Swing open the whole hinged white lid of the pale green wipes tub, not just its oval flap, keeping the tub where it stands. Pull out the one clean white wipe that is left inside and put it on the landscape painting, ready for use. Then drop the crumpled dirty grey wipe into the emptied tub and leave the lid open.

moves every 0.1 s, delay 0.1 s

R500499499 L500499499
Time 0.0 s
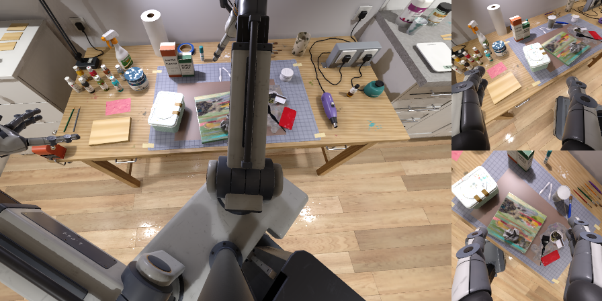C566 R510615403481591537571487569126t500425646i512574647m488574647e521571359 L374623324535557575587511451126t500575645i512426647m488426647e374593266

R494503498500496499500
R484509497500489496500
R475515497500483494500
R472517497500481494500
R472517496500481494500
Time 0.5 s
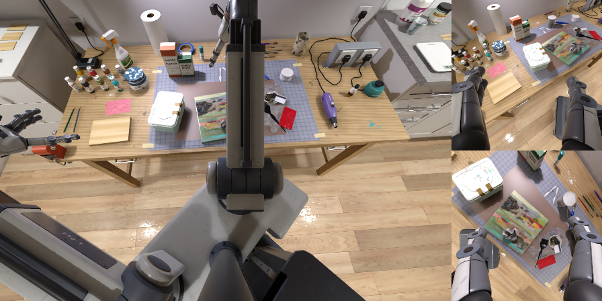C566 R503620403480592533557483580126t500425646i512574647m488574647e516574359 L374623324535557575587511451126t500575645i512426647m488426647e374593266

R472517496500481494500
R472517496500481494500
R472517496500481494500
R472516496500481494500
R472516496500481494500
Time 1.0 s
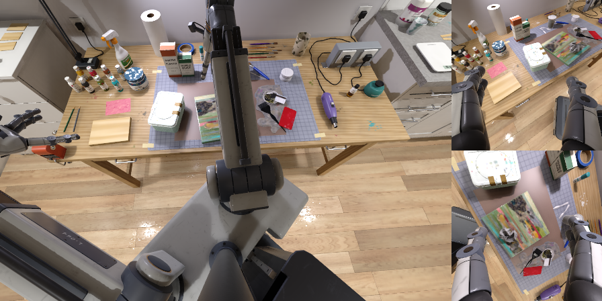C566 R489629401481595526526479594126t500425646i512574647m488574647e505580362 L374623324535557575587511451126t500575645i512426647m488426647e374593266

R472517496500481495500
R473517496500480495500
R473517497500480494500
R473517497500481494500
R472517496500481494500
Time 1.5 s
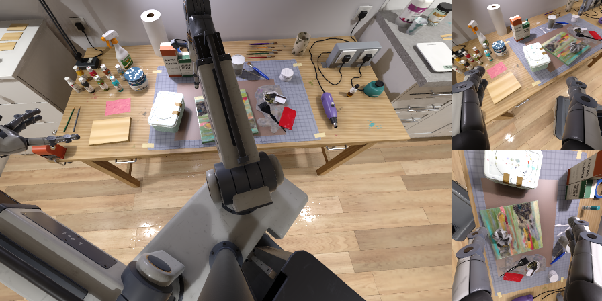C566 R473639400484597519486479597126t500425646i512574647m488574647e490588365 L374623324535557575587511451126t500575645i512426647m488426647e374593266

R473516496500481495500
R473516496500481495500
R473517496500481494500
R472517497500481494500
R472517497500481494500
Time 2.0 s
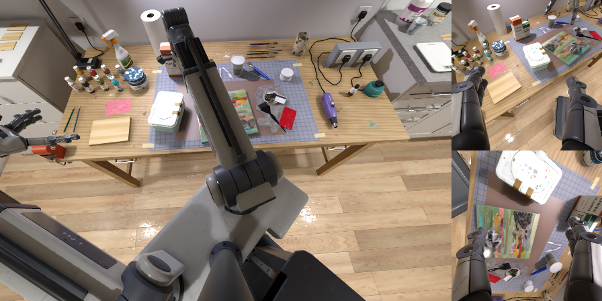C566 R460648398488598514456482588126t500425646i512574647m488574647e479593367 L374623324535557575587511451126t500575645i512426647m488426647e374593266

R473516497500481495500
R473516496499480495500
R473516496499480495500
R473517497500481494500
R474517497500481494500
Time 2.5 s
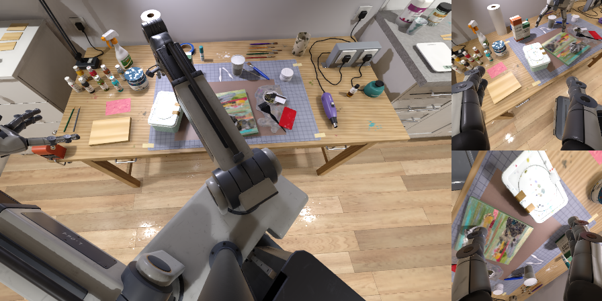C566 R445658397495599510425490565126t500425646i512574647m488574647e461601369 L374623324535557575587511451126t500575645i512426647m488426647e374593266

R473517497500481494500
R473516497500481495500
R473517496500481495500
R473517497500481495500
R473517497499481494500
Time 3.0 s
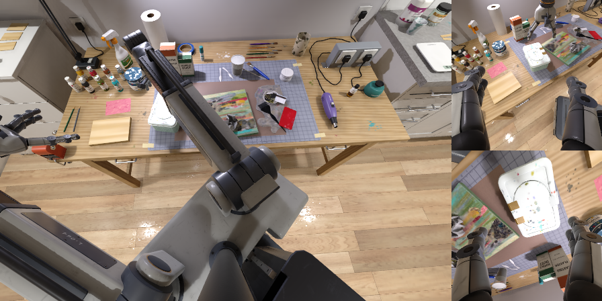C566 R432666396501600509408498540126t500425646i512574647m488574647e448606370 L374623324535557575587511451126t500575645i512426647m488426647e374593266

R475515497499482495500
R478514497500483495500
R484509498500488497500
R492503498
hold
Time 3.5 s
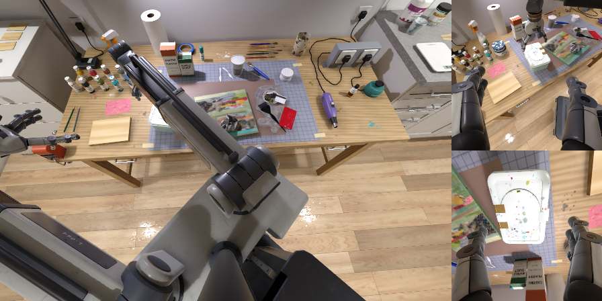C566 R421673395507599509401506513126t500425646i512574647m488574647e433613371 L374623324535557575587511451126t500575645i512426647m488426647e374593266

R502499499
hold
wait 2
R502497499
hold
hold
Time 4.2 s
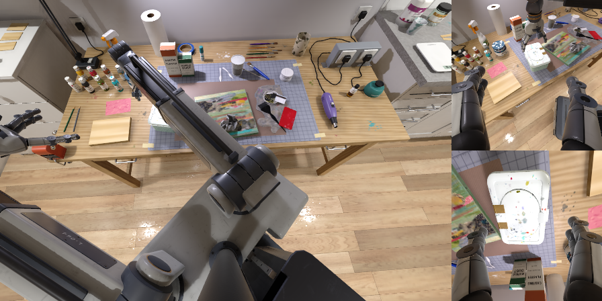C566 R421673395507599509401506514126t500425646i512574647m488574647e434613371 L374623324535557575587511451126t500575645i512426647m488426647e374593266

hold
Rt500491496i500497500m500497500
Rt500483490
Rt500481488
Rt500486490
hold
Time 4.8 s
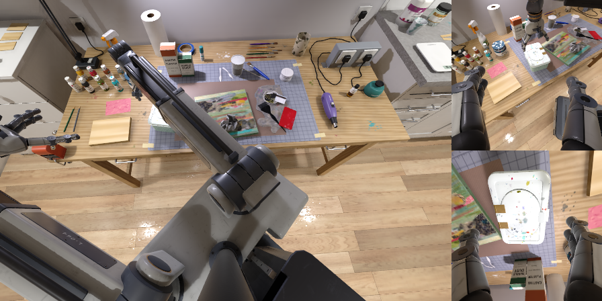C566 R422673395507599509401506514126t500411638i512571647m488571647e434613371 L374623324535557575587511451126t500575645i512426647m488426647e374593266

hold
Rt500499499
hold
Rt500501500
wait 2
R501511500
R502523501
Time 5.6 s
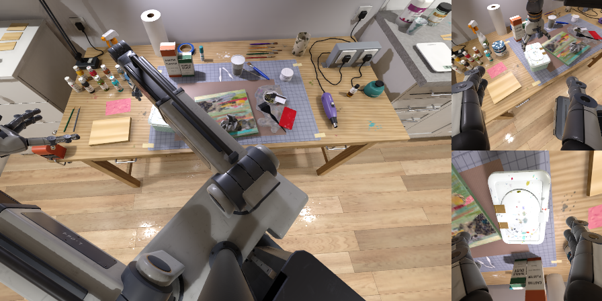C566 R422673395507599509401506514126t500405632i512571647m488571647e434613371 L374623324535557575587511451126t500575645i512426647m488426647e374593266

R502530501
R502530501
R502530501
R502529501
R502523501
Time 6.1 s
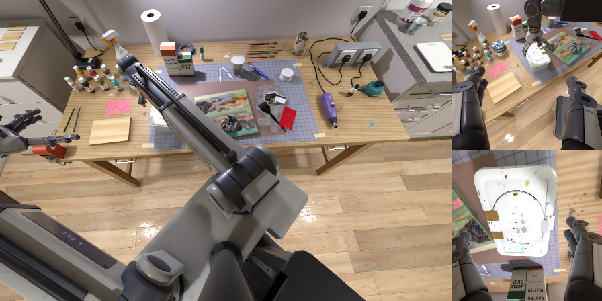C566 R422687396507599509401506514126t500405632i512571647m488571647e434625371 L374623324535557575587511451126t500575645i512426647m488426647e374593266

R501517500
R501514499
R500513499
R498512500501500502500
R496510500501500504500
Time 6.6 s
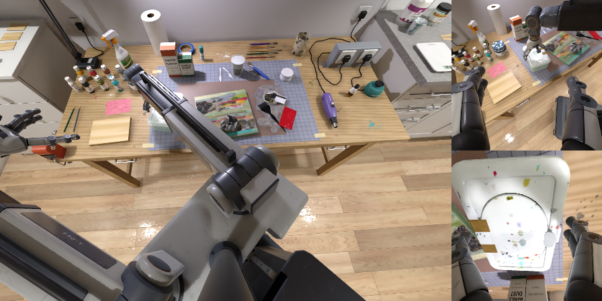C566 R422698396507599509401506514126t500405632i512571647m488571647e435635372 L374623324535557575587511451126t500575645i512426647m488426647e374593266

R495508500501500505500
R495508500501500505500t500506505
R495509500501500506500t500513510 L501499500
R495510500500500507500t500514511
R495512500500500507500t500516512
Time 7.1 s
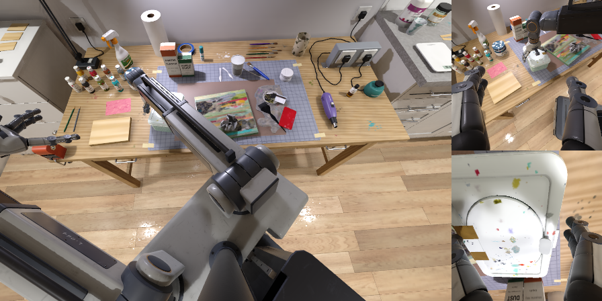C566 R420701397503599511401502514126t500397626i512571647m488571647e434636372 L374623324535557575587511451126t500575645i512426647m488426647e374593266

R495514500500500508500t500517513
R495514500501500509500t500517513
R496514500501500510500t500517513
Rt500517513
hold
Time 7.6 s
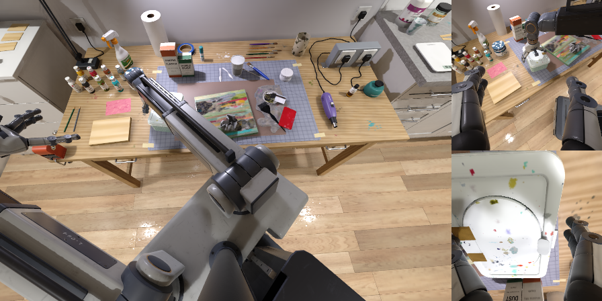C566 R419701398504599511401502513126t500394623i512571647m488571647e433637373 L374623324535557575587511451126t500575645i512426647m488426647e374594267

hold
Ri500493501m500493501
Ri500482504m500482504
Ri500482504m500482504
Ri500482503m500482503
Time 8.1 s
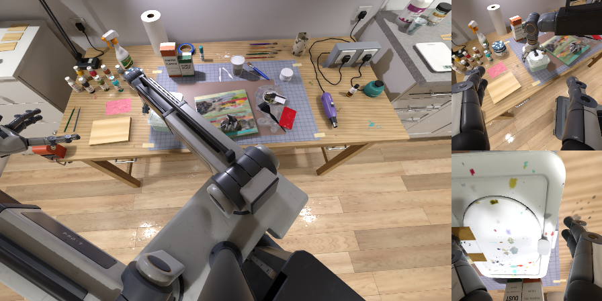C566 R418701398504599511401503514126t500395624i512564648m488564648e432637373 L374623324535557575587511451126t500575645i512426647m488426647e374593267

Ri500482501m500482501
Ri500482501m500482501
Rt500517513i500482499m500482500
R498513499t500516513i500482498m500482499
Rt500515513i500482498m500482499
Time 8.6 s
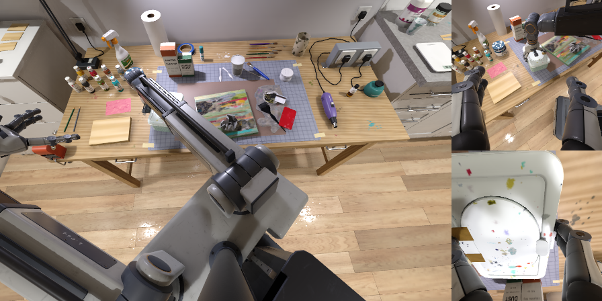C566 R418702398504599511401502513126t500392622i512539651m488545651e432637373 L374623324535557575587511451126t500575645i512426647m488426647e374593267

Rt500514513i500482498m500482499
Rt500514513i500482497m500482498
Ri500482497m500482498
hold
R501512499500500510500
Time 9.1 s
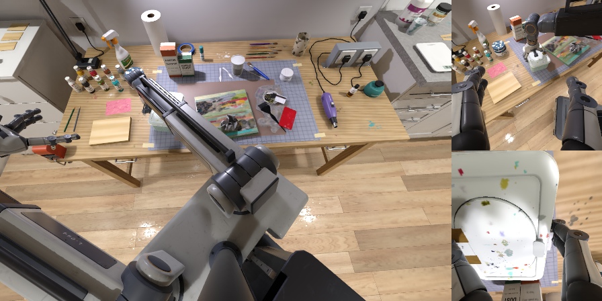C566 R418702398502599511401501513126t500388618i512534650m488538650e433638372 L375623324535557575587511451126t500575645i512426647m488426647e374593267

R500513500500500511500t500515515m500482497
R498513500503500511500
R497513499506499510500
R497513498510498510500
R496513498512498510500m500485498
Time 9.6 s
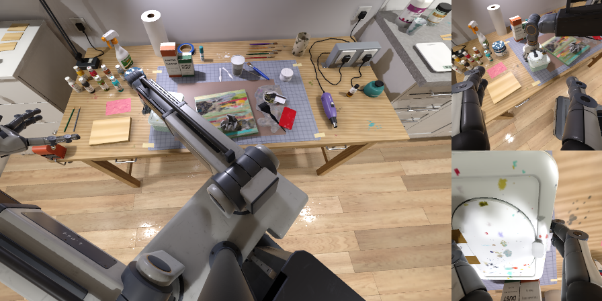C566 R417702398502599514401500513126t500387616i512532650m488535650e433638371 L374623324535557575587511451126t500575645i512426647m488426647e374593267

R496513498514498510500
R495513498515497510500
R495512498516497511500
R495512498516497511500
R495512498516497511500
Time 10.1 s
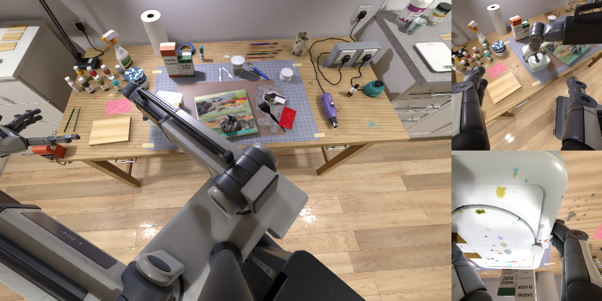C566 R416702398503593535400501508126t500387616i512532650m488535650e432640359 L374623324535557575587511451126t500575645i512426647m488426647e374593267

R494511499516497511500
R494511499515497512500
R495510499514497512500
R495509499513498513500
R496508500512499514500
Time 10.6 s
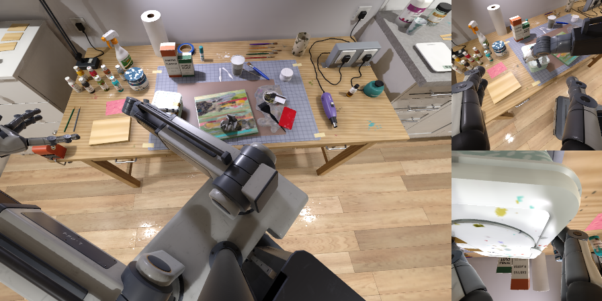C566 R414702397502581558400501501126t500387616i512532650m488533650e432646346 L374623324535557575587511451126t500575645i512426647m488426647e374593267

R496507501510499516500
R497506501508500516500
R498507502505500515500
hold
hold
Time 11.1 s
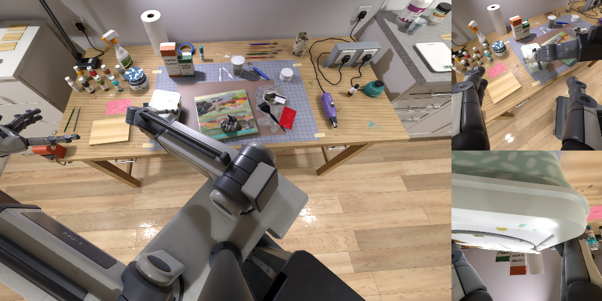C566 R414700397497574567400497498126t500387616i512532650m488532650e435648341 L374623324535557575587511451126t500575645i512426647m488426647e374593267

R498510503502501512500
hold
hold
Rt500515516i500510500m500493498
Ri500518500m500483497
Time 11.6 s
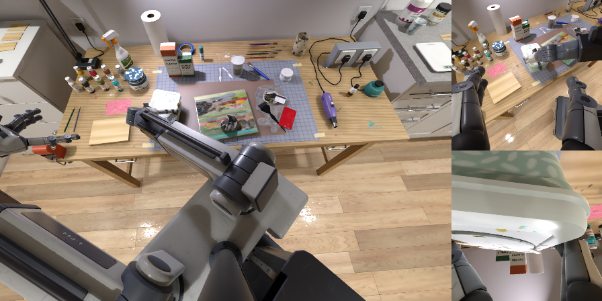C566 R414700397497574567400497499126t500387616i512533650m488532650e435648341 L374623324535557575587511451126t500575645i512426647m488426647e374593267

Ri500518500
Rt500516516i500518498
Ri500514498
Rt500516517i500510499
hold
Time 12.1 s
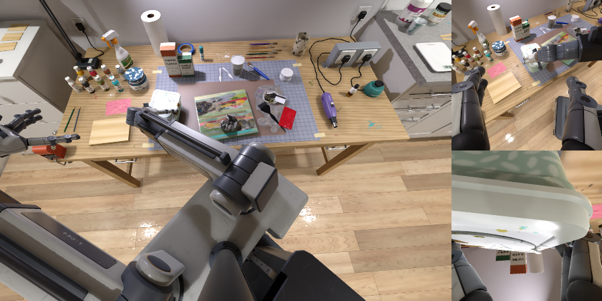C566 R414700397497573568400497499126t500388617i512557649m488533649e435648341 L374623324535557575587511451126t500575645i512426647m488426647e374593267

Rt500517517i500504501
hold
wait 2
R498505502501500515500
R499500502501500518500
R501496502502501520500
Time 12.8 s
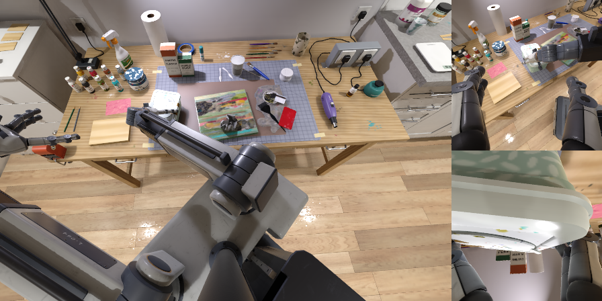C566 R414700397496573568400496499126t500388617i512562650m488533650e435648341 L374623324535557575587511451126t500575645i512426647m488426647e374593267

R502492502502501519500
R503489500502500517500
R503487500501500515500t500515514
R503492500t500516514
Rt500517514m500487497
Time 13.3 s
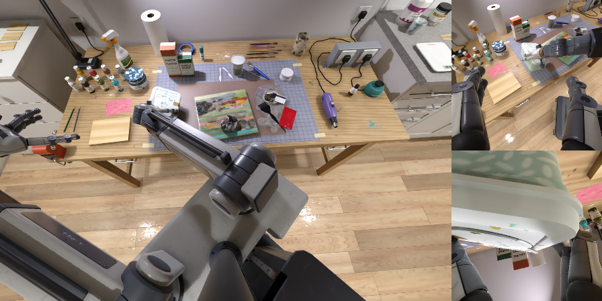C566 R415693396483570569402478498126t500393624i512562650m488528649e444643338 L374623324535557575587511451126t500575645i512426647m488426647e374593266

Rm500487497
hold
Rt500504503i500506496m500506500
Rt500497496m500511500
Ri500504497m500512500
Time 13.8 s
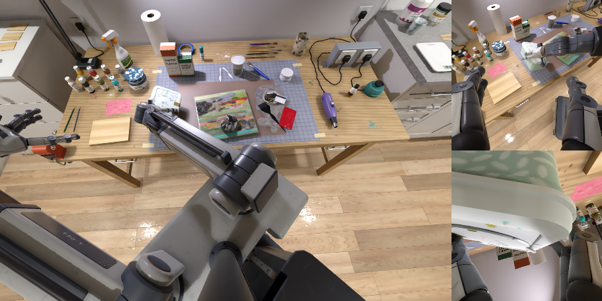C566 R415692396481569569403475499126t500396626i512563650m488527649e445643338 L374623324535557575587511451126t500575645i512426647m488426647e374593266

Rt500498498i500499499m500510500
Rt500500499m500501500
Rt500499499m500495500
Rt500499499m500491500
Rt500497498m500486499
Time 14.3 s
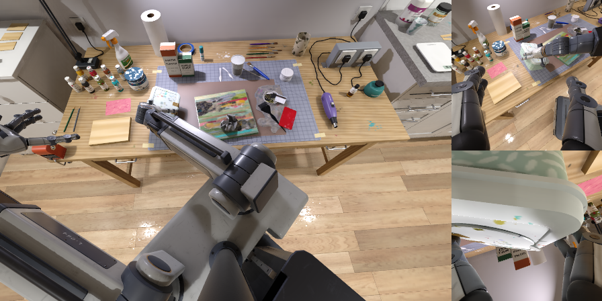C566 R415693396480569569404473499126t500395624i512565647m488538649e446643338 L374623324535557575587511451126t500575645i512426647m488426647e374593266

Rt500497498m500485499
Rt500497498m500485498
Rt500500499m500490499
Rt500502502m500497499
Rt500501502m500505500
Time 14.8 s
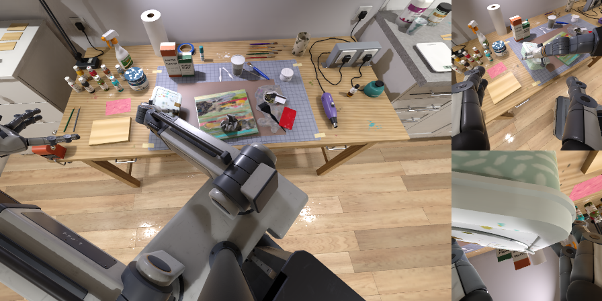C566 R415693396479569570404472498126t500390619i512564647m488524649e446644338 L375623324535557575587511451126t500575645i512426647m488426647e374593266

Rt500498498m500511499
Rt500499499m500511500
Rt500501501
Rm500501501
Rt500502502m500497500
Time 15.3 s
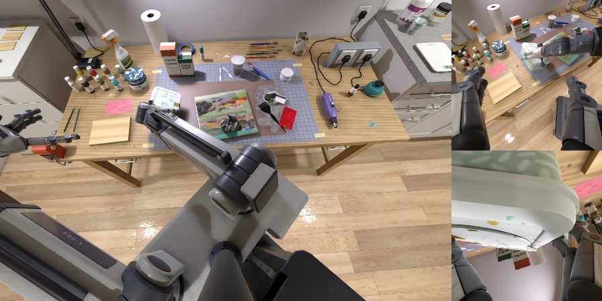C566 R415693396479569569404473499126t500391620i512564647m488535649e446644338 L375623324535557575587511451126t500575645i512426647m488426647e374593266

Rt500503502m500496500
R500498500497500498500m500494500
R500497499493501495500t500503502m500491500
R500498500489502492500m500489499
R500499500486502489500t500498499m500490499
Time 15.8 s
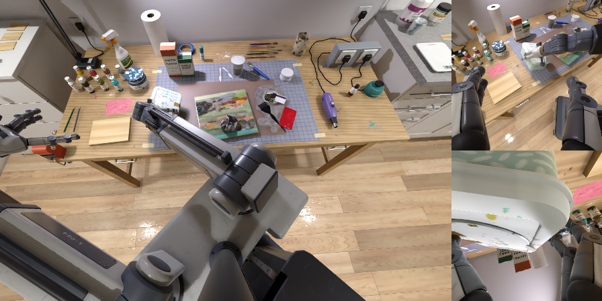C566 R415693396485576563402479502126t500396624i512564647m488528649e443640341 L374623324535557575587511451126t500575645i512426647m488426647e374593266

R500501500485502488500t500497498m500495499
R500504499485503488500m500502500
R500506500485503488500m500510500 L505507503501499500500
R501508501485502488500m500514501 L512518508502498499500
R502508502485502488500m500515501 L520530513503496498500
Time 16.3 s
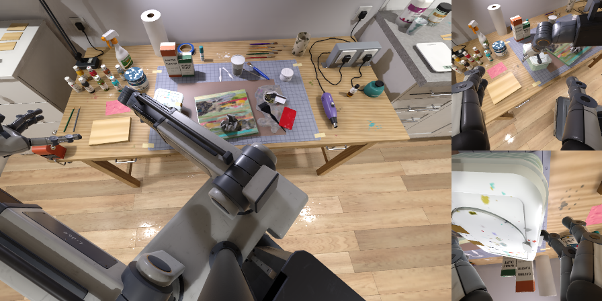C566 R415696395505591541400502508126t500393622i512564647m488532649e431636354 L376627325534556576587511452126t500575645i512426647m488426647e377597267

R502508501486503488500m500513500 L524537516504494497500
R502508501486503489500m500506500 L527541518504494497500
R502507501486502489500m500495500 L527543519503494497500
R502505502487502490500m500488499 L528543519503494497500
R501503501489502491500t500504504m500490499 L528544519503494497500
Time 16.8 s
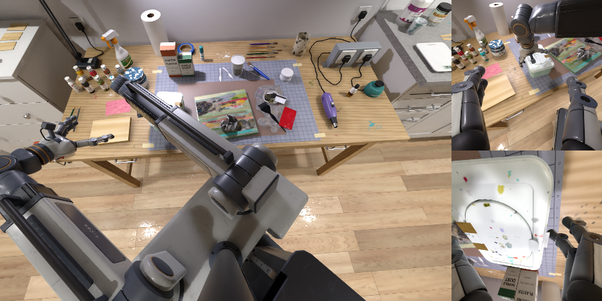C566 R416700396524595517403523509126t500393622i512564647m488538649e420638368 L389648335529549582592508462126t500575645i512426647m488426647e391617270

R501501501492501493500t500507507m500495498 L528543518503494497500
R500500501494501495500t500507506m500498498 L528543518503493497500
R498500502496501497500m500498498 L529542518503493497500
R496499504m500499499 L530542519502493498500
R496499506t500501501 L530542518501493498500
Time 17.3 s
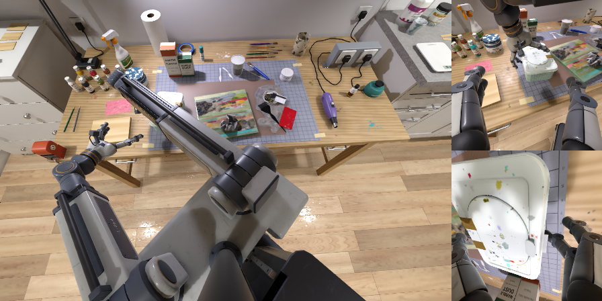C566 R416701396532594507405531508126t500400629i512564647m488532647e415640374 L402668344523543587596505472126t500575645i512426647m488426647e403633273

R498499508t500502502m500501500 L531542518501492497500
R500499507 L530539517500492497500
L529537516499493498500
L526532514498494499500
L523528512498494499500
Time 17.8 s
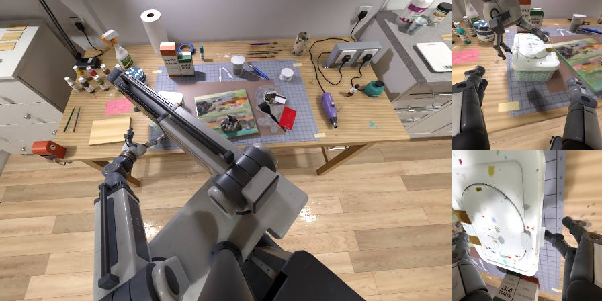C566 R415701399532594507405531508126t500402631i512564647m488532647e414640377 L417690354512543590599501486126t500575645i512426647m488426647e421652280

L519522509498495499500
L516518507498496500500
L510511505498498500500
hold
hold
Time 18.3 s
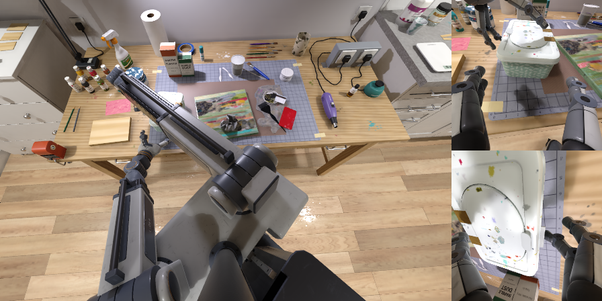C566 R415701399532594508405531508126t500402631i512564647m488532647e414640377 L424698357508545589600500492126t500575645i512426647m488426647e428658283

hold
hold
hold
L501498499
L501497499
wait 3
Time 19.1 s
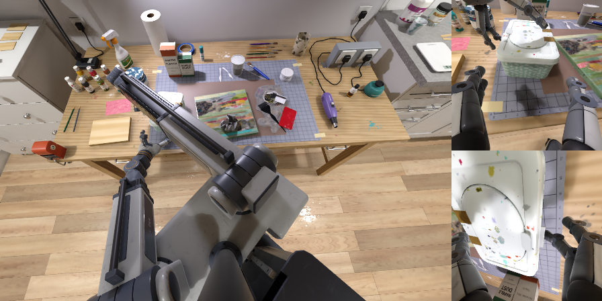C566 R415701399532594508405531508126t500402631i512564647m488532647e414640377 L424698357508546589600500491126t500575645i512426647m488426647e428657283

Lt500501500i500499500m500499500
Lt500506497i500494497m500494497
Lt500515490i500484491m500484491
Lt500523483i500477485m500477485
Lt500521483i500477485m500477485
Li500485489m500485489
hold
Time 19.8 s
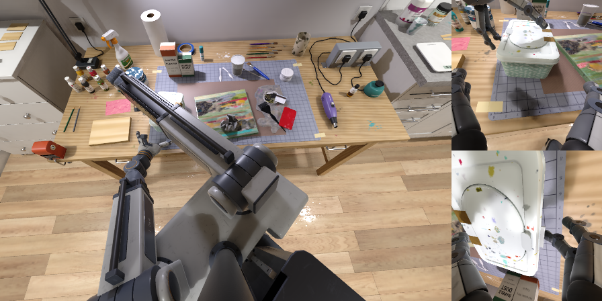C566 R415701399532594508405531508126t500402631i512564647m488532647e414640377 L424698357508546589600500491126t500598629i512402632m488402632e428657283

hold
hold
L502509511t500495504i500505503m500505503
L503520523
L503526532t500495504i500506503m500506503
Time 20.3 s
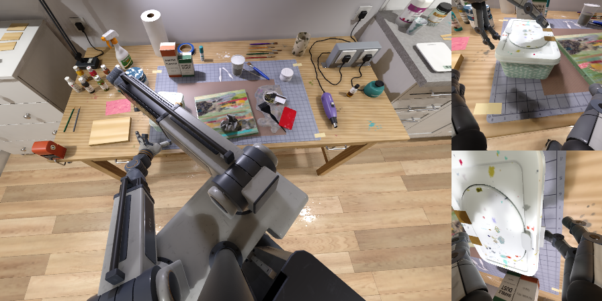C566 R415701399532594508405531508126t500402631i512564647m488532647e414640377 L424700360508546589600500491126t500600627i512401630m488401630e428658285

L503523532t500496504i500506503m500506503
L503518529500501500500i500506503m500506503
L503514525t500497503i500505504m500505504
L502509519t500496504i500505504m500505504
L502505513t500495504
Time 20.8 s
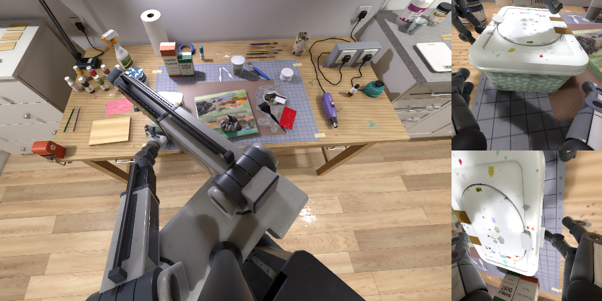C566 R415701399532594508405531508126t500402631i512564647m488532647e414640377 L426711375509546589600500490126t500594633i512409636m488409636e428669300

L502501506t500495504i500506504m500506504
Lt500494505i500506504m500506504
Lt500494504
L500499499t500493504i500502501m500505503
Lt500492504i500499499m500505503
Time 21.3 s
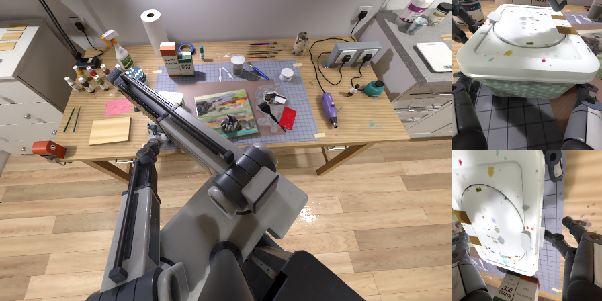C566 R415701399532594508405531508126t500402631i512564647m488532647e414640377 L426712377509546589600500490126t500585640i512416641m488417641e428671303

Lt500499501
Lt500502499m500504503
Lm500504502
Li500499500m500505503
Lt500495502i500502501m500504501
Lt500493504i500504502m500504502
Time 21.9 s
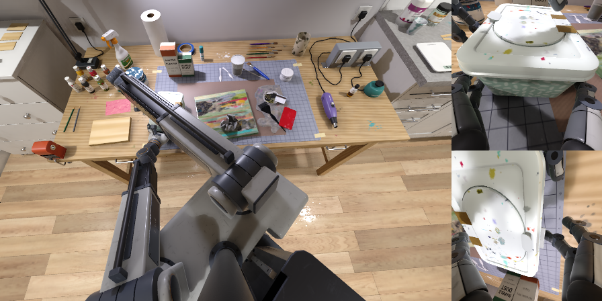C566 R415701399532594508405531508126t500402631i512564647m488532647e414640377 L426712377509546589600500490126t500585640i512414639m488423645e428671303

Lt500492504i500505502m500504501
Ri500494500 Lt500495503
Ri500482503 Li500503502m500505502
Ri500482503 Lt500497502m500506503
Ri500482501 Lt500495502i500504502m500507503
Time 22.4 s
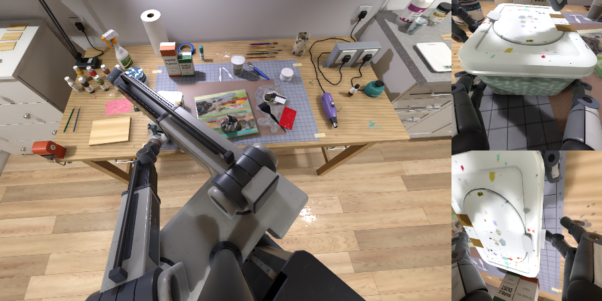C566 R415701399532594508405531508126t500402631i512558648m488532647e414640377 L426712377509546589600500490126t500579643i512419641m488426646e428671303

Ri500487500 Lt500493503i500505503m500509504
Ri500490499 Lt500492504i500506503m500509504
Ri500492498 Lt500491504m500511504
Ri500493498 Lt500490504i500506502m500512503
Lt500488504i500506502m500513503
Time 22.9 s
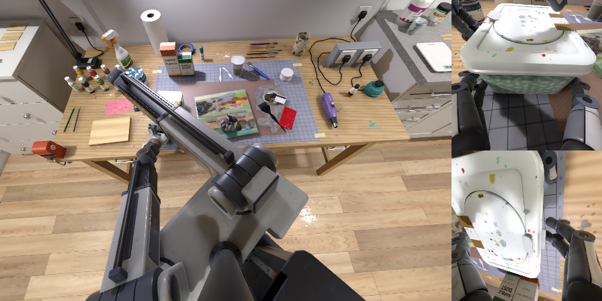C566 R415701399532594508405531508116t500402631i512537648m488532647e414640377 L426712377509546589600500490126t500579644i512422643m488427647e428671303

Lt500488505i500506503
Lt500487505i500506503m500513504
hold
Lt500485505i500508503m500514504
Lt500484506i500509504m500516505
hold
R499498499 Lt500483506i500510504m500518505
Lt500481506i500511504
Lt500480506i500512504m500519505
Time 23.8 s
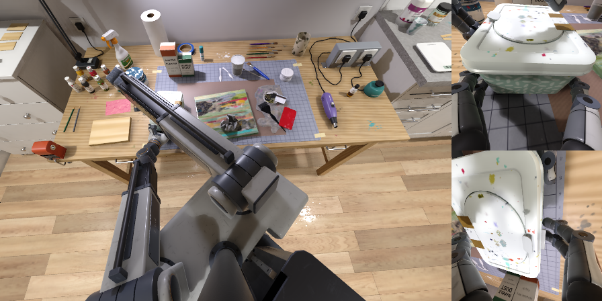C566 R415701399532594508405531508113t500402631i512533647m488532647e414640377 L426712377509546589600500490126t500578644i512423644m488428647e428671303

hold
R501499499 Lt500479506i500512504m500521505
Lt500478507i500512505m500523506
hold
R502500500500499500500 Lt500476507i500514505m500524505
R503500502500498500500
R504499503500498500500 Lt500474507i500515505m500525505
R503497503
R502495501500499500500
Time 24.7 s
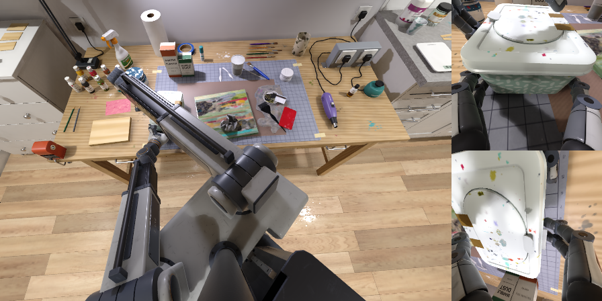C566 R416702400532594508405531506113t500402631i512533647m488532647e415640378 L426712377509545589600500490126t500577644i512425644m488429647e428671303

R501493500 L501500500499500499500
R501492499
R501491500 L500500499499500499500
R500490500 L500501499
R500488500i500499499m500499499 Lt500475507m500526506
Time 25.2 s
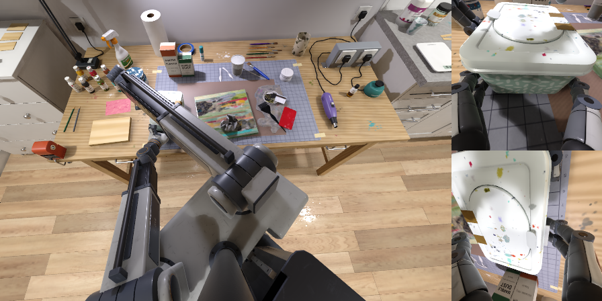C566 R416699401532594508405531505114t500402631i512533647m488534647e415638378 L426712377509546588600500490126t500577644i512424644m488429647e428671304

R500488499i500498499m500498498
R500488499i500499499m500497498
R499488499i500499500
R499487499m500498500
R500487499m500500501
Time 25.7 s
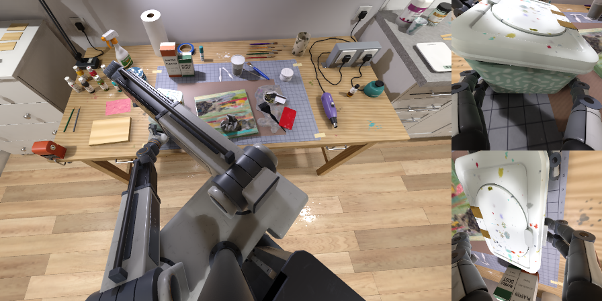C566 R416694401532594508405531506113t500402631i512533646m488531645e415634378 L426712377509546588600500490126t500577644i512425644m488429647e428671304

R502486499m500501501 L500500500
R504486500i500501500 L500500500500500499500
R503488500m500502501
hold
Rm500502501
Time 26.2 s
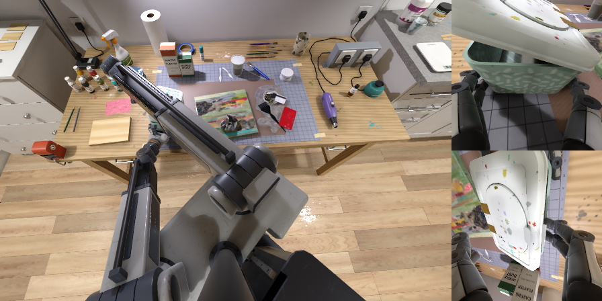C566 R417688401532594508405531505113t500402631i512532646m488533646e415628378 L426712378509546588600500490126t500577644i512425644m488429647e428671304

R501499499m500499500 Lt500476507i500514505m500527506
hold
hold
R504490500500500501500
R509481499m500498499
R516473499
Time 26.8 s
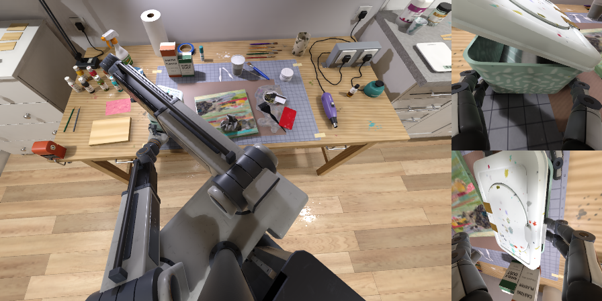C566 R419684401531595508405531506114t500402631i512533646m488533647e418625377 L426712377509546588600500490126t500577644i512425644m488429647e428671304

R522470499499500501500m500497499
R528468499499501502500
R533469498m500500501
R537472498499501501500
R539474498499500501500m500501500
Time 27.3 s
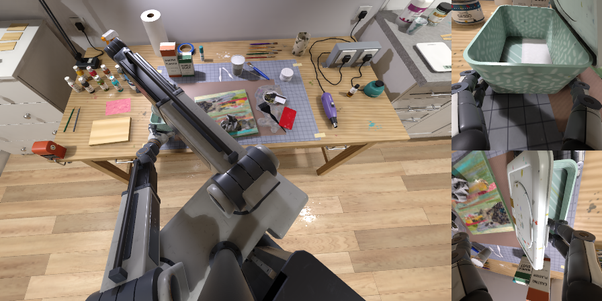C566 R431671400529595507404528506113t500402631i512533646m488532646e428615377 L426712378509546588600500490126t500577644i512425644m488429647e428671304

R542480498499500502500 Li500513505m500528506
R542485498499500502500
R541491498
R538495498499501501500
R534500498
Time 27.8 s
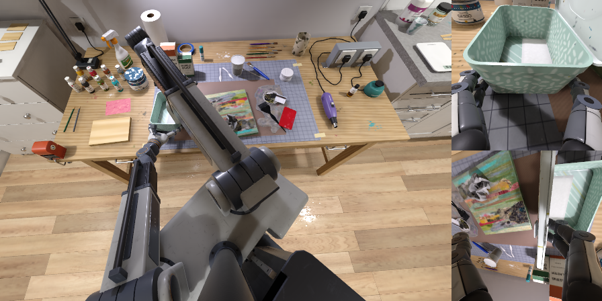C566 R452663399526596506403526505113t500402631i512533646m488533646e448607375 L426712378509546588600500490126t500577644i512424644m488429647e428671304

R529503498499500501500
R522504498499500500500
R517504499
R510502499
R504500499500500500500
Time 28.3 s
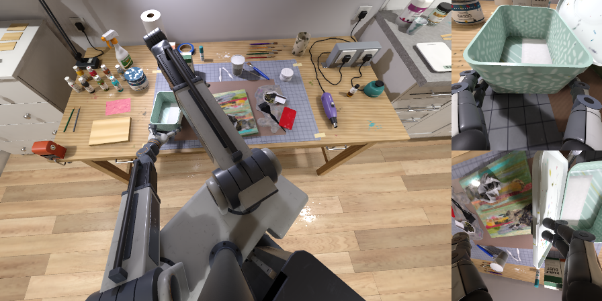C566 R464665398525597504403525506113t500402631i512533646m488532646e461608374 L426712378509546588600500490126t500577644i512424644m488429647e428671304

hold
Lt500477507m500529506
R498498500t500511507i500520500m500521500 Lt500483506i500510504m500522506
R492494500t500536514 Lt500494502i500503501m500507502
R484489500t500540513i500517500m500517500 Lt500501500i500499500m500499500
R478486500500502500500 Lt500501500i500498500m500498499
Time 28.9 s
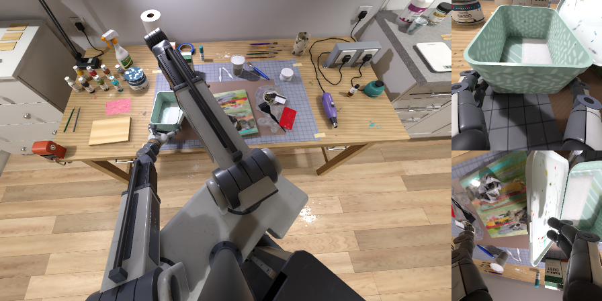C566 R463665398525597504403524506115t500414638i512546647m488546647e461608374 L426712378509546588600500490126t500578643i512424644m488429647e428671304

R475485501500506501500t500515502 Lt500502499i500497500m500497499
R475486501501512502500t500506500 Lt500502498i500497499m500497498
R477488501502517503500 Lt500509494i500491494m500487493
R480492500502520503500 Lt500510493i500489492m500487492
R482494500502520503500 L500498498t500507495i500492494
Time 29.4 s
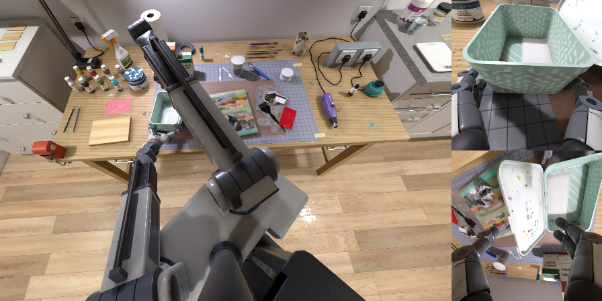C566 R451658399523597502405522520090t500445645i512553647m488552647e451602377 L426713377509546588600499490126t500583640i512418642m488423644e428671304

R483496500502520503500 L500495492t500502498i500498498
R485497500502521503500 L499491485t500500501
R487500499502521503500 L498485477t500499501
R488502499502520503500 L496480472498500500500i500501501
R490505499503520503500 L493474472496500501500
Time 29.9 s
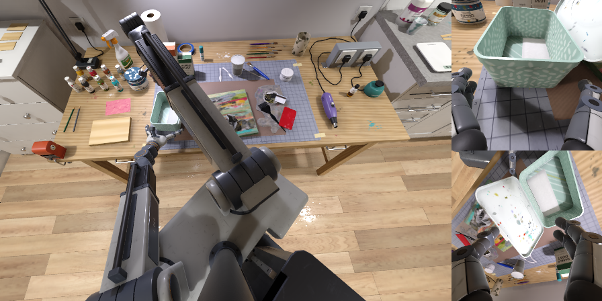C566 R442658399517598497419516557090t500446645i512553647m488552647e445601380 L425709371509546588600499490126t500589637i512411637m488412638e427666296

R492508499503520503500 L490469475494500501500
R494510499503520503500 L489468477492500501500
R494511499502520503500 L487468478492500500500
R494513499502521503500 L485468480494500500500
R495514499502521503500 L482469482
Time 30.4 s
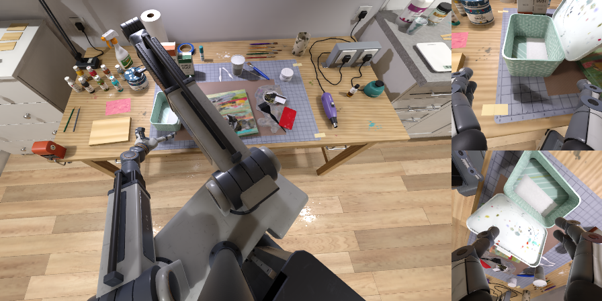C566 R438662399512599497441510580090t500446645i512553647m488552647e445604381 L420696360509555583600499490126t500589637i512412638m488412638e425651289

R495515498503520504500 L481471485
R495516498503520504500 L483474488499500500500
R495516499503520504500 L486479490
R495516499502520503500 L489484492
R496516499502520503500 L494490496
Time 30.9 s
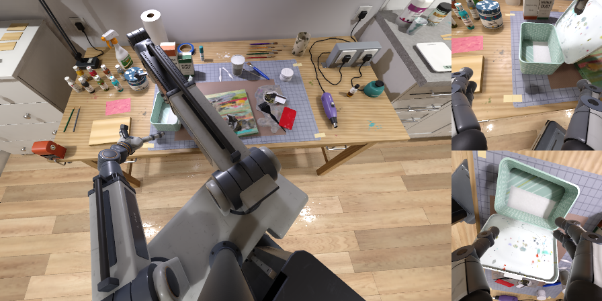C566 R435671399504600498477503597090t500446645i512553647m488552647e447612379 L411682352508558581600499491126t500589637i512412638m488412638e418638282

R496515499502518503500
R498509499502512502500
hold
hold
hold
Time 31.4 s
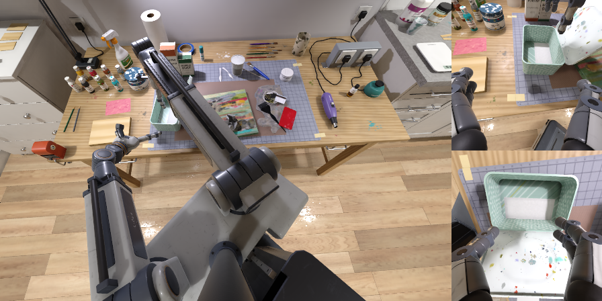C566 R433677399501600500498500600090t500446645i512553647m488552647e447616378 L410680352508558581600499491126t500589637i512412638m488412638e418637282

R502511500 L500499499
R503524501
R504535502
R503539502
R502542501
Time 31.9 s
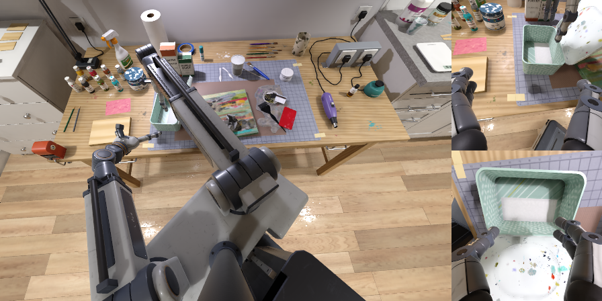C566 R434687400501600500498500600090t500446645i512553647m488552647e448626379 L410680352508558581600499491126t500589637i512412638m488412638e418637282

R501541500
R501538499
R501534499
R500528499
R500522499
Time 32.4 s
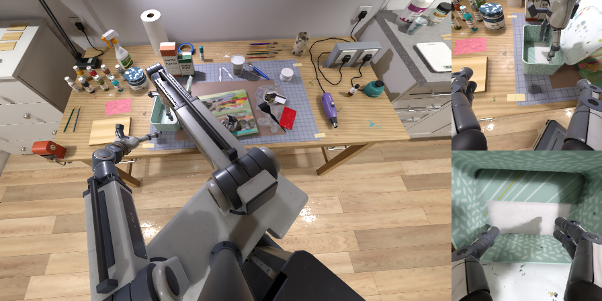C566 R434706400501600500497500600090t500446645i512553647m488552647e448640380 L410680352508558581600499491126t500589637i512412638m488412638e418637282

R500516499
R501510499
R501504499
hold
R500500499
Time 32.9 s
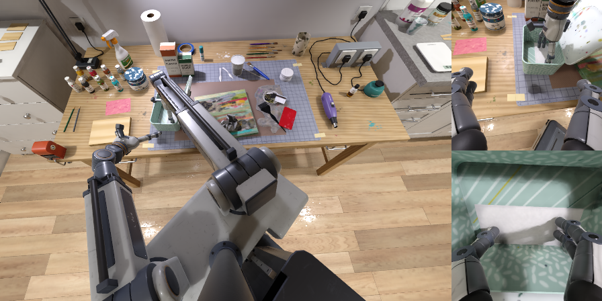C566 R434714400501600500497500600090t500446645i512553647m488552647e448647380 L410680352508558581600499491126t500589637i512412638m488412638e417637282

hold
Rm500501500
Rt500503500i500496500m500496500
Rt500504500i500495500m500495500
Rt500505500i500495500m500495500
Ri500494500m500495500
Ri500494500m500494500
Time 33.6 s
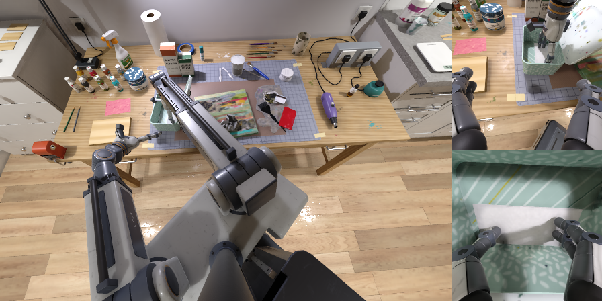C566 R434714400500600501497500600084t500449645i512550646m488550646e448647379 L410680352508558581600499491126t500589637i512412638m488412638e417637282

Rt500502500i500494500
Rt500502500i500494500m500494500
Rt500503500i500494500m500494500
Rt500503500i500494500
Rt500504500i500494500m500495500
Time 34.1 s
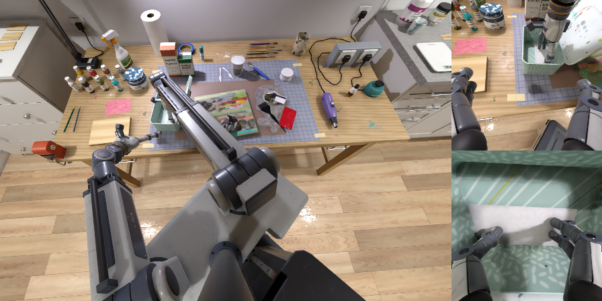C566 R434714400500600500497500600074t500452645i512544646m488543646e448647380 L410680352508558581600499491126t500589637i512412638m488412638e417637282

Rt500504500m500495500
Rt500505500i500495500m500495500
Rt500505501i500495501m500495501
Rt500505501i500495501m500495501
Rt500505500i500495500m500495500
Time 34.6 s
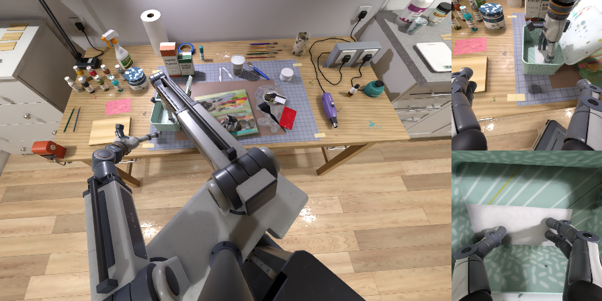C566 R434714400500600500497500600062t500459645i512537646m488537646e448647380 L410680352508558581600499491126t500589637i512412638m488412638e417637282

Rt500505500i500495500m500495500
Rt500505500i500495500m500495500
Rt500505500i500495500m500495500
Rt500505499i500495500m500495500
Rt500506499i500496500m500495500
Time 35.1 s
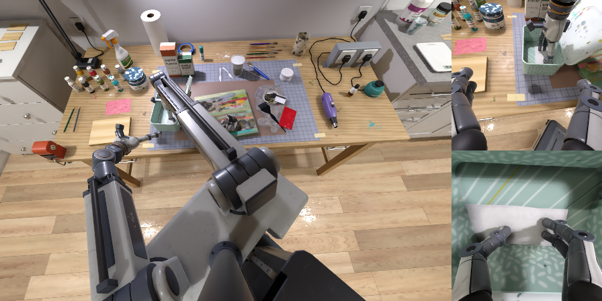C566 R434714400500600500497500600048t500466646i512531646m488531646e448647380 L410680352508558581600499491126t500589637i512412638m488412638e417637282

Rt500505500i500496500m500495500
Rt500504500i500496500m500495500
Rt500504500i500496500m500495500
Rt500505500i500496500m500496500
Ri500496500m500496500
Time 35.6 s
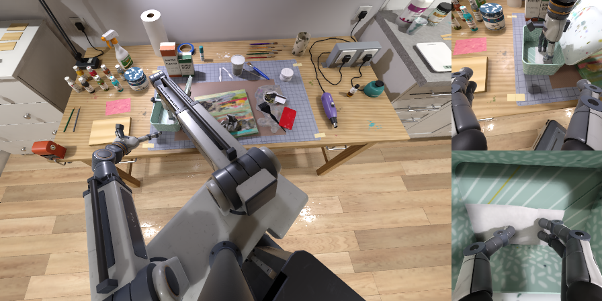C566 R434714400500600500497500600036t500472645i512526646m488525646e448647380 L410680352508558581600499491126t500589637i512412638m488412638e417637282

Rt500504500i500496500m500496500
Rt500504500i500496500m500496500
Rt500504500m500496500
Rt500504500i500497500m500496500
Rt500504501i500497501m500496501
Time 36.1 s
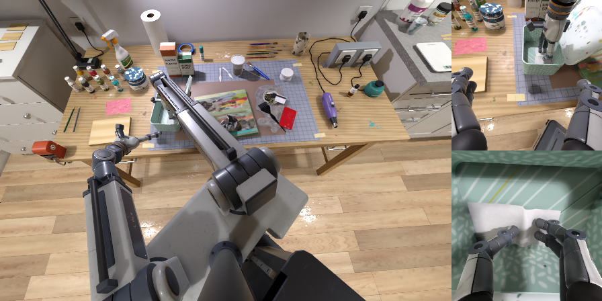C566 R434714400500600500497500600024t500479645i512520646m488519646e448647380 L410680352508558581600499491126t500589637i512412638m488412638e417637282

Rt500504501i500497501m500496501
Rt500505500i500496501m500496501
Rt500506499i500495500m500495500
Rt500506500i500495500m500494500
Rt500505500i500495500m500494500
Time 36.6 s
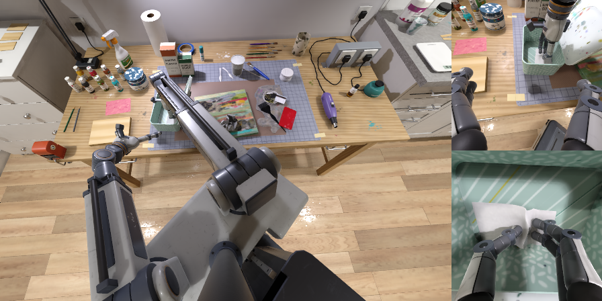C566 R434714400501600500497500600012t500485646i512515647m488513647e448647380 L410680352508558581600499491126t500589637i512412638m488412638e417637282

Rt500505500i500495500m500495500
Rt500506500i500495500m500495500
Rt500505500i500495500m500495500
Rt500505500i500496500m500495500
Rt500506499i500495500m500494499
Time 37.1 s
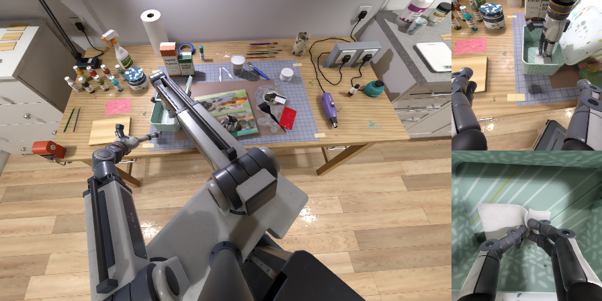C566 R434714400501600500497500600000t500492646i512509647m488507647e448647380 L410680352508558581600499491126t500589637i512412638m488412638e417637282

Rt500502499i500494500m500496499
Ri500494499m500498499
Ri500493499
Rt500512494i500493496m500491496
Rt500521489i500486492m500485492
Rt500528484i500481489m500479489
Ri500481490
hold
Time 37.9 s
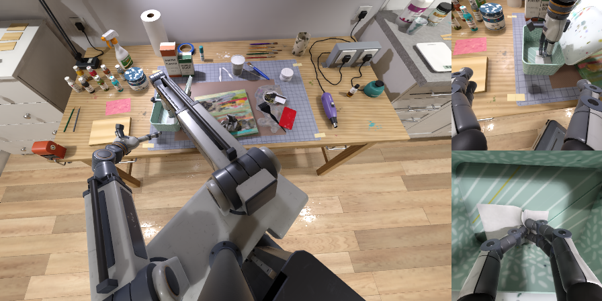C566 R434714400500600500497500600000t500494646i512505647m488504646e448647380 L410680352508558581600499491126t500589637i512412638m488412638e417637282

Rt500525485m500481490
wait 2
R500496499
R500490499
R500478500
R501466500
R501454500
R500446500
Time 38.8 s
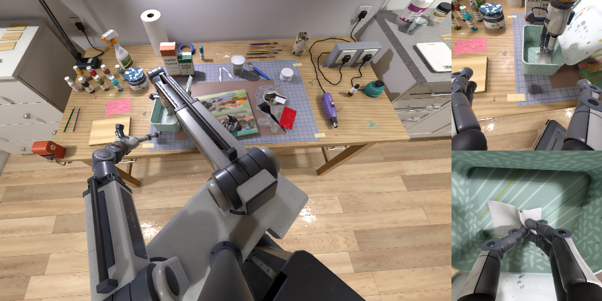C566 R434704400500600500497500600000t500494646i512505647m488504646e448636379 L410680352508558581600499491126t500589637i512412638m488412638e418637282

R500443500
R500444499
R500448499
R500453499
R500461500
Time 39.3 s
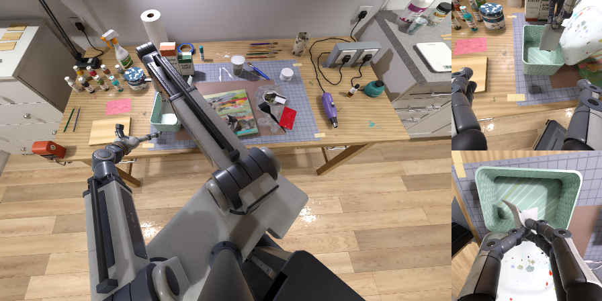C566 R434679400500600500497500600000t500494646i512505647m488504646e448618379 L410680352508558581600499491126t500589637i512412638m488412638e418637282

R500469500
R500481499
hold
hold
hold
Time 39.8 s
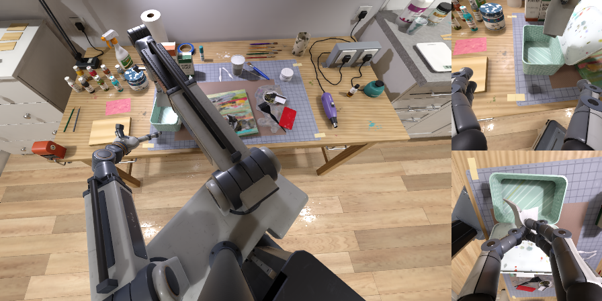C566 R434667400501600500497500600000t500494646i512505647m488504646e448607379 L410680352508558581600499491126t500589637i512412638m488412638e417637282

hold
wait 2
R507483502502505502500
R513466503503511503500
R519452504505515503500
R521448505506518504500
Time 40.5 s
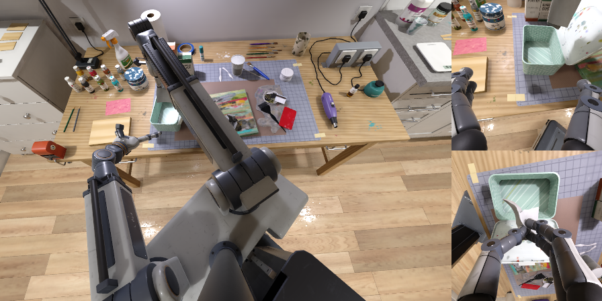C566 R439656401498600504510496599000t500494646i512505647m488504646e453598378 L410680352508558581600499491126t500589637i512412638m488412638e418637282

R525448506506519504500
R529453505506519504500
R533461505506519504500
R536469504506519503500
R538479504505520503500
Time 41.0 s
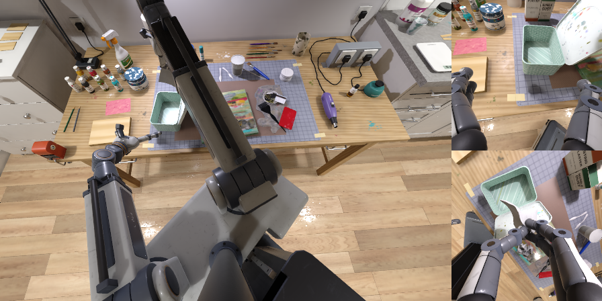C566 R452635404494599515540489591000t500494646i512505647m488503646e465584374 L410680352508558581600499491126t500589637i512412638m488412638e417637282

R540489504505520503500
R541500504505520503500
R540509503504519503500
R538519503504520503500
R535527503504520503500
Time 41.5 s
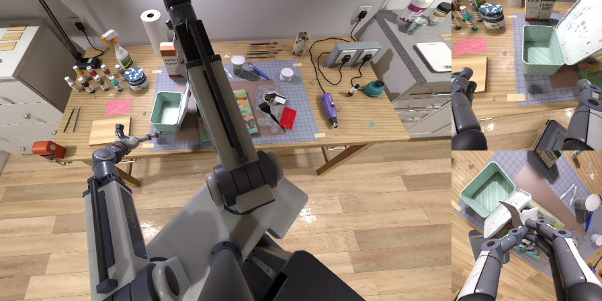C566 R472634406495597525569486571000t500495646i512505647m488503646e482582369 L410680352508558581600499491126t500589637i512412638m488412638e417637282

R531537503503520503500
R527546503503520503500
R520552504503519504500
R515554504503517504500
R512556504502517505500
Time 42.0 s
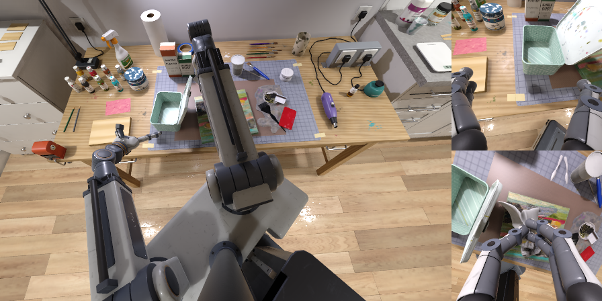C566 R485656409498595531590488543000t500495645i512506647m488503646e492600366 L410680352508558581600499491126t500589637i512412638m488412638e417637282

R511555504502516505500
R512551504502514505500
R514545504501512504500
R518537504501508503500
R520530504
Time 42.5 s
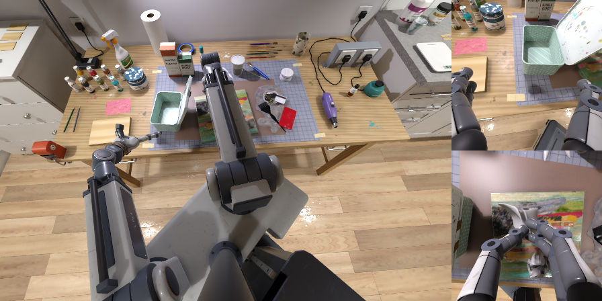C566 R493685412499594534598495518000t500495645i512506647m488503647e499625366 L410680352508558581600499491126t500589637i512412638m488412638e417637282

R521526504
R521525503
R521525503
R521524503
R520523504
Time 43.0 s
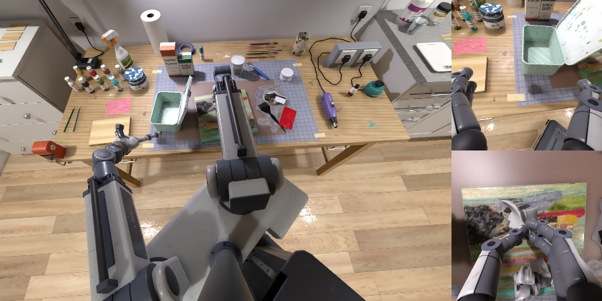C566 R503697414498594534598495518000t500495645i512506647m488503647e505634368 L410680352508558581600499491126t500589637i512412638m488412638e417637282

R519522503
R516518502
R512513501
R506506501
hold
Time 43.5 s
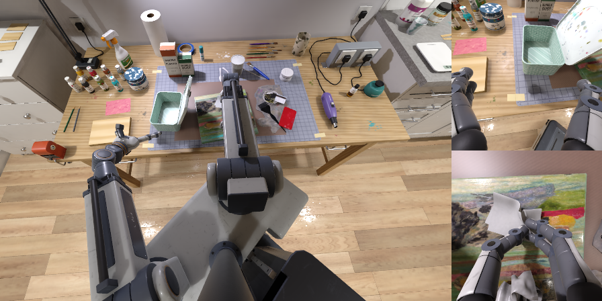C566 R511707415499594534598495518000t500495645i512506647m488503647e512642370 L410680352508558581600499491126t500589637i512412638m488412638e417637282

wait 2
Rt500518489i500486493m500487493
Rt500493500i500510501m500512501
Rt500468502i500534501m500534502
Rt500454501i500542501m500547500
Rt500459500i500535500m500540499
Rt500475498i500523498
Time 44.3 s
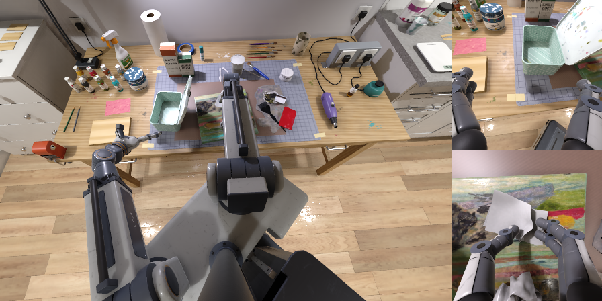C566 R511707415499594534598495518043t500470648i512531649m488529649e512643370 L410680352508558581600499491126t500589637i512412638m488412638e417637282

Rt500490498i500511498
hold
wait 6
R500498499
hold
R500497498
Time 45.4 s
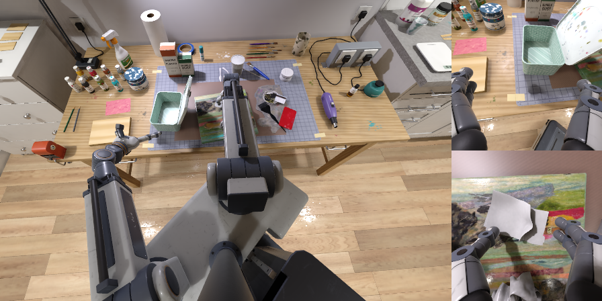C566 R511707415499594534598495518090t500446645i512553647m488553647e512643370 L410680352508558581600499491126t500589637i512412638m488412638e417637282

R500496498
R501494498
R501490496
R500486495
R500484494
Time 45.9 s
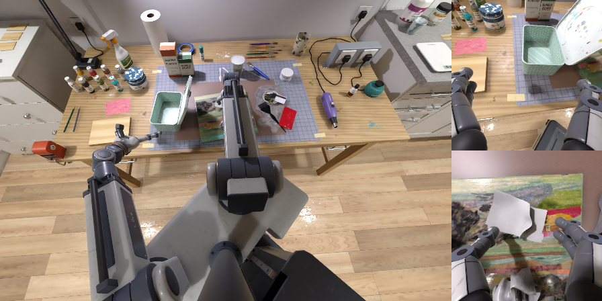C566 R511704414499594534598495518090t500446645i512553647m488553647e513641369 L410680352508558581600499491126t500589637i512412638m488412638e417637282

R500485494
R501485494
R500483493499501500500
R499481489496501500500
R497479482493502500500
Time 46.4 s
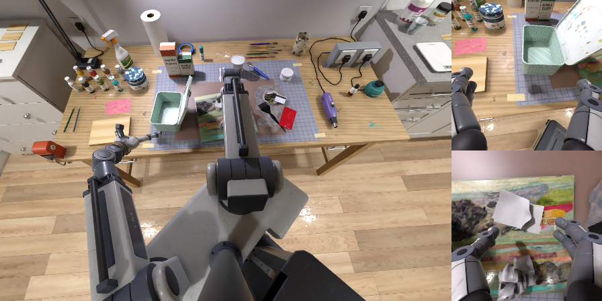C566 R511696410499595532598495517090t500446645i512553647m488553647e512633366 L410680352508558581600499491126t500589637i512412638m488412638e417637282

R496478475489503500500
R495479471486504500500
R494482470485504500500
R494485472486503500500
R494487475487503500500
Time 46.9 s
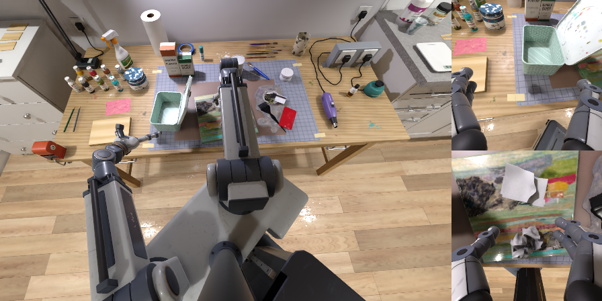C566 R508687396500599511599499512090t500446645i512553647m488553647e510624364 L410680352508558581600499491126t500589637i512412638m488412638e417637282

R495489479489503500500
R496491483491502500500
R497494488494501500500
hold
R500498498
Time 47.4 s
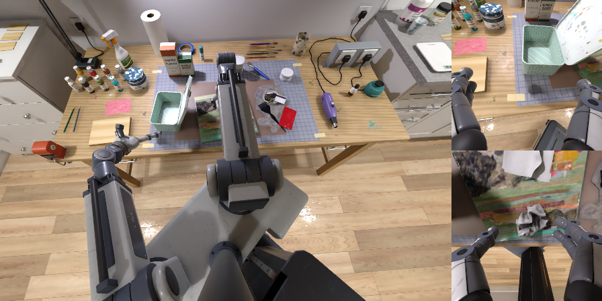C566 R506683389500600498600500509090t500446645i512553647m488553647e508621365 L410680352508558581600499491126t500589637i512412638m488412638e417637282

hold
hold
R504511497
R508524493
R509533490
R507534490
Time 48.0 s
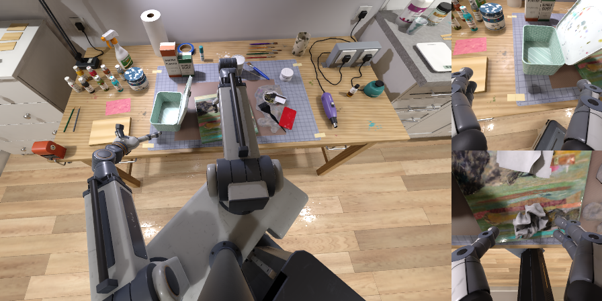C566 R509692387500600498600500509090t500446645i512553647m488553647e510627363 L410680352508558581600499491126t500589637i512412638m488412638e417637282

R505532491
R503529492
R501524494
R500518496
R500510498
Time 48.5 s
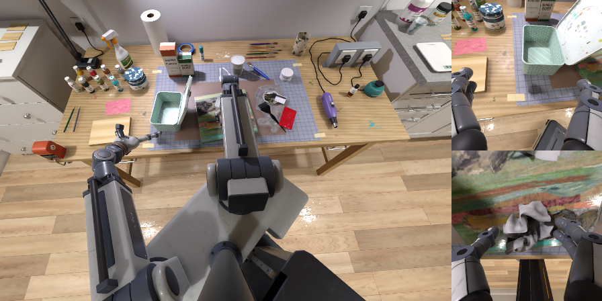C566 R510706384500600498600500509090t500446645i512553647m488553647e511638360 L410680352508558581600499491126t500589637i512412638m488412638e417637282

R500503499
hold
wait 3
Rt500508500i500495500m500495500
hold
Ri500495500m500495500
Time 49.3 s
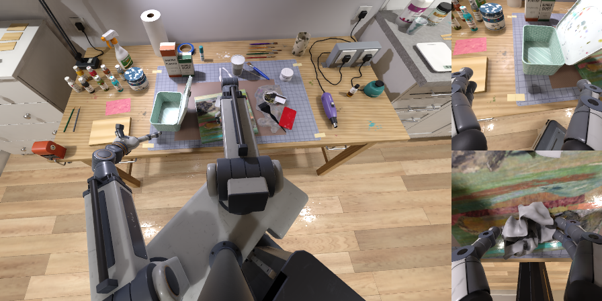C566 R510707384500600498600500509084t500450645i512551646m488551647e511639360 L410680352508558581600499491126t500589637i512412638m488412638e417637282

Rt500501500i500495500m500495500
Ri500495500m500495500
Rt500500501i500495500m500495500
Rt500502500i500495500m500495500
Rt500503500i500495500m500495500
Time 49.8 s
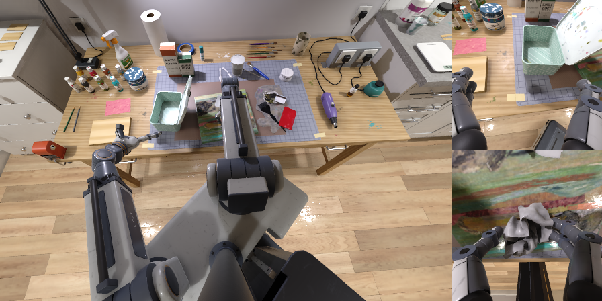C566 R510707384500600498600500509074t500453646i512544646m488544647e511639360 L410680352508558581600499491126t500589637i512412638m488412638e417637282

Rt500504500i500495500m500495500
Rt500505500i500495500m500495500
Rt500505500i500495500m500495500
Rt500505500i500495500m500495500
Rt500505500i500495500m500495500
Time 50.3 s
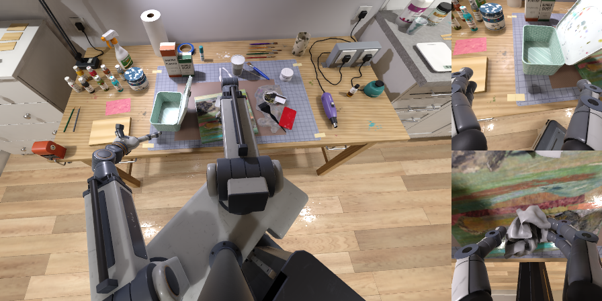C566 R510707384500600498600500509061t500459646i512537646m488537647e511639360 L410680352508558581600499491126t500589637i512412638m488412638e417637282

Rt500505500i500495500m500495500
Rt500505500i500495500m500495500
Rt500505500i500495500m500495500
Rt500505500i500495500m500495500
Rt500505500i500495500m500495500
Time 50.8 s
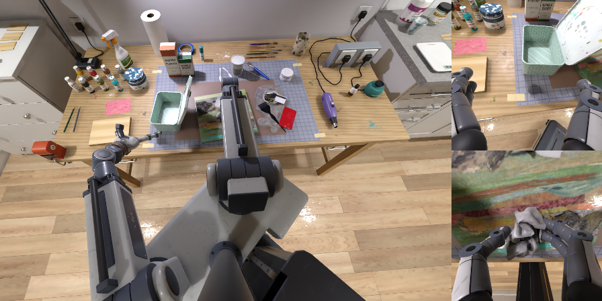C566 R510707384500600498600500509047t500466646i512530647m488530647e511639360 L410680352508558581600499491126t500589637i512412638m488412638e417637282

Rt500505500i500495500m500495500
Rt500505500i500495500m500495500
Rt500505500i500495500m500495500
Rt500505500i500495500m500495500
Rt500505500i500495500m500495500
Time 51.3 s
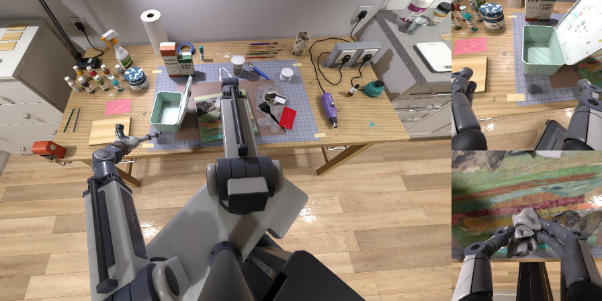C566 R510707384500600498600500509031t500474646i512522647m488522647e511639360 L410680352508558581600499491126t500589637i512412638m488412638e417637282

Rt500505500i500495500m500495500
Rt500505500i500495500m500495500
Rt500505500i500495500m500495500
Rt500505500i500495500m500495500
Rt500505500i500495500m500495500
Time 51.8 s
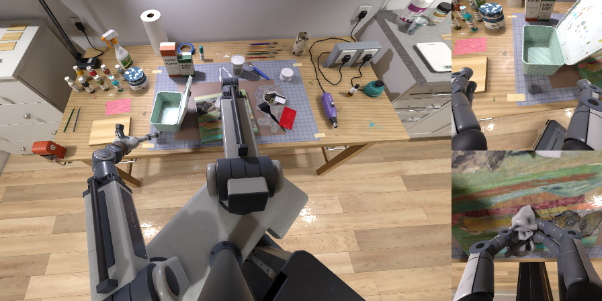C566 R510707384500600498600500509018t500481646i512516647m488516647e511639360 L410680352508558581600499491126t500589637i512412638m488412638e417637282

Rt500505500i500495500m500495500
Rt500505500i500495500m500495500
Rt500505500i500495500m500494500
Rt500505500i500495500m500494500
Rt500505500i500495500m500494500
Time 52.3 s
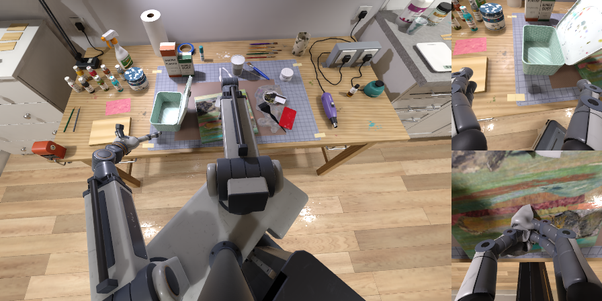C566 R510707384500600498600500509004t500488646i512509647m488509647e511639360 L410680352508558581600499491126t500589637i512412638m488412638e417637282

Rt500506500i500494500m500494500
Rt500506500i500494500m500494500
Rt500507499i500493499m500494499
Rt500508496i500493497m500493496
Rt500518491i500486493m500485493
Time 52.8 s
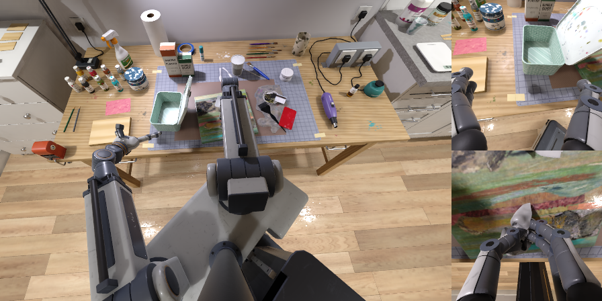C566 R510707384500600498600500509000t500491647i512506648m488505649e511639360 L410680352508558581600499491126t500589637i512412638m488412638e417637282

Rt500526485i500479489m500478489
Rt500528484i500478488m500477488
hold
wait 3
R500494500
R500487501
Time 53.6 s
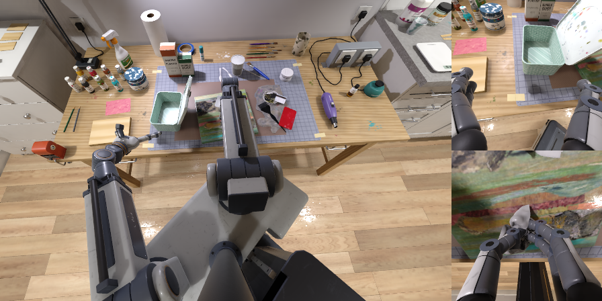C566 R510707384500600498600500509000t500491647i512504647m488504648e511639360 L410680352508558581600499491126t500589637i512412638m488412638e417637282

R498476503
R496464506
R494457509
R494456510
R494460510
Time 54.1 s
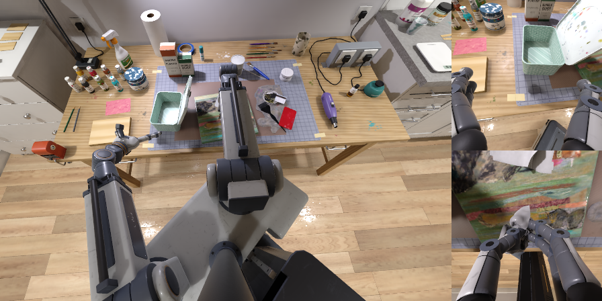C566 R508690387500600498600500509000t500491647i512504647m488504648e510625363 L410680352508558581600499491126t500589637i512412638m488412638e417637282

R494466509
R495476506
R498488502
hold
hold
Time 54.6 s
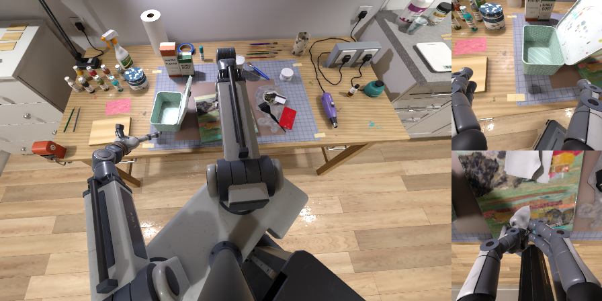C566 R506680390500600498600500509000t500491647i512504647m488504648e508618366 L410680352508558581600499491126t500589637i512412638m488412638e417637282

hold
R489487501502501500500
R477474503503501500500
R467464504504502500500
R464461504505502500500
R462459504506502500500
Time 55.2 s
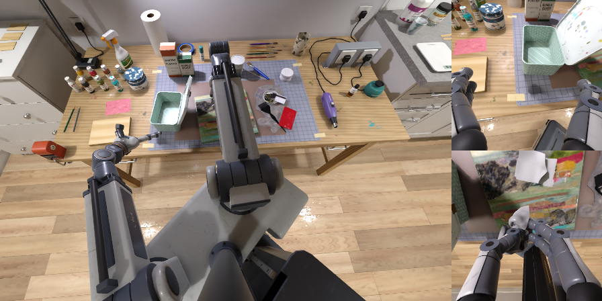C566 R499671391500600502600500507000t500491647i512504647m488504648e502611365 L410680352508558581600499491126t500589637i512412638m488412638e417637282

R461459504506502501500
R460460504506502501500
R458463505506502501500
R455468505507502501500
R452474505506503501500
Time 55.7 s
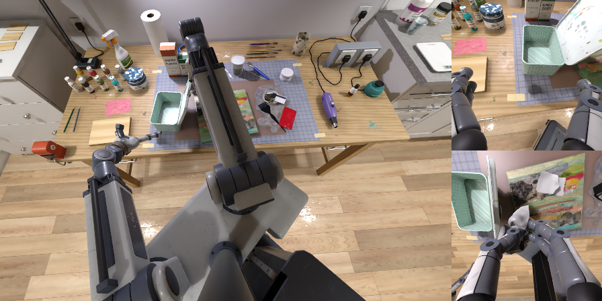C566 R478651394500599512600500503000t500491647i512504647m488504648e486596363 L410680352508558581600499491126t500589637i512412638m488412638e417637282

R448484505506503500500
R446496505506503500500
R447509505505503500500
R450519504505502501500
R453528504505502501500
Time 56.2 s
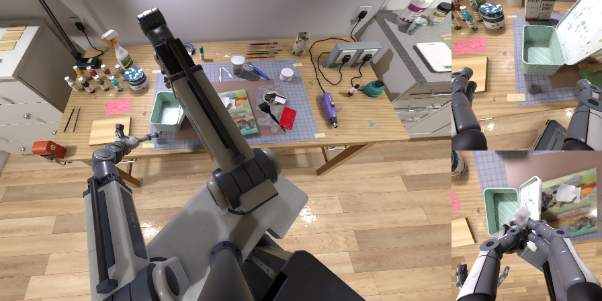C566 R452646398501598522600499498000t500491647i512504647m488504648e464592363 L410680352508558581600499491126t500589637i512412638m488412638e418637282

R457533503504502501500
R461537503504501501500
R466539502504501501500
R476539501503501500500
R485537500502501500500
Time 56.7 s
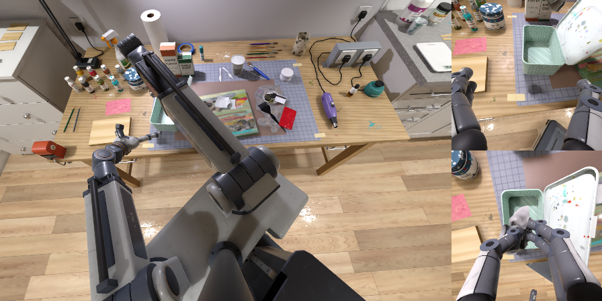C566 R431663401501596529600500495000t500491647i512504647m488504648e446607363 L410680352508558581600499491126t500589637i512412638m488412638e418637282

R495535500
R501534499
R504533499
R503532499
R503532499
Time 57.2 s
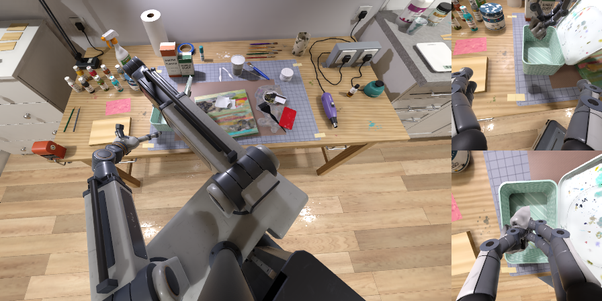C566 R427684401502595530600500494000t500491647i512504647m488504648e443625363 L410680352508558581600499491126t500589637i512412638m488412638e418637282

R503532499
R503531499
R503528499
R503522499
R502516499
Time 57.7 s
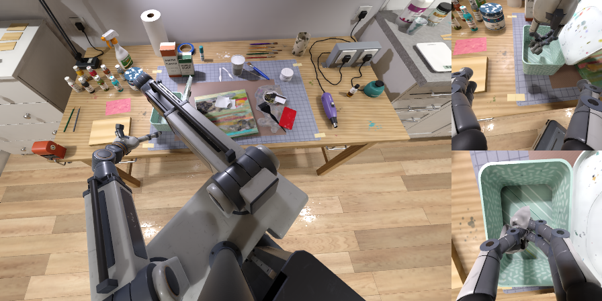C566 R428699401502595530600500494000t500491647i512504647m488504648e443636363 L410680352508558581600499491126t500589637i512412638m488412638e418637282

R501508499
hold
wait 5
Rt500519489i500488493m500487492
Rt500496497i500509498m500509498
Rt500477499i500525500m500523499
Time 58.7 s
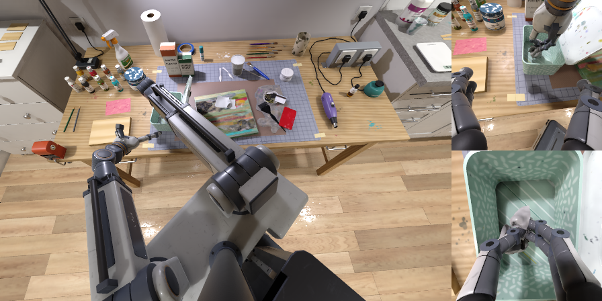C566 R429704401502595530600500494000t500491646i512505647m488504647e444640363 L410680352508558581600499491126t500589637i512412638m488412638e418637282

Rt500476500i500531500m500529500
Rt500475500i500526500m500526500
Rt500487500i500513500m500515500
Rt500494500
Ri500501500
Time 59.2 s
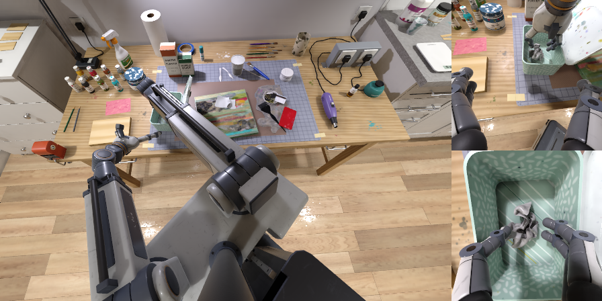C566 R429704401502595530600500494052t500465645i512535647m488533647e444640363 L410680352508558581600499491126t500589637i512412638m488412638e418637282

R500495498
R500489496
R500478493
R500469490
R499459488
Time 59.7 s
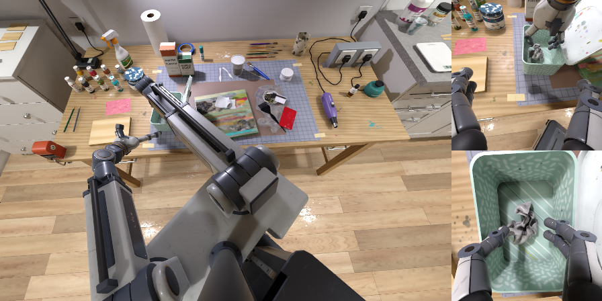C566 R429700400502595530600500494055t500463646i512535647m488535647e444637362 L410680352508558581600499491126t500589637i512412638m488412638e418637282

R497452489
R493447493
R490447497
R489449500
R490452500
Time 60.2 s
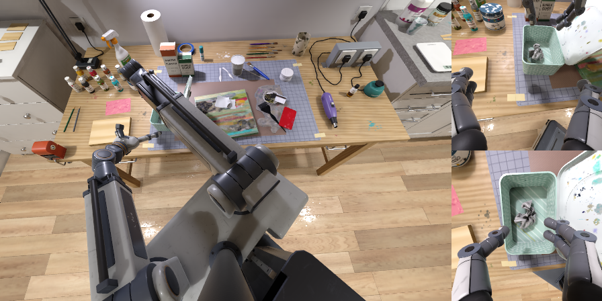C566 R426676396501595531600500494055t500463646i512536647m488536647e442617358 L410680352508558581600499491126t500589637i512412638m488412638e417637282

R492457500
R493463500
R494470500
R495475500
R497484500
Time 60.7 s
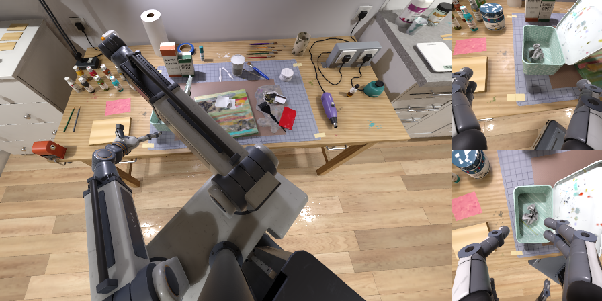C566 R422656396502595530600500494055t500463646i512536647m488536647e438601359 L410680352508558581600499491126t500589637i512412638m488412638e418637282

hold
hold
hold
hold
hold
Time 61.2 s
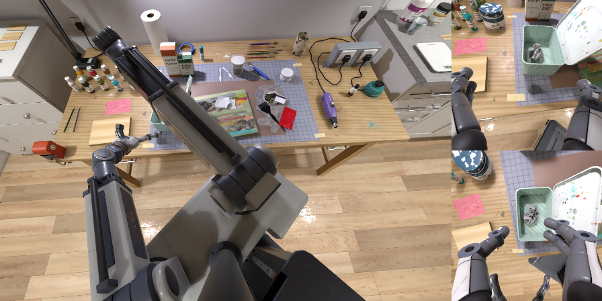C566 R421652396502595530600500494055t500463646i512536647m488536647e437598359 L410680352508558581600499491126t500589637i512412638m488412638e418637282

hold
hold
hold
hold
hold
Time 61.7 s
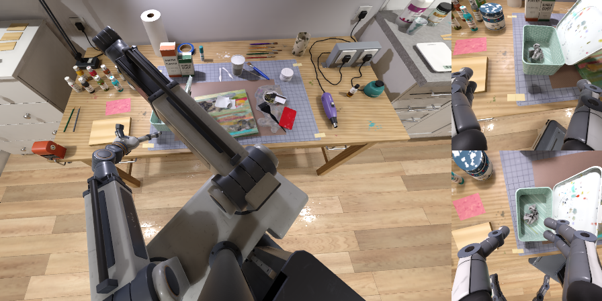C566 R421652396502595530600500494055t500463646i512536647m488536647e437598359 L410680352508558581600499491126t500589637i512412638m488412638e418637282

done
